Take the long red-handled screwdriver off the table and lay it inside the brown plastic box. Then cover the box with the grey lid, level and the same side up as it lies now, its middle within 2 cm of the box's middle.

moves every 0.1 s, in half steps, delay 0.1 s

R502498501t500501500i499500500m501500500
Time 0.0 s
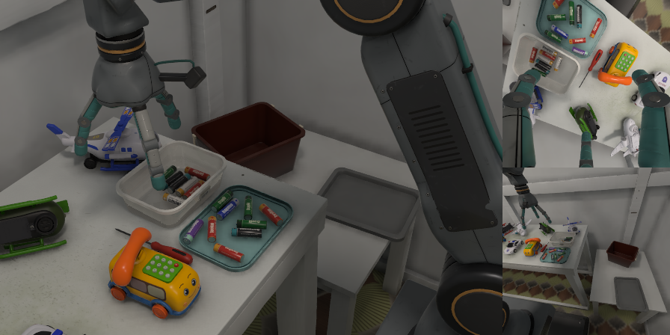C537 R462621423500600500447500415142t500418647i571541647m429541647e534547393

R505500512500502500500t500512500i490494500m510494500
R511502526502506501500
R521506551504512502500t500510499i491495499m509495499
R531508576503516504500t500507499i491495499m509495499
R540510599504520505500t500506500i490494500m510494500
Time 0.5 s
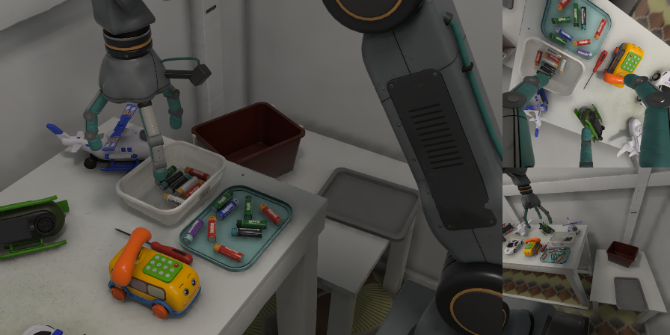C537 R465622430499600501442501418117t500433646i557533647m443533647e535547395

R545512615506524505500t500505500i490494500m510494500
R548514623507526504500t500506500i489494500m511494500
R550514626507528504500t500507500i490494500m510494500
R552514627507528504500t500508500i490494500m510494500
R552514627509528505500t500509500i490494500m510494500
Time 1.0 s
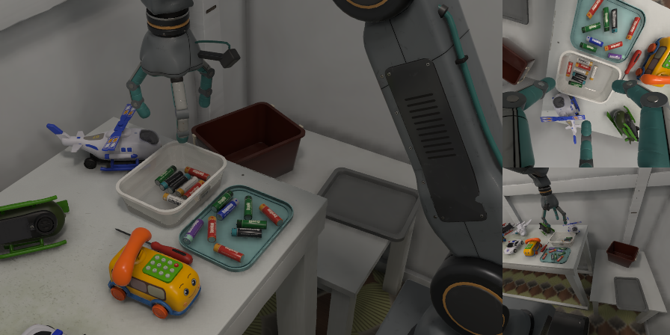C537 R474625456497600505428501430086t500443647i542524647m458524647e538548405

R550516626508526506500t500509500i490494500m510494500
R550518626508526506500t500509500i490494500m510494500
R549524624506526505500t500512500i496498500m504498500
R549532624507526504500t500512500i495498500m505498500
R547542620507526504500t500512500i496498500m504498500
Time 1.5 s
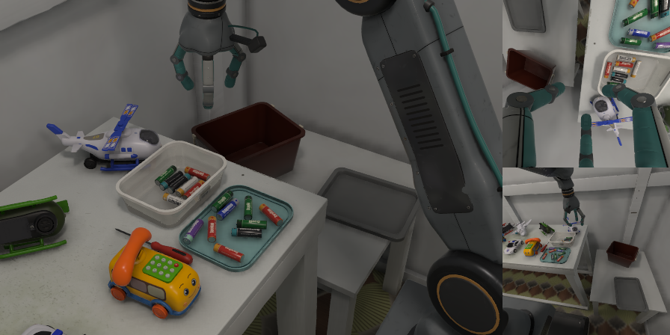C537 R485629483494599510416501446058t500460647i531518647m469518647e539553418

R546552617507524504500t500503499i493496498m507496498
R544562612506522505500t500514495i479487491m521487491
R544570608506520505500t500506499i494496498m506496498
R542578602506520505500t500515496i487492494m513492494
R541582600506520505500t500496503i512507505m488507505
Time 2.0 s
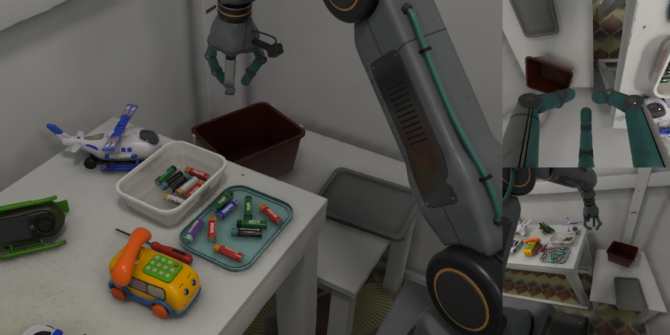C537 R494643507493599515408500460025t500475644i516509642m484509642e539563433

R538584598505518507500
R540584599504518506500
R538584598504518506500t500497501i505503501m495503501
R538586598506518505500
R538590593506518505500
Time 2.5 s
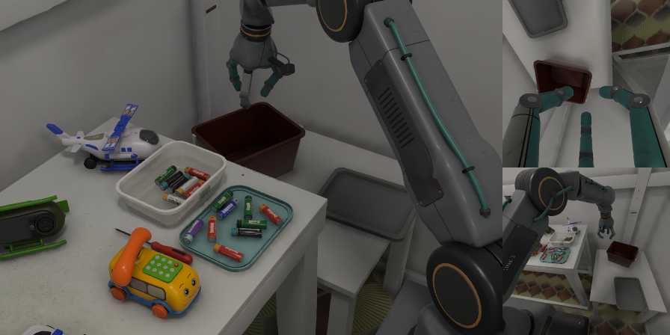C537 R502661528491598518404497473047t500469647i527516647m473516647e540579448

R537594591506518505500
R532602579504518505500
R526612565504516505500
R518614548504514505500
R513608531504512505500
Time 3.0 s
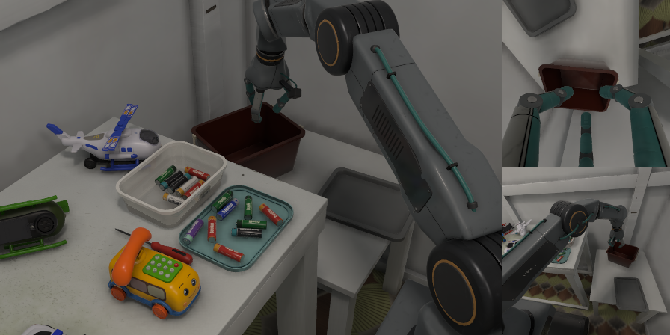C537 R508684544491597522401494485047t500469647i528516646m472516646e542599461

R506588519504510505500
R504564511
R502538505501504503500
R502518501
hold
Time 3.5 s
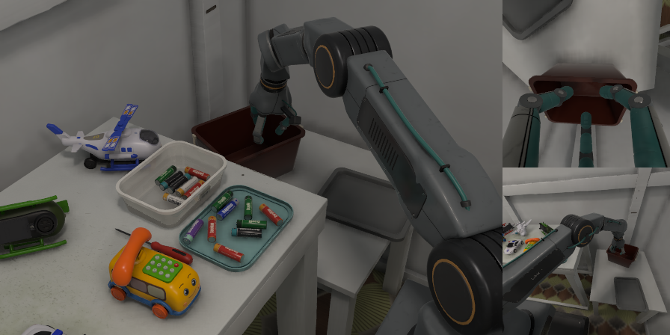C537 R509697547490597523401492489047t500469647i528516646m472516646e542608464

hold
hold
hold
R500498500
R500496500
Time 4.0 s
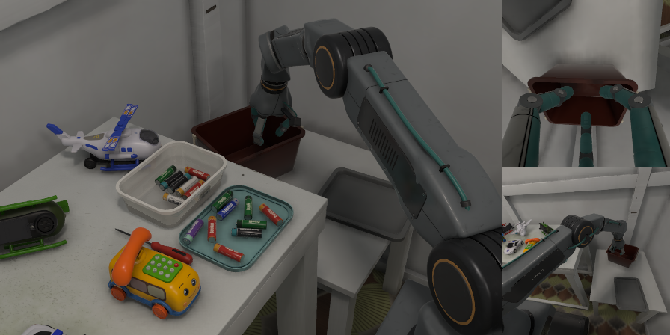C537 R509697547490597523401492490047t500469647i528516646m472516646e542608464

R501496498
hold
R501496498
hold
hold
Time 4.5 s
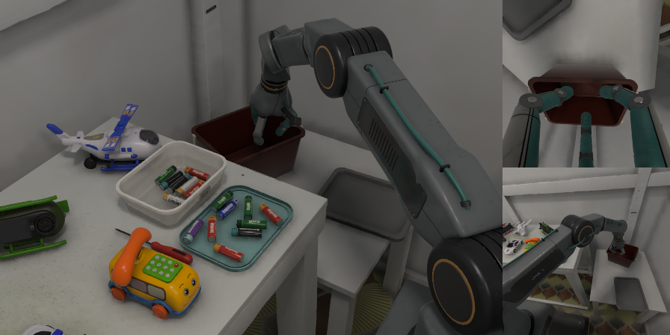C537 R509697547490597523401492490047t500469647i528516646m472516646e542608464

R501512498
R500528496
R501548494
R499558493
R502566492
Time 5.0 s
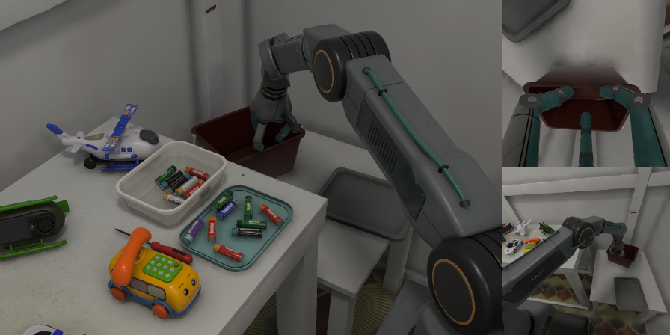C537 R509702547490597523401492490047t500469647i528516646m472516646e541610464

R501568494
R502558496
R502544496
R504524493
R505512485
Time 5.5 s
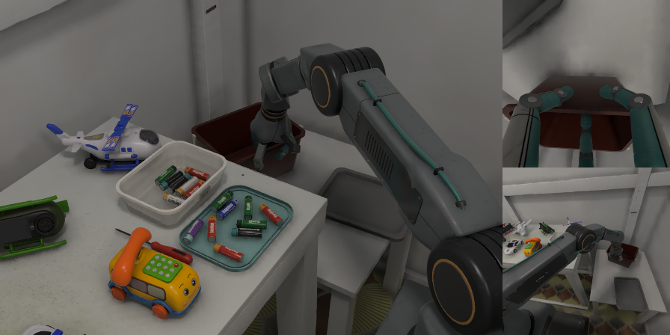C537 R509716546490597523401492490047t500469647i528516646m472516646e541618466

R507502481
R509498478
R512496472
R515496467
R516498463
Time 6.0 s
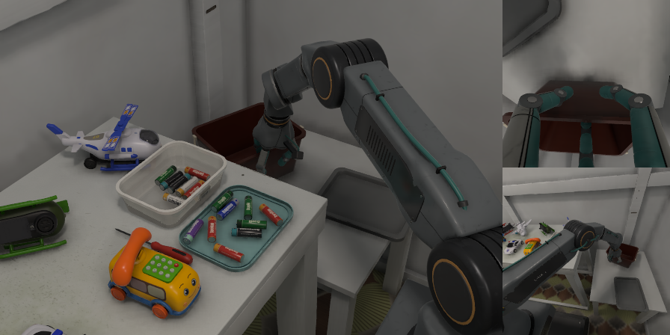C537 R511716541490597524401492490048t500469647i528516646m472516647e541612465

R515498463m501500500
R515498467
R512496472
R507496481
hold
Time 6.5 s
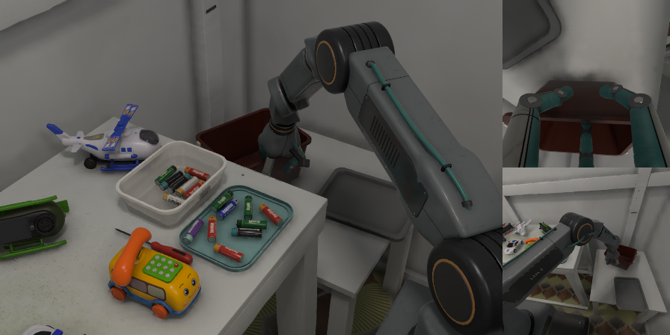C537 R514716534490597524401492490048t500469647i528516646m472516647e542605463

hold
hold
R498494504
R498488508
R497474510
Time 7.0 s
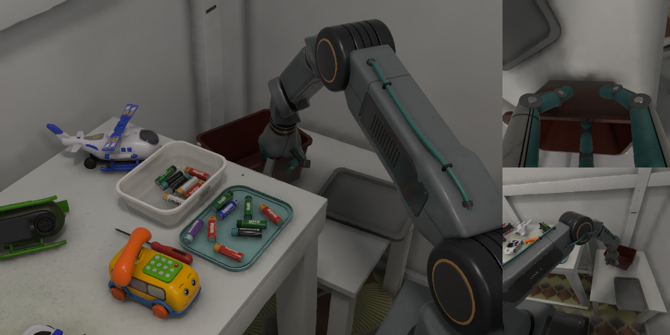C537 R514715535490597523401492490047t500469647i528516646m472516647e542605463

R497456505
R496428498
R496406491500498500500
R489388477496494498500
R485376463495490497500
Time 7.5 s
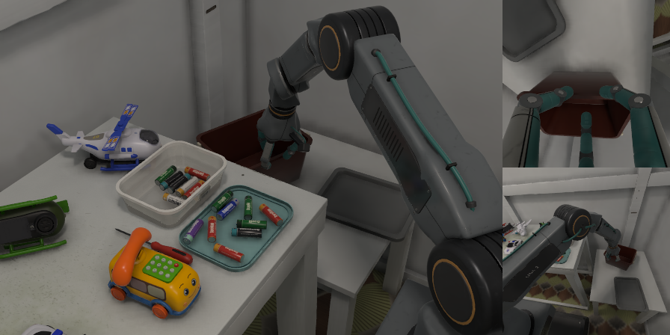C537 R513701534490597523401492489047t500469647i528516646m473516647e543595459

R481370454493488496500
R481368450493488496500
R479370449491486495500
R479370449490486497500
R480370447490486497500
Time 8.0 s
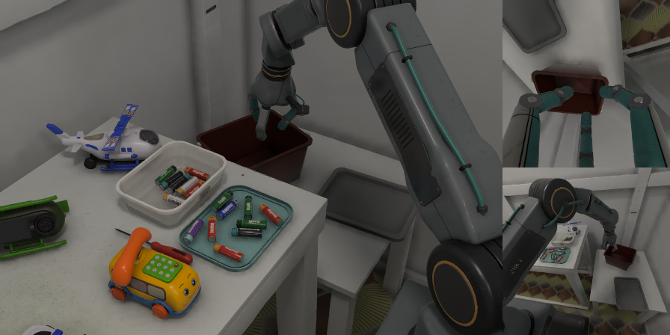C537 R509674524490598518402494480047t500469647i528516646m473516647e543577448

R480370447490488497500
R480370447491486495500
R478372446491486495500
R475376438490484497500
R471384429490482497500
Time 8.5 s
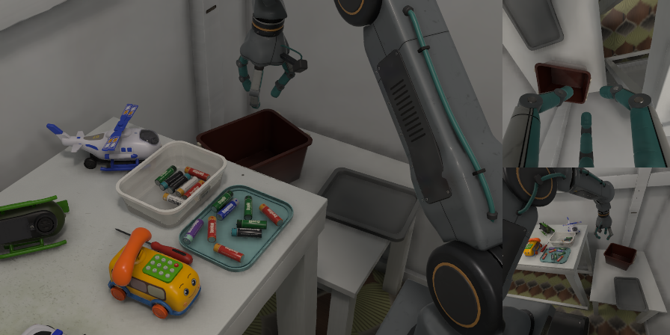C537 R504647512491599511405495471047t500469647i528516646m473516647e544565438

R467396416490480497500
R461408404490476497500
R457428391490474497500
R454446383492472498500
R451466376492472498500
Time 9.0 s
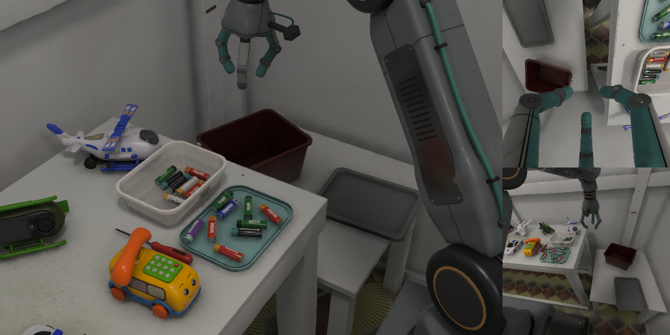C537 R496629492492600503411494455047t500469647i528516646m473516647e544555424

R450480374491470500500
R449490371491470500500
R449496371491470500500
R449498371491470500500
R449498371491470500500
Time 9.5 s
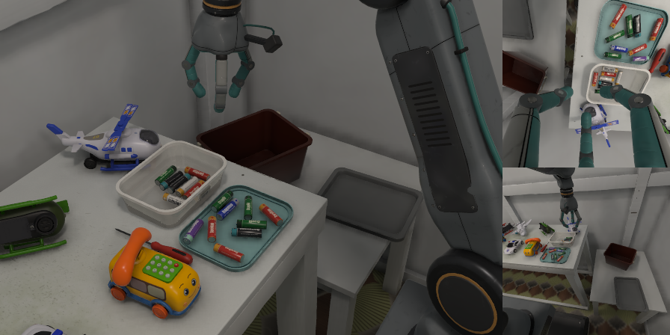C537 R485626465492600496423492437047t500469647i528516646m473516647e543548410

R451502372491470500500
R451504372492472498500
R450516374494472499500
R451524376493474501500
R458532389495478502500
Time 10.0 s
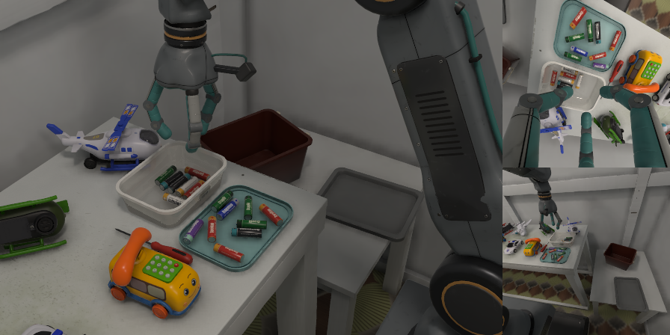C537 R475629437494599491437489423047t500469647i528516646m473516647e540545400

R463534405495482502500
R472532427497486501500
R480526447497490501500
R489516470499494502500
hold
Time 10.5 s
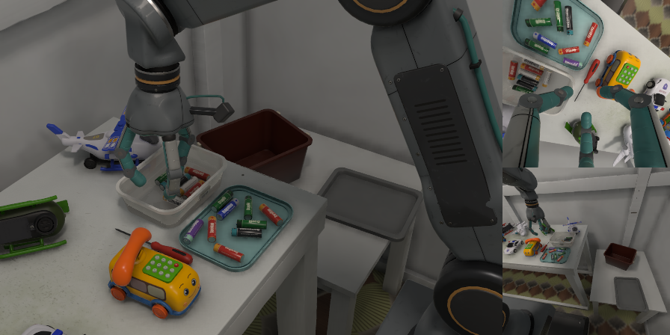C537 R469635422495599488445487417047t500469647i528516646m473516647e537546395

hold
hold
hold
hold
hold
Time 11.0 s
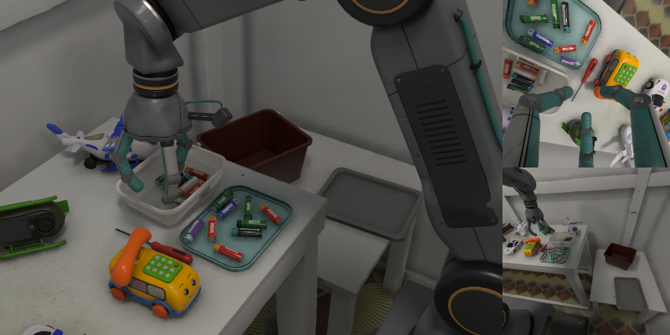C537 R469635421495599488446487417047t500469647i528516646m473516647e537545395

hold
R501500503
hold
hold
R502498501
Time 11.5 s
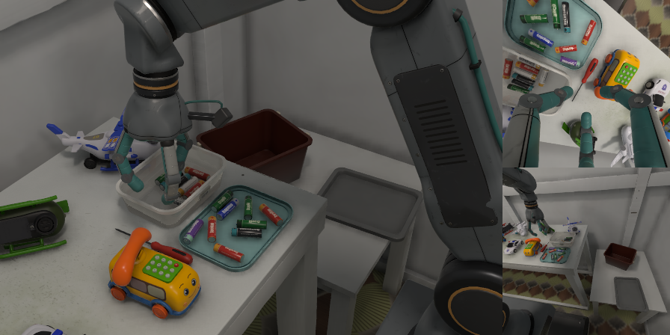C537 R469636422495599488446487417047t500469647i528516646m473516647e537546395

hold
hold
Rt500511500i490494500m510494500
Rt500509497i490494496m510494496
Rt500504500i497499500m503498500
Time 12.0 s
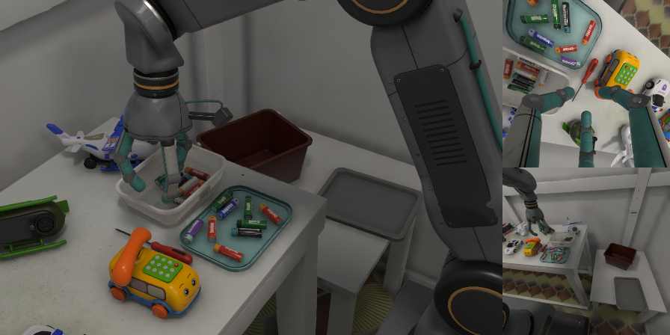C537 R469636422495599488446487417032t500476646i521512646m479512646e537546395

Rt500503501i497499501m503498501
Rt500502501i499500502m501499502
Rt500503500i497498500m503498500
Rt500512495i486492493m514492493
Rt500501500i499499500m501499500
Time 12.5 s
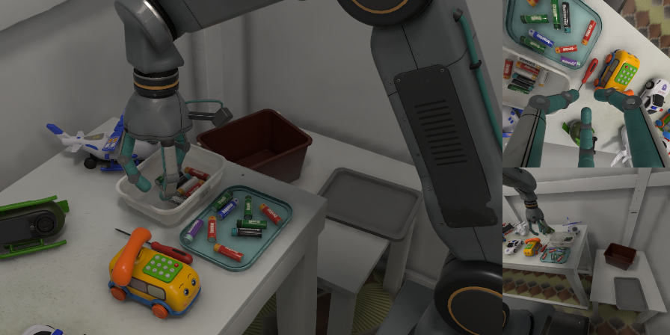C537 R469636422495599488446487417019t500482646i515509645m485509645e537546395

hold
hold
R496516498m497502501
R492536498
R490556493
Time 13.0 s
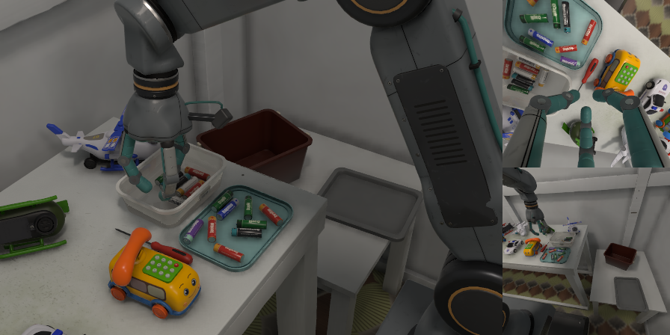C537 R468637422494599488446487417024t500480647i517510646m483510646e537546395

R492564489
R497570483
R503576481
R505574480
R505566480
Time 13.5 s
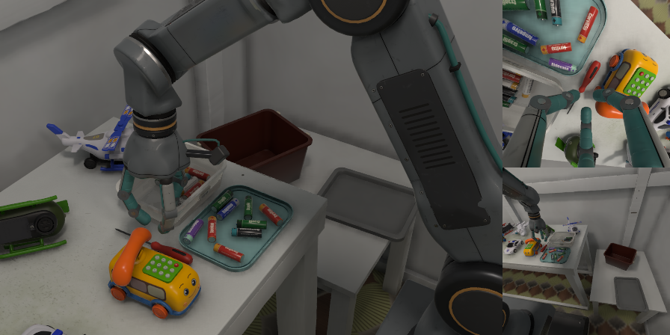C537 R467653418495599488446487417024t500480647i517510646m482510647e531549397

R505552487
R503538490
R502528496
R501520498
R500516500
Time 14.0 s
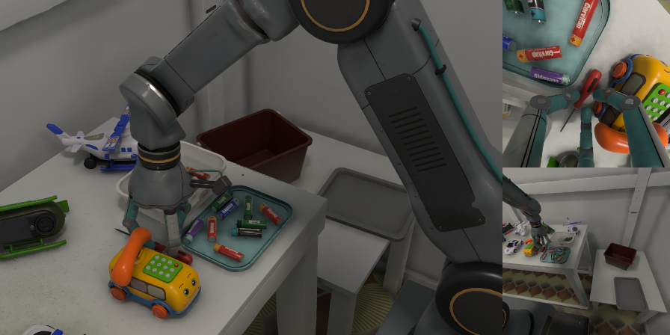C537 R468662416495599488446487417024t500480647i518510646m482510647e527551398

R502512501
R502508501
hold
hold
Rt500504501i496498500m504498500
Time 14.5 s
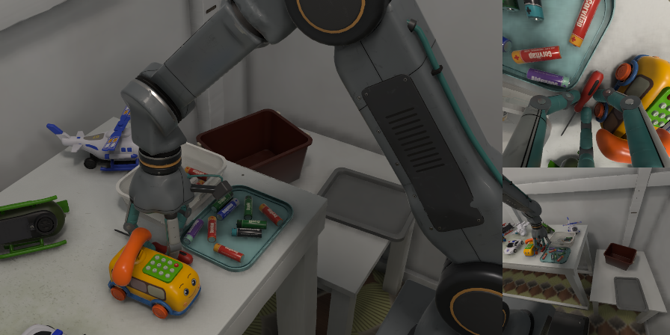C537 R468663417494599488446487417024t500481646i518510646m482510647e527552398

hold
R501504498t500499500i496497500m504497500
Ri495496500m505497500
Rm505496500
Ri495496499m505496499
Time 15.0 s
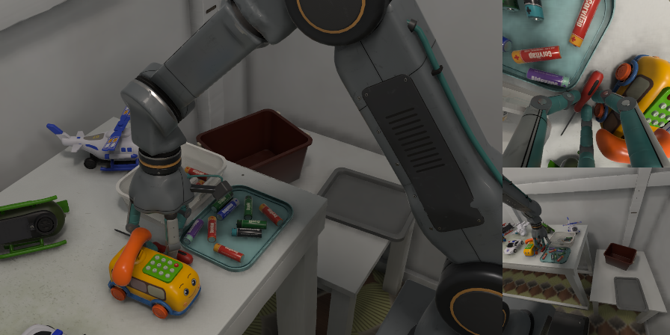C537 R468663416494599488446487417017t500481646i513509648m488508647e527552398

Ri494495499m506496499
Rt500499501i494495499m506496499
Ri494495499m505496499
Ri493494498m505495499
Rt500502499i493494496m505496497
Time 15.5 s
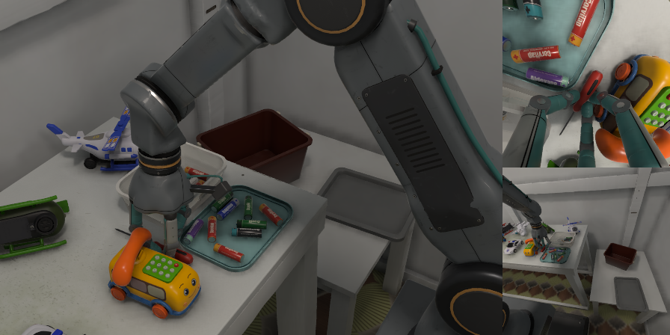C537 R468663416494599488446487417012t500481646i510507649m492506648e527552398

Rt500508497i487490491m511492492
Rt500514494i482487486m517488487
Rt500515493i482487486m518488486
Ri483488487m517489487
Ri484488488
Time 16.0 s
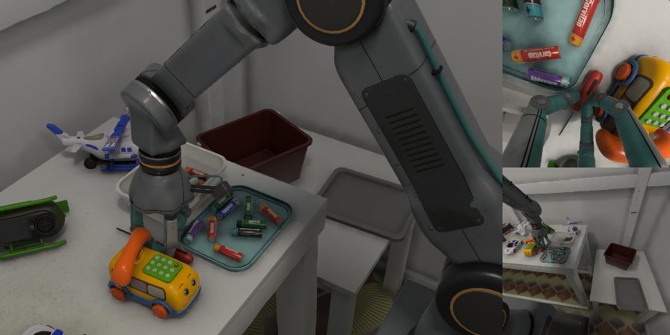C537 R468663416494599488446487417007t500481646i506506646m495504646e527552398

Ri483488487
hold
hold
R501486503
R501466507
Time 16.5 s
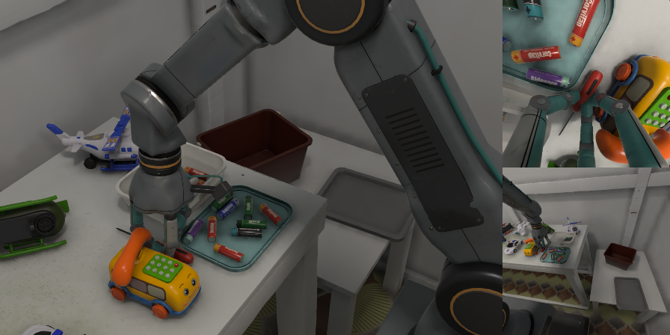C537 R468663416494599488446487417006t500481646i506506646m495504646e527552398

R497438514t500512495i485489489m514491490
R496416521t500510496i488491492m511492492
R496394529500502500500
R498382539500504500500
R505394561504516502500t500512495i487491491m513492491
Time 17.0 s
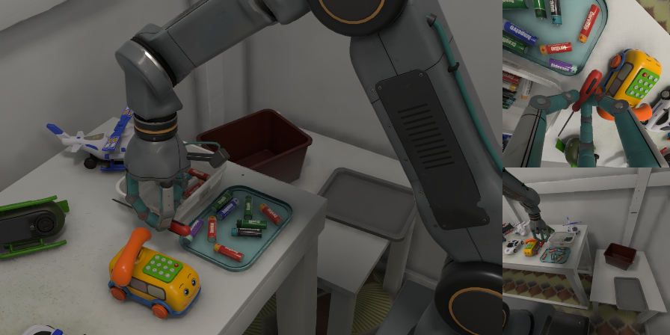C537 R467646421494599488445487417007t500480646i506505646m495503646e533548397

R512418582506528501500t500513494i485490489m514491490
R522446599511540501500t500515493i484489488m516490488
R525464605511546501500i483488487m517490488
R528476604513548502500t500514494i485489489m515491489
R528482604512548504500t500512495i487490491m513492491
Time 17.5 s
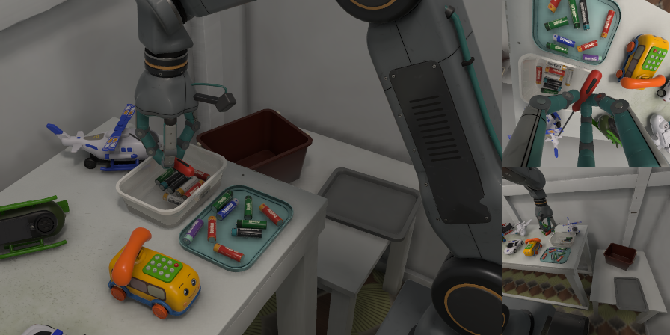C537 R471633441491600496425491434006t500480646i506505646m495503646e538547401

R527484606512548504500t500511495i488492492m511493492
R529488607511548505500
R528492608510548507500
R530496609509546509500
R530498609510546512500
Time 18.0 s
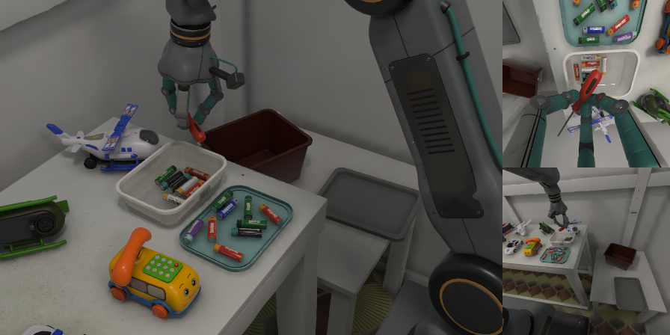C537 R476631461488599506409491461007t500480647i506505646m495503645e540548406

R530502609509546513500
R529506607509546513500t500513494i486490490m514492491
R529510607508546515500t500514494i485489489m515491490
R529512607507546517500t500513494i487490490m513492491
R531512608507546517500t500514494i485489489m515491490
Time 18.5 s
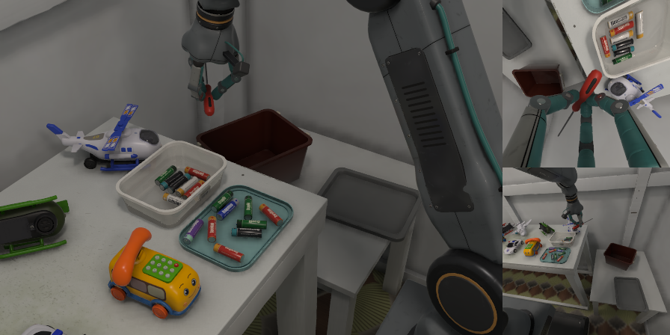C537 R482633487481597517402482495006t500480646i506505646m495503645e541552417

R530510609507546517500t500516493i483488488m517490488
R528512608507546517500
R528512608507546517500
R529512607507546517500
R529512607509546518500
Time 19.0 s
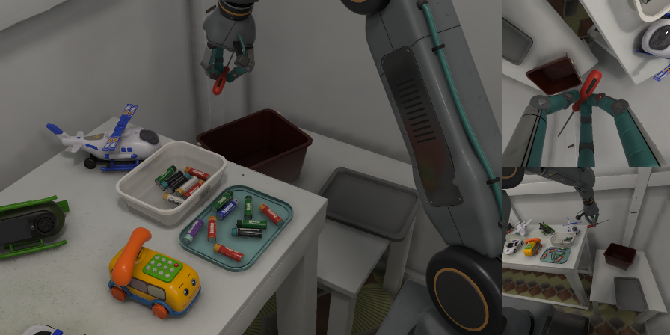C537 R488636511477593528409470527006t500480647i506505646m495503645e542558428

R529512607509546518500
R529512607509546518500
R529512607507546517500
R527514606507546517500
R526520603507546517500
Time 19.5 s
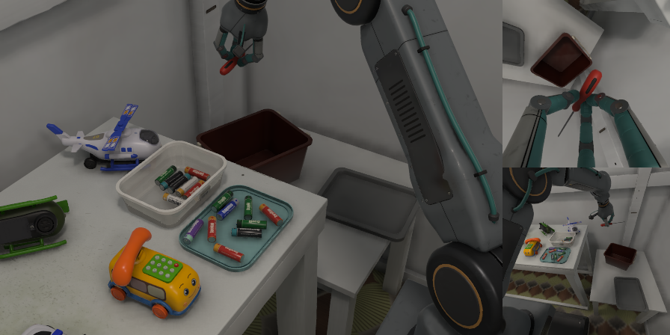C537 R493638532477589539425458551006t500480647i506505646m495503645e543565437

R524530595506544519500
R523540588504544518500
R521554578503544520500
R517570569501544521500
R516588557500544522500
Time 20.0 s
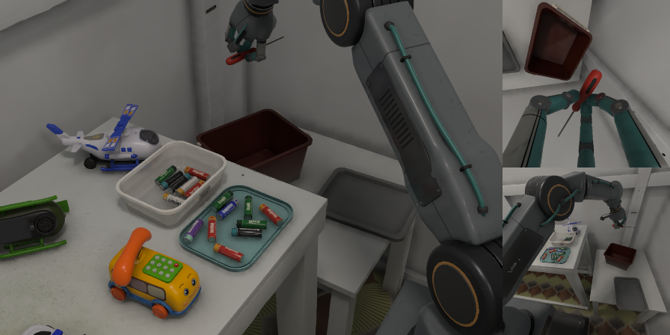C537 R498648553481585549455448572006t500480647i506505646m495503645e542582451

R512602547497544523500
R510614537496542525500
R507624530495542527500
R508628529495540527500
R507628526495540527500
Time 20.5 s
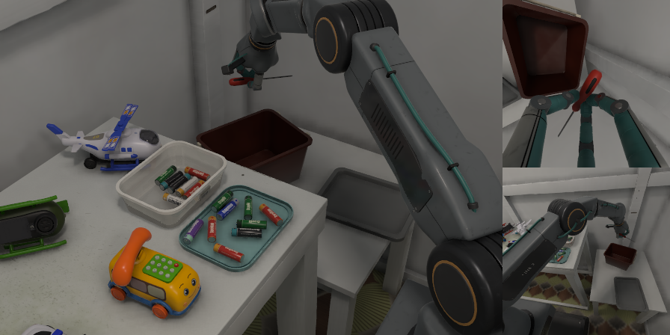C537 R500670561482584551485446583006t500480647i506505646m495503645e541594458

R508616524494536524500
R506602519496532521500
R505576516497524514500i483489487
R504554511499518511500t500511495i488492492m511493493
R502528505499510506500
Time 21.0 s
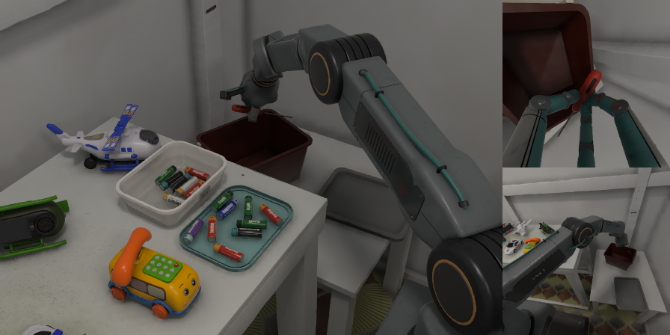C537 R501694566482583553515449585006t500480647i506505646m495503646e540613464

hold
Rm512493492
hold
R501498498
hold
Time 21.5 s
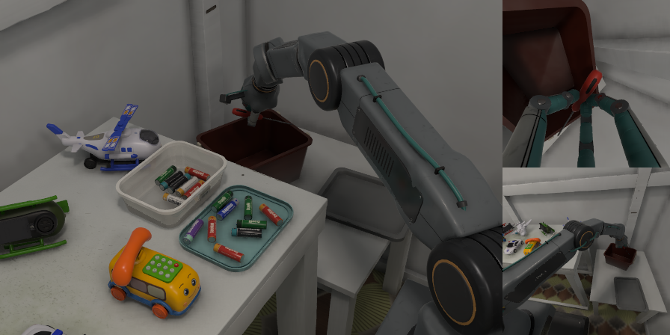C537 R501695566482583553517450585007t500480647i506505646m495503646e540614465

hold
hold
R499496497
hold
hold
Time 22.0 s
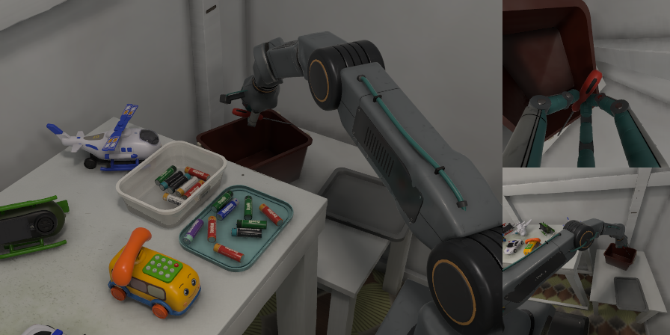C537 R501695566482583553517450585007t500480647i506505646m495503646e540614465

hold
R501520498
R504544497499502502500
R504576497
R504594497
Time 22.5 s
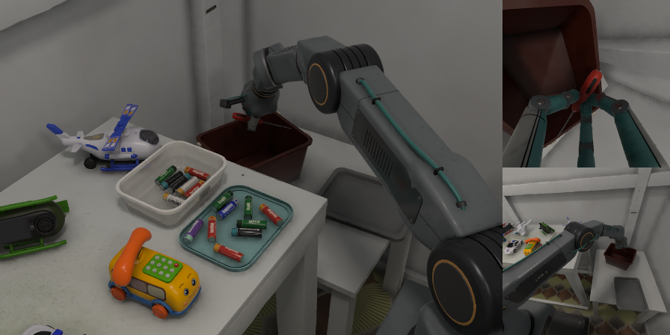C537 R501700566482583553518450585007t500480647i506505646m495503646e540616465

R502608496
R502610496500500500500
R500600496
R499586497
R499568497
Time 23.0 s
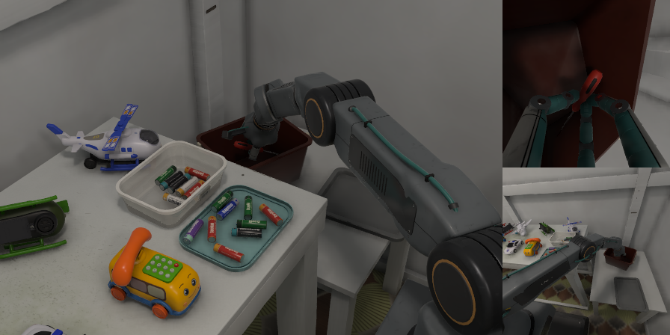C537 R501722565482583552518451585007t500480647i506505646m495503646e539633466

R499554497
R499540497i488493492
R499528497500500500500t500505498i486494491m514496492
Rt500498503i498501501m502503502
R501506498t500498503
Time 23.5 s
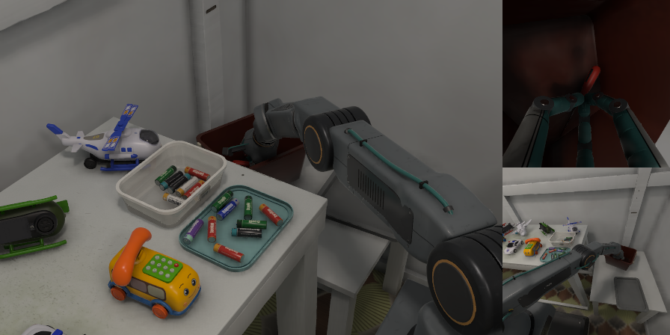C537 R501732565482583552518451585000t500488644i506501645m495499645e539646466

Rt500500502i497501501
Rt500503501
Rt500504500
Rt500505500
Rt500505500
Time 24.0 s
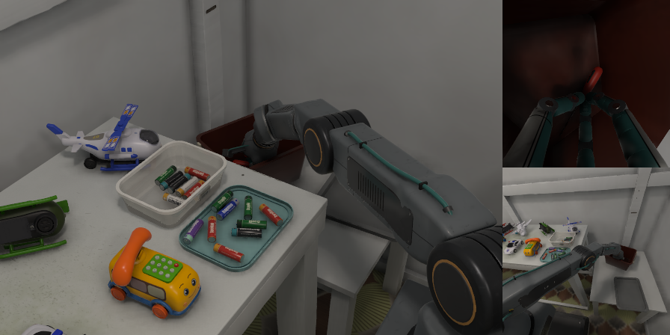C537 R501733565482583552518451585001t500489647i507503648m494502648e539647466

Rt500498500i504503498m496504499
Rt500486499i514508498m485509499
Rt500481499i518510499m482511499
hold
Rt500493500
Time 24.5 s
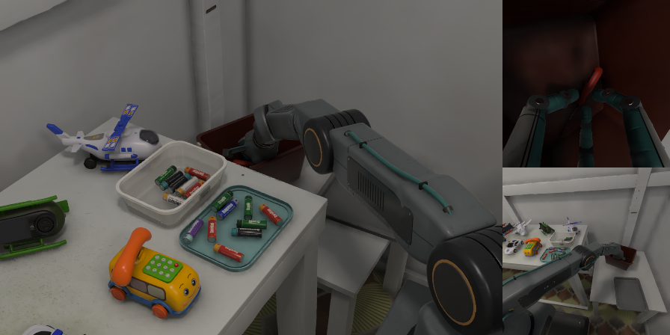C537 R501733565482583552518451585031t500475646i520511647m480511646e539647466

Ri503502500
R500496500
hold
R501494498
R501492498
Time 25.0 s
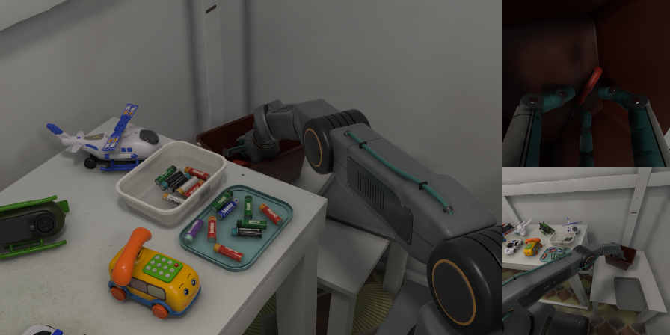C537 R501733565482583552518451585041t500471646i525514647m475514647e539647466

R501488498
R500470500
R501450503
R501416503
R501390503
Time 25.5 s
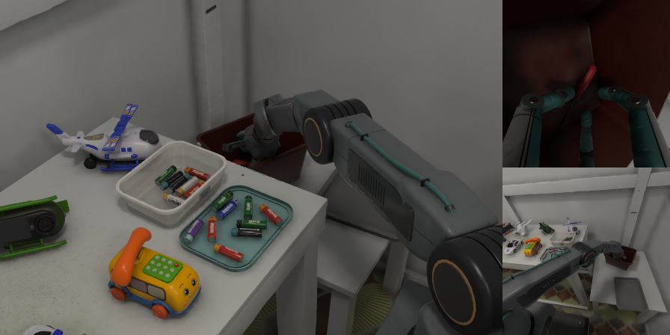C537 R501726565482583552518451585041t500471646i525514647m475514647e539639466

R505370498498498499500
R513370491497496496500
R539396468492490489500
R563428442485482481500
R585460422479474476500
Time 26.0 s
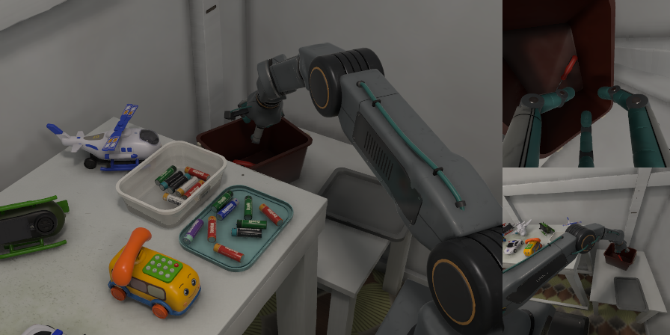C537 R506703561483586549512453587041t500471646i525514647m475514647e542613465

R594476411475472474500
R596486408475470474500
R599494407474470476500
R598500409476470477500
R598504409475470478500
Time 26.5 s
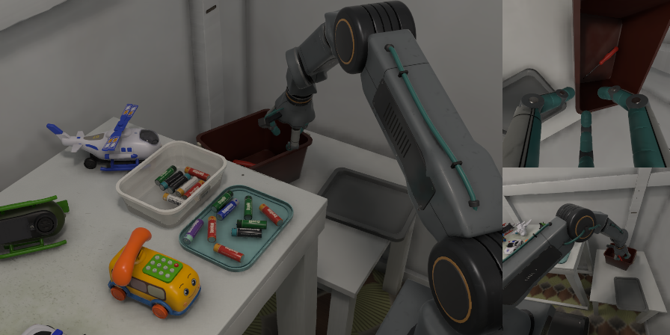C537 R527700542491595531485468593041t500471646i525514647m475514647e550594461

R596506408476468481500
R596510408476468481500
R594524411476470481500
R590542416478472482500
R577568427480474486500
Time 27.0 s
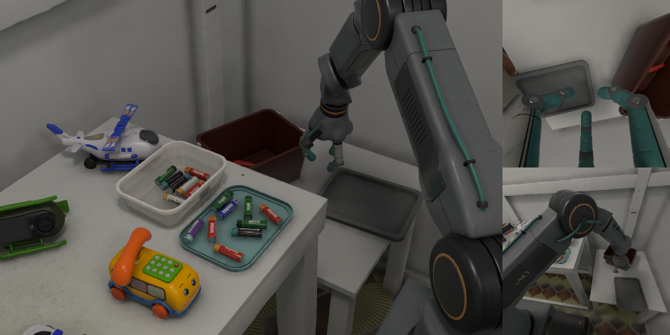C537 R547704523499599515461486591041t500471646i525514647m475514647e559586459

R564590440485476490500
R545594456488482492500
R532582469494486495500
R520562479
R514544485498494499500
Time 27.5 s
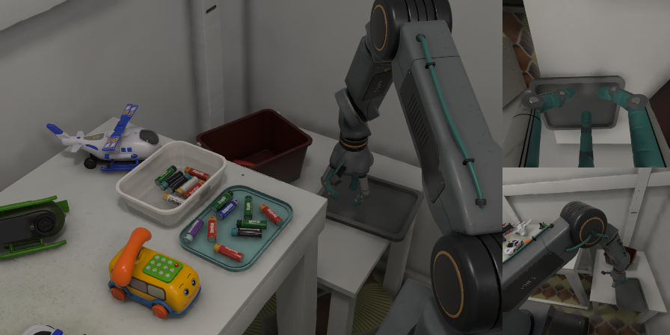C537 R557721513503600507449495586041t500471646i525514647m475514647e562594464

hold
R504510497
hold
hold
hold
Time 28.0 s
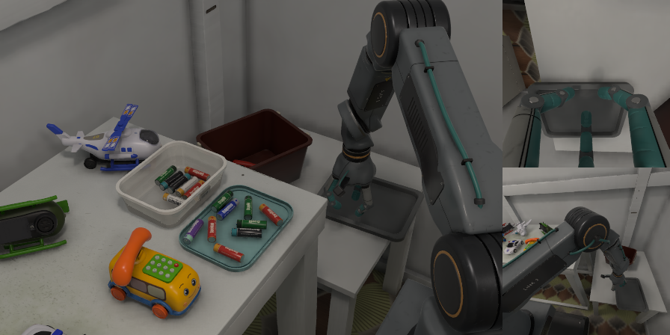C537 R558725513503600506447496585041t500471646i525514647m475514647e562596465

R500514500
R502532501
R503552499
R503558499
R503556499
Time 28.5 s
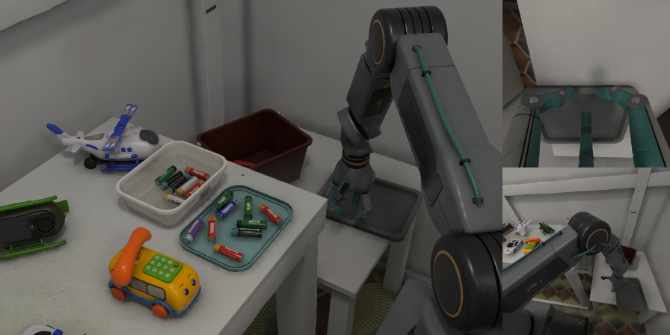C537 R558730513503600506448496585041t500471646i525514647m475514647e562600466

R500546500
R500534500
R500522500
R500512500
hold
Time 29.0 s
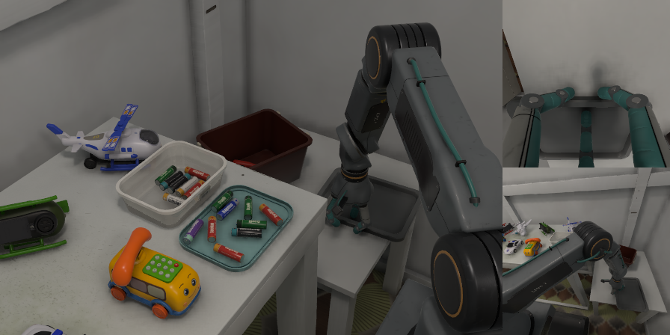C537 R558739513503600506447496585041t500471646i525514647m475514646e562608469

hold
Rt500505500i495497500m505497500
Rt500511500i490494500m510494500
Rt500511500i490494500m510494500
Rt500512500i489494500m510494500
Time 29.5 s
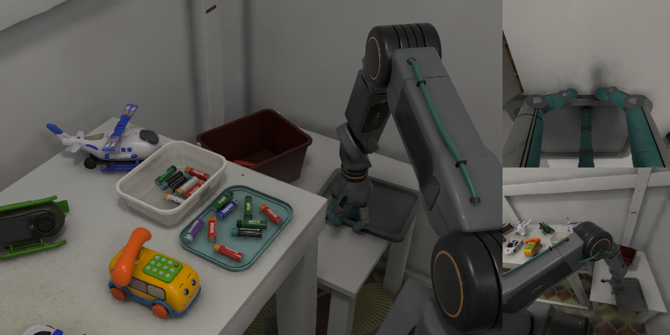C537 R558738513503600507448496585030t500477647i520511647m480511647e562608469

Rt500507497i491496496m508496497
Rt500520489i475487484m523487485
Rt500530481i465481470m535480471
Rt500531479i465483468m537479467
R499504497498500499500i473493479m536477468
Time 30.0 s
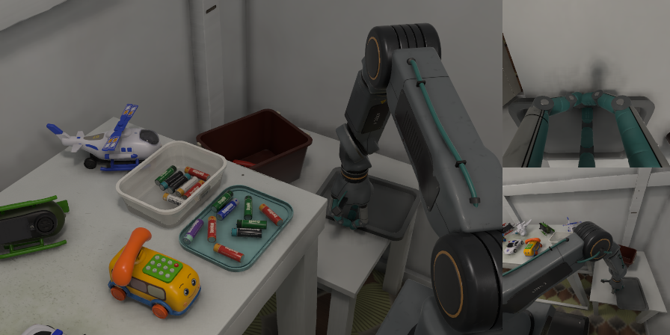C537 R558739513503600507448496585008t500488644i506495639m488511645e562608469

Rt500527481m534475468
Rt500526482i473495481m532473469
Ri473493478
hold
hold
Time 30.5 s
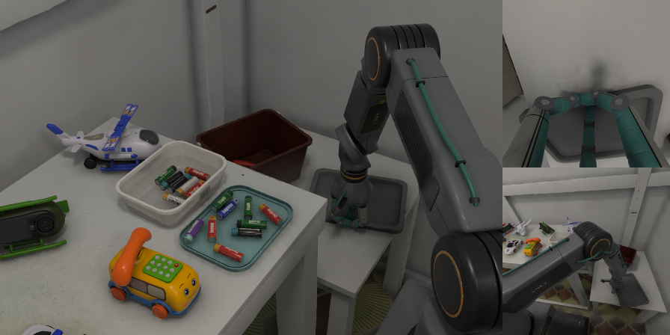C537 R558739513503600507448496585008t500488644i506495639m490512644e562609469

R501498498
R502492496m531472469
R504482497m530472469
R505472496t500524484i474495482m525472473
R507462495t500519488i480499488m518474480
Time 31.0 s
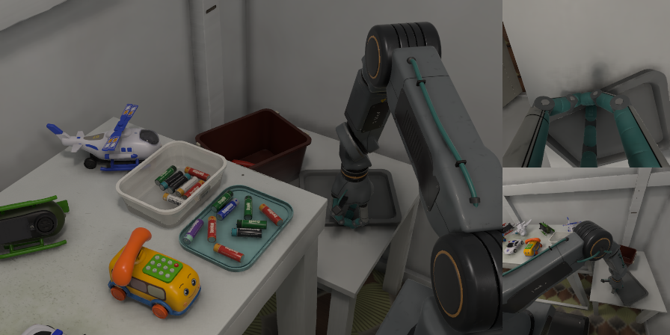C537 R559737512503600506448497585007t500488644i506494639m494513644e562607469

R510458494t500518489i481499489m517474481
R511458492i482499490m517475482
R508466493t500521487i478497486m520473477
R505478496t500524484i475496482m523472473
Rt500527481i473494478m526470468
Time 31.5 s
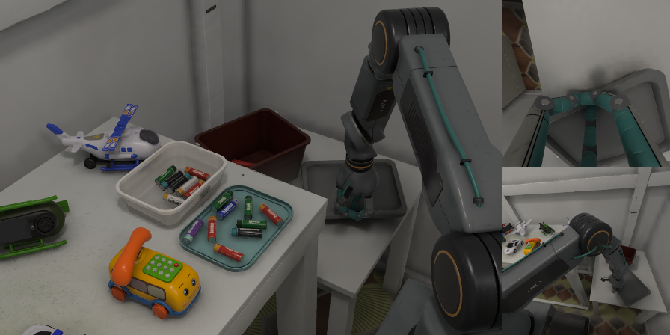C537 R560730511503600506448497585008t500488644i506494639m494512644e564601467

R501494498m526470469
hold
hold
R500498500
hold
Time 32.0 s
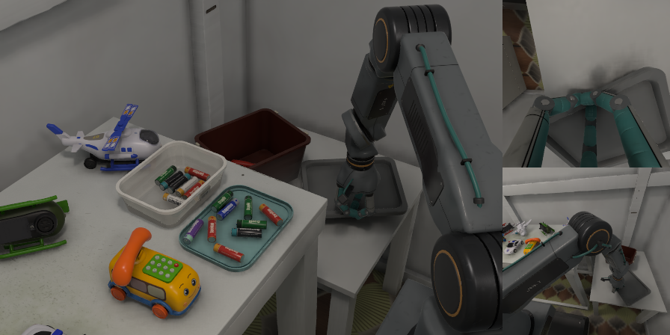C537 R561729511503600506448497585007t500488644i507494639m494512644e564600466

hold
R499500502
hold
hold
hold
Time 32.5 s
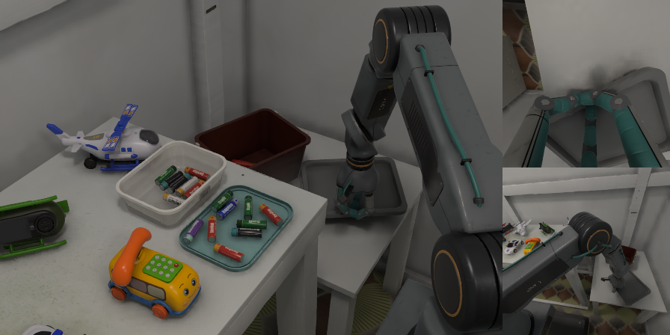C537 R561730511503600506448497585007t500488644i507494639m494512644e564600467

R507494490
R514488480
R523478467
R526466462
R522436471
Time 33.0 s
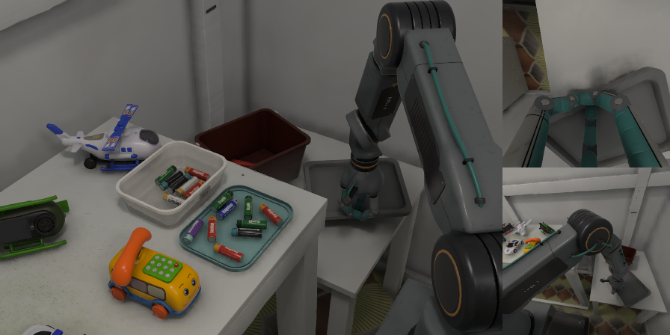C537 R564727507503600506448497585007t500488644i507493639m494512644e566596465

R514408482
R505388494
R502386496
R501400498
R499422497
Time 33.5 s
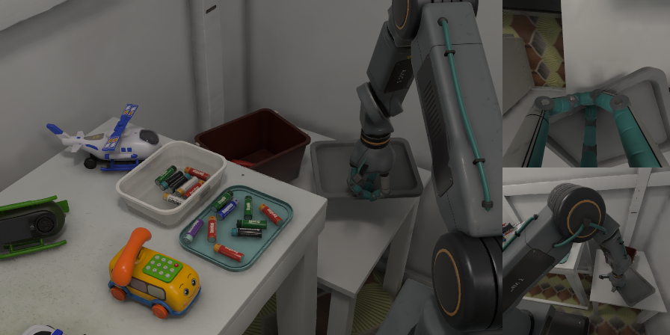C537 R565708505503600506448496585007t500488644i507493639m494512644e567582458

R498452499
hold
hold
hold
R501498498
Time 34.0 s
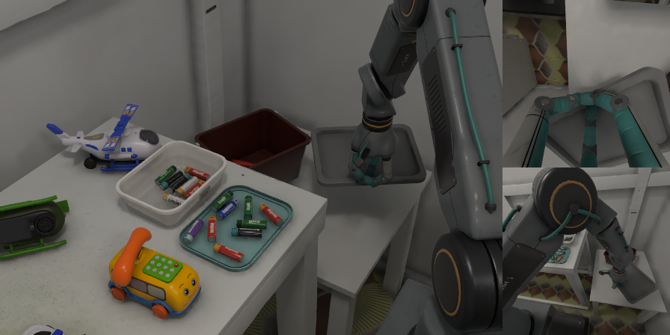C537 R565700505503600506448497585007t500488644i507493639m494512644e568575454

hold
R497504496
R488516492500504500500
R476540481500508500500
R462564469500512500500
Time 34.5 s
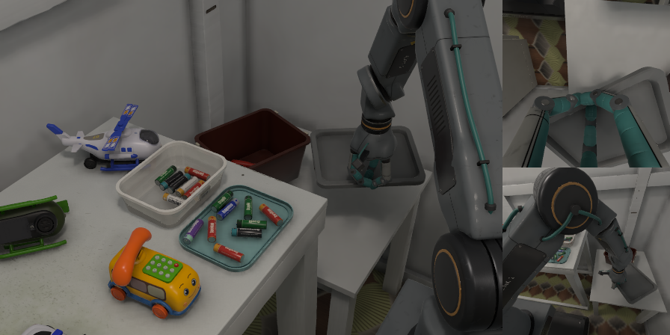C537 R564702504503600506449497586007t500488644i507493639m494512644e567576454

R453582460497514501500
R447592455497516501500
R447594458497518501500
R449598459497516501500
R459594466497514501500
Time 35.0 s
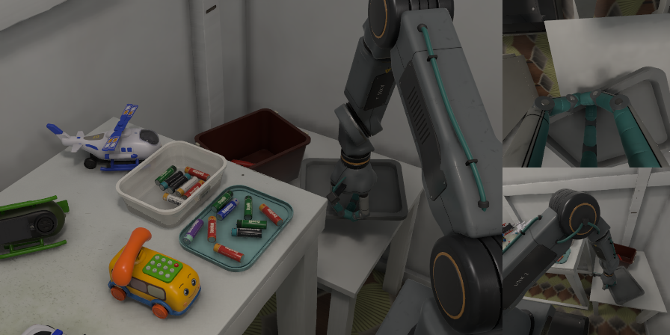C537 R553722495504600503460499591007t500488644i507493639m494512644e558588460

R472584475
R487568486
R496552495
R498538499
R500524500
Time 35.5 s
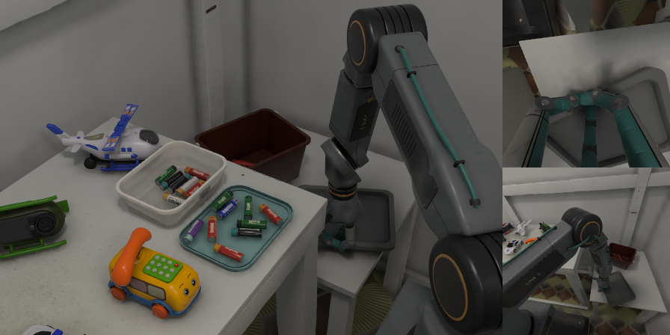C537 R550737492504600502463500593007t500488644i507493639m494512644e554600465

R500514500
hold
hold
hold
Rt500514492i486496491m516484487
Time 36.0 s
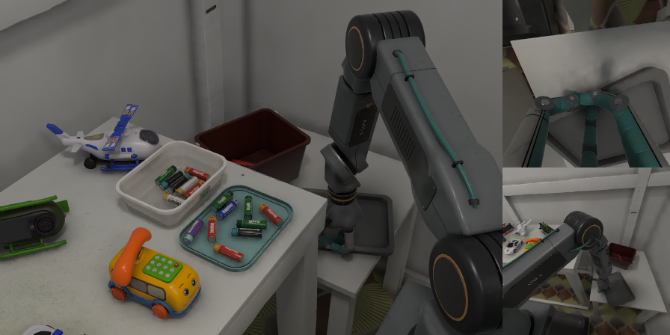C537 R550739492504600502463500593007t500488644i507493638m494512644e554602465

Rt500500501i499500500m501500500
Rt500498500i502501500m498501500
Rt500497500i504502501m496501500
Rt500490500i512510504m488503501
Rt500490501i517517507m483505502
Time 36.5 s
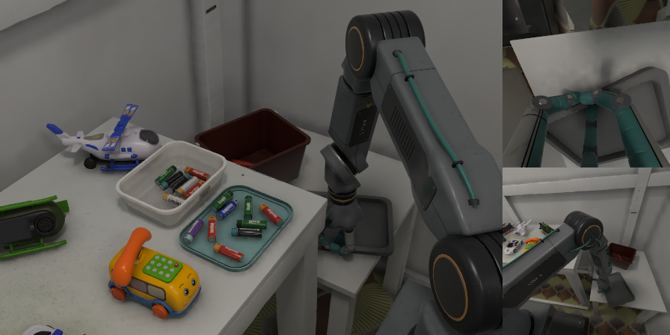C537 R550739492504600502463499593014t500483645i509494638m492515644e554602465

Rt500491501i520520507m482505502
R501500498t500495501i516519505m483503502
Rt500497501i504508502m486500502
Ri498502501m489498502
Ri496500501m493497502
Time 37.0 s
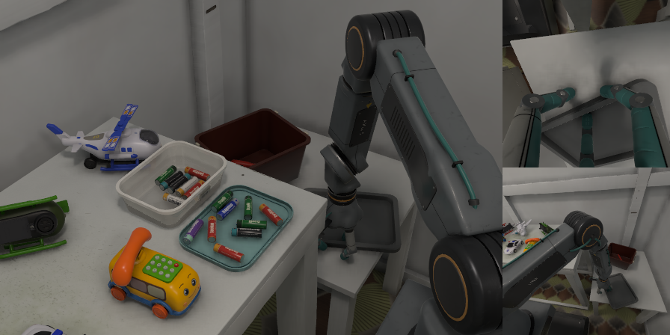C537 R550739492504600502463499593047t500472647i528515646m470517646e554602465

Rm496497501
R501500498i497500500m498498501
Ri497500500m500498501
R501498498m501498501
R501494498m503498501
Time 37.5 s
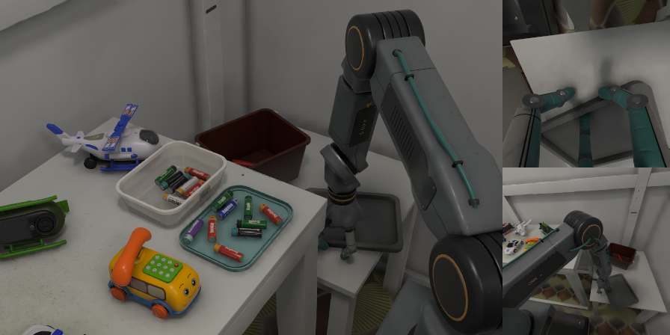C537 R550738492504600503463499593046t500472647i525514647m468515647e553601465

R501488498i498500500m504498501
R501476498m505498500
R502456501500502500500m505498500
R504434505500504500500i500500499m504500499
R511430522499512502500i501500500m502501499
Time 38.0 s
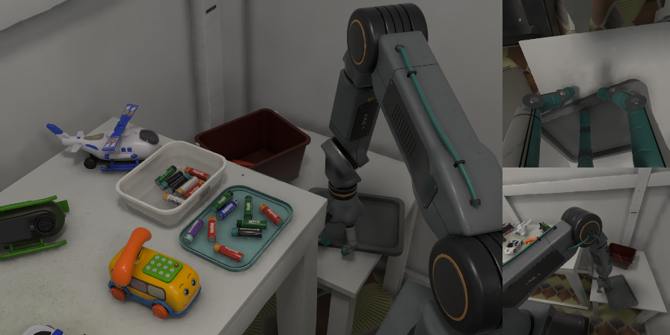C537 R550732492504600502463499593041t500472647i523514647m474513648e554596463

R524442546496526503500
R534464569496538503500
R540480581495544502500i501500500
R542488582496546503500
R542490582496546503500
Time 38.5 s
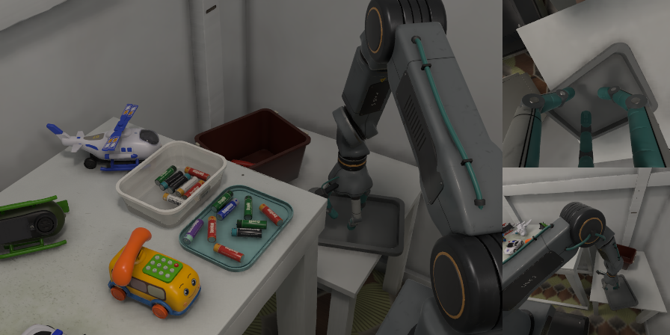C537 R555724504502600499484501599041t500472647i525514647m475514647e560594463

R542492582496544503500
R543494583496544503500
R544498585496544503500
R544500585496546503500
R542504580496542503500
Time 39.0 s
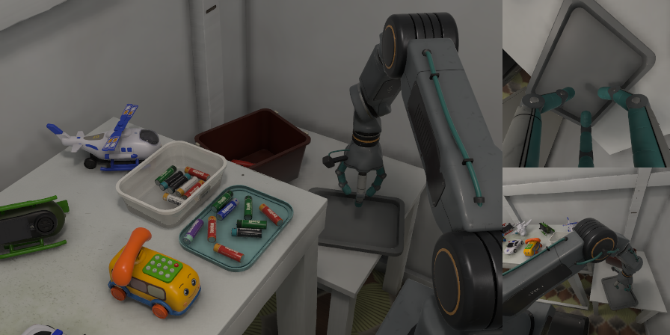C537 R564723521499600495517505598041t500472647i525514647m475514647e568603468

R535506567497536501500
R527506552497528501500
R519504539500518500500
R512502524500512500500
hold
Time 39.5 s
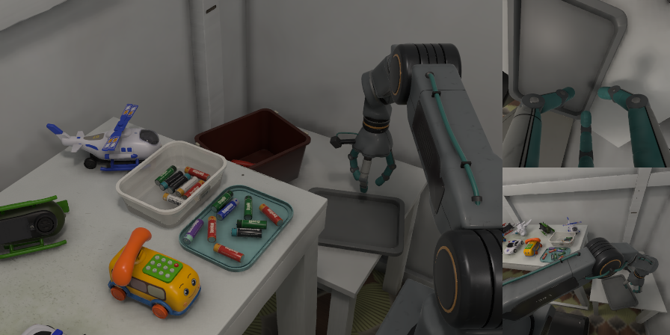C537 R571725534497600493539507592041t500472647i525514647m475514647e573618472

R503498504
hold
hold
R490508511500490500500
R483522520500478500500
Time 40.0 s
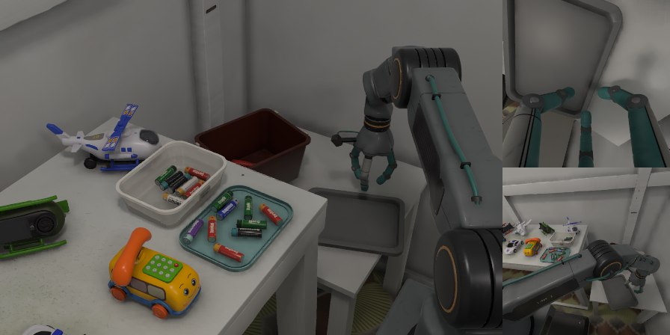C537 R571725535497600494540507592041t500472647i525514647m475514647e574621473

R474540529500468500500
R475552532502466501500
R479556523502476501500
R489552512
R496542503
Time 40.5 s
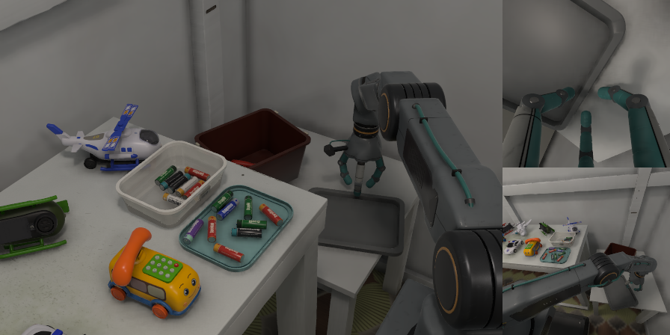C537 R567734541498600493522507597041t500472647i525514647m475514647e571637473

R500530500
hold
R500506500
hold
Rm500502500
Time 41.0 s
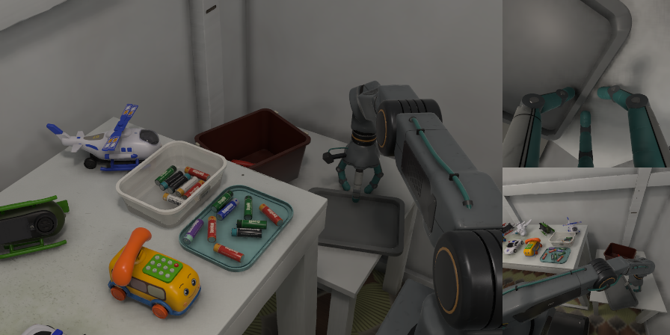C537 R566739541498600494521507597041t500471647i525513646m475513646e571645473

hold
hold
Rt500512500i490495500m510495500
hold
Rt500512500i489494500m510495500
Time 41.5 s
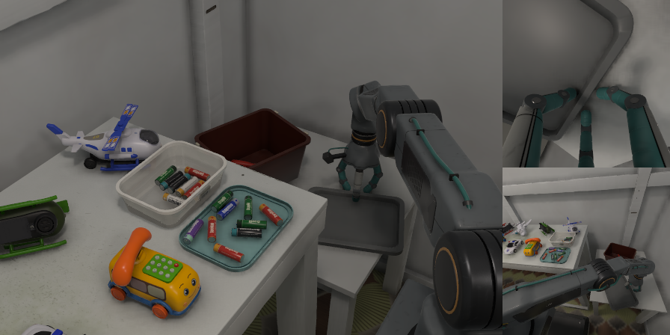C537 R566738541498600493521507597027t500479647i519511647m481511647e571645473

Rt500501499i499499499m503498499
Rt500511494i485490491m515490491
Rt500522486i471482477m528483478
Rt500529480i465479468m534479469
Rt500529480i476480476m523480477
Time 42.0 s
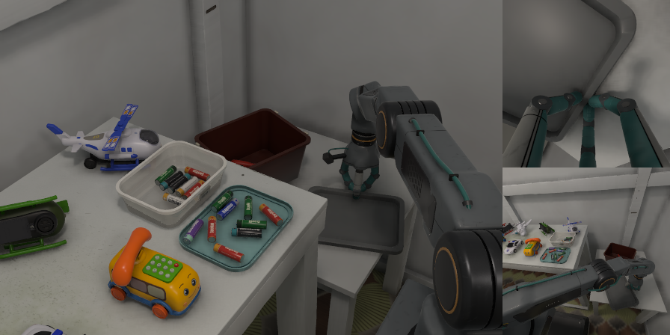C537 R566739541498600493521507597008t500485644i506509641m495509641e571646473

Rt500529481i474480475m524480476
hold
hold
R501488498
R501472498
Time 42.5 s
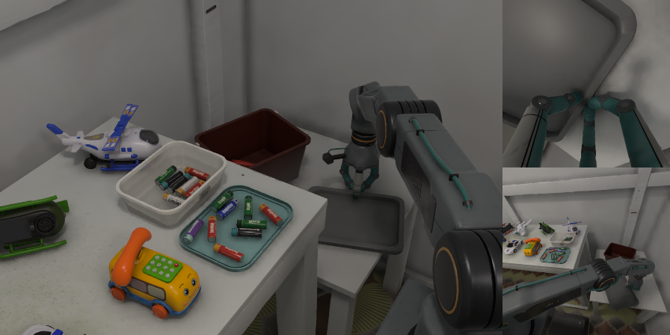C537 R566739541498600494521507597008t500485644i505509641m495509641e571646473

R500448500
R500426500
R499402497
R499382497498500499500
R501370498
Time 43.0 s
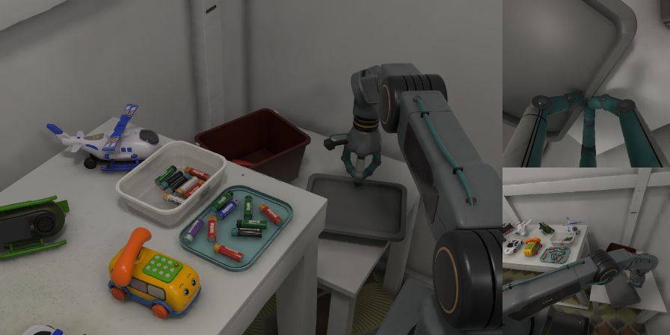C537 R566726541498600494521506597008t500485644i505509641m495509641e571633473

R501370498
R501386498
R499410497
R499446497
hold
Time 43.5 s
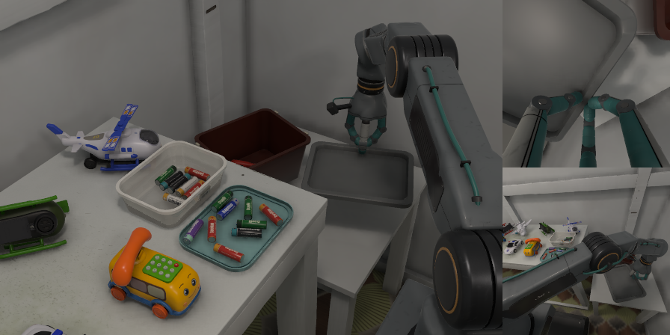C537 R567702541499600494521507597008t500485644i505509641m495509641e571613471

hold
hold
hold
hold
hold
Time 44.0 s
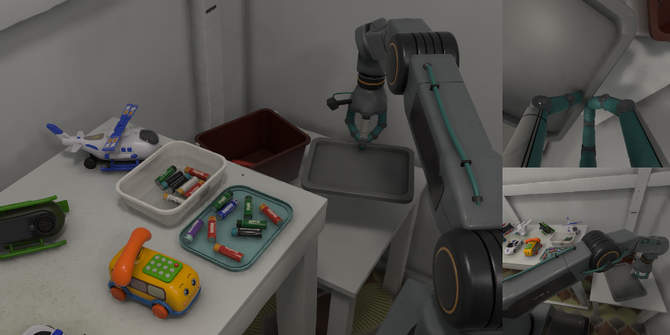C537 R566701541499600493521507597008t500485644i505509641m495509641e571613471

hold
R500496496
hold
hold
hold
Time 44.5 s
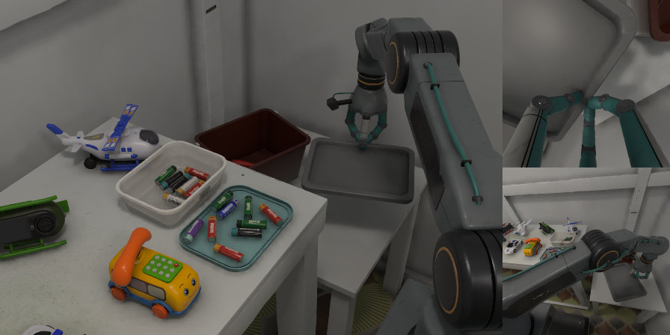C537 R566701541499600493521507597008t500485644i505509641m495509641e571612471

hold
R499498502500506500500
R497498505500516500500
R495496509501530498500
R494496512501540498500
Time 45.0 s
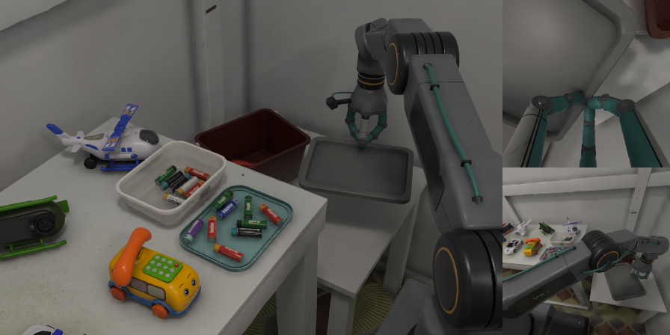C537 R566701541498600493526507596008t500485644i505509641m495509641e571612471

R492496512501544498500
R491496513501546498500
R488496510503548499500
R487494507503548499500
R487494504503548499500
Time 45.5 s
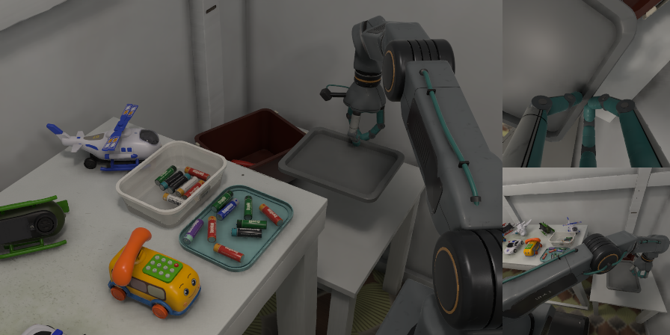C537 R564701544498600495556505582008t500485644i505509641m495509641e570616472

R485494503501548498500
R483496503501548498500
R479496501501546498500
R479496498503546499500
R475496496503548499500
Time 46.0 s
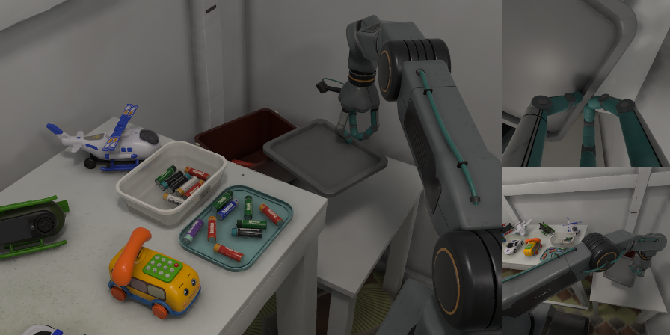C537 R561700545498600497581504558008t500485644i505509641m495509641e568616471

R474496494502548501500
R471498494502548501500
R470496494502548501500
R465496494502546501500
R462496490502546501500
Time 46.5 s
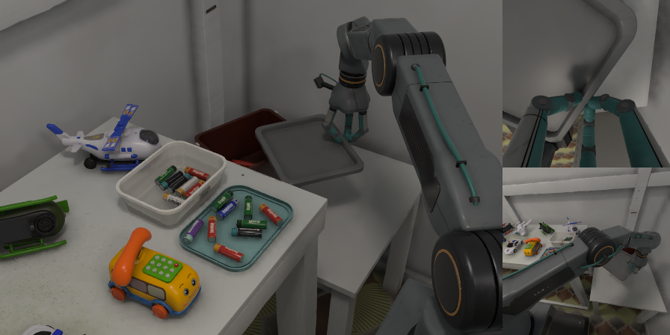C537 R554700544497600499597503523008t500485644i505509641m495509641e564612470

R460498491502548501500
R458498490502548501500
R455498491501548503500
R455498491501548503500
R450498493501548503500
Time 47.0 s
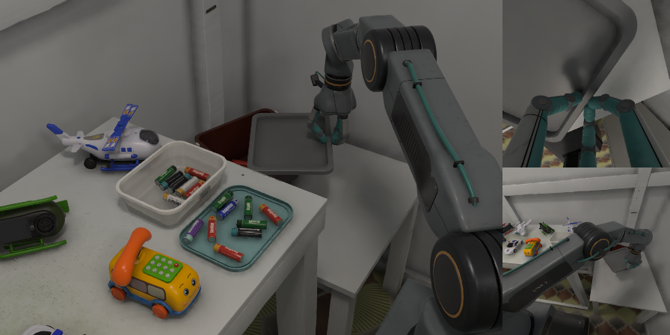C537 R545700542497600501599503488008t500485644i505509641m495509641e560609469

R447498493501548503500
R445500492501546503500
R443502493501546503500
R440504494501546503500
R437504497501548503500
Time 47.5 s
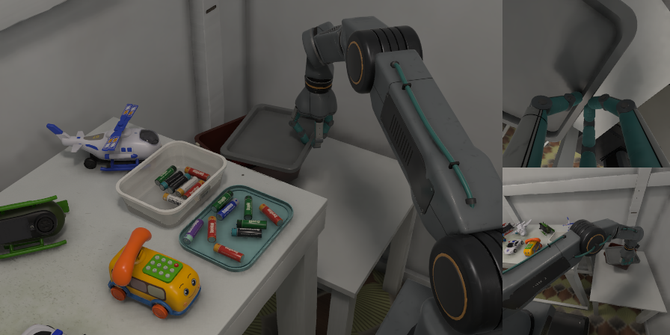C537 R534701541496600503589505455008t500485644i505509641m495509641e553610468

R434504498501548503500
R433504500501548503500
R432504501501546503500
R439506501501542503500
R448510501501534503500
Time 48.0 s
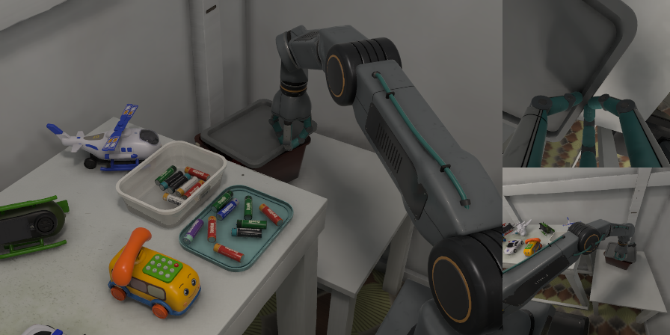C537 R520702541496600504568506427008t500485644i505509641m495509641e545616467

R466518501501524503500
R478524500502514501500
R491526500
R496522500502502501500
hold
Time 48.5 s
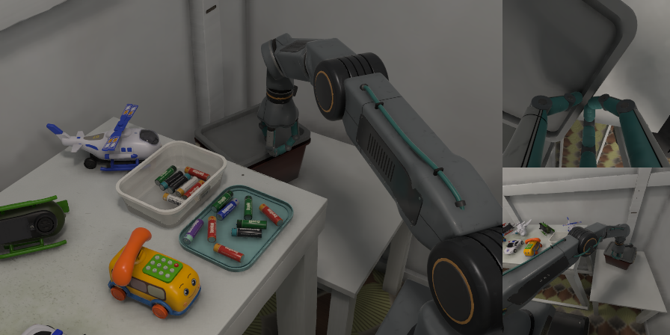C537 R515707541496600505560506420008t500485644i505509641m495509641e543622467

R500504500
hold
hold
hold
Rt500526484i477483479m522483480
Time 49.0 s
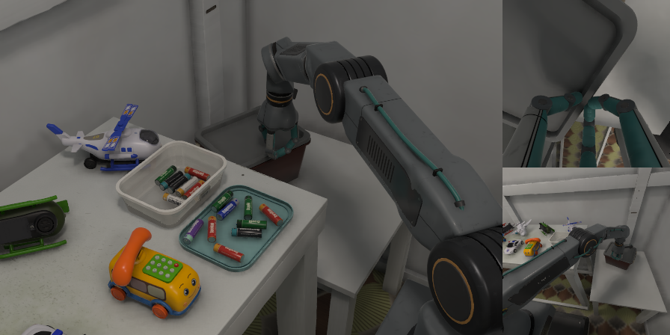C537 R515708541496600505560507420008t500485644i505509641m495509641e543622467

Rt500512493i491491492m509491493
Rt500496501i509502503m491502504
Rt500490503i516506505m484506506
Rt500489502i516505505m484506505
Rt500491502i512503503m488503503
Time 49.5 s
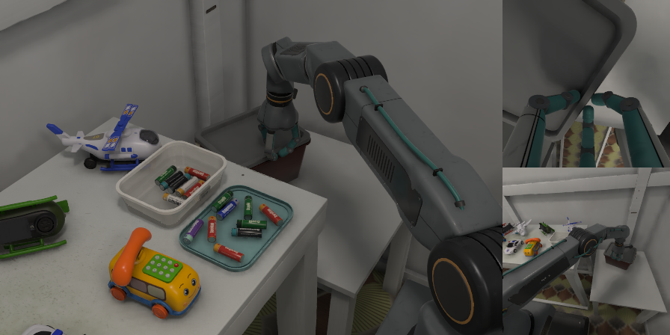C537 R515708541496600506560507420024t500478646i515512645m485512645e543622467

Rt500494501i505500501m495500501
Rt500496501
hold
R500498500
R500496500t500499500
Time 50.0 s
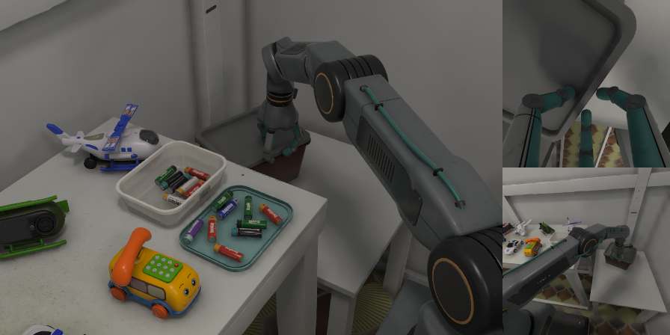C537 R515708541496600506560507420038t500471647i523513647m477513647e543622467

R500494500t500501500
R501488498t500502500
R501478498t500503500
R501464498
R501446498
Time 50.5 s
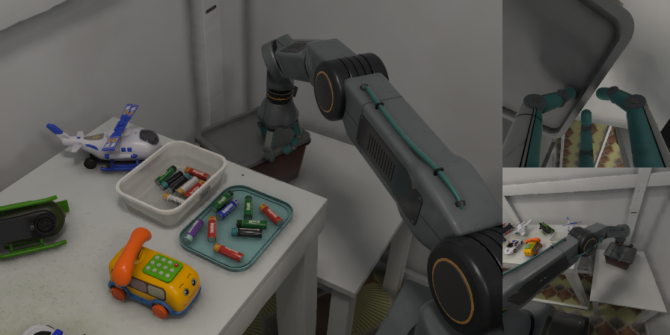C537 R515705541496600506560507420037t500474647i523513647m477513647e543620467

R501428498
R499410497
R500400496
R500394496
R503400495
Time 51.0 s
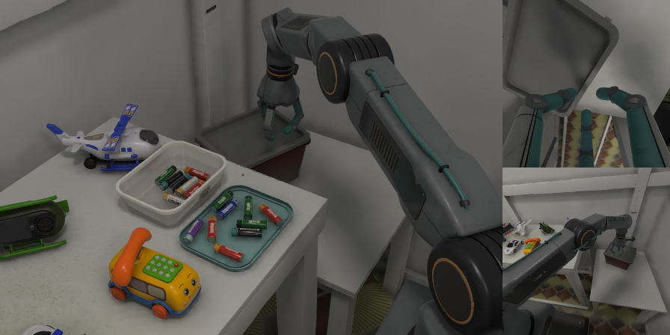C537 R515690541496600506560507420036t500474647i523513647m477513647e543612465

R502416496
R502440496
R501466498
hold
hold
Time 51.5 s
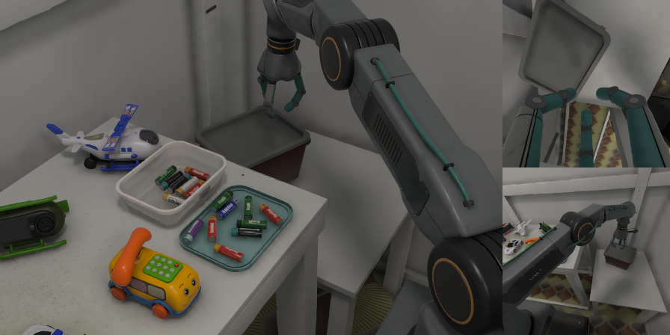C537 R515676541496600506560507420036t500474647i523513647m477513647e544604463

hold
hold
hold
hold
hold
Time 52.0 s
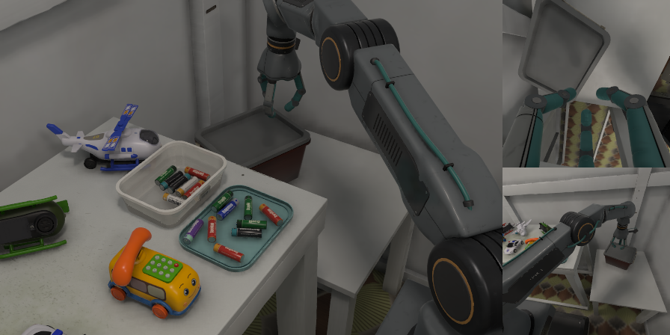C537 R515676541496600506560507420036t500474647i523513647m477513647e544605463

hold
hold
hold
hold
hold
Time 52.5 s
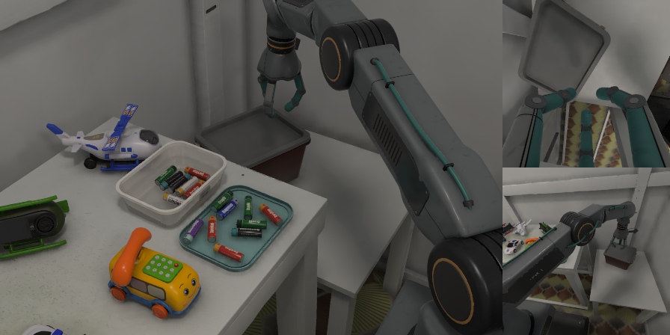C537 R515676541496600506560507420036t500474647i523513647m477513647e544605463

hold
hold
hold
hold
hold
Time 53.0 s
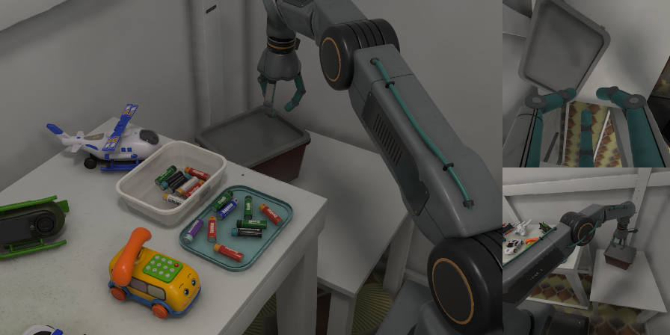C537 R515676541496600506560507420036t500474647i523513647m477513647e544605463

done
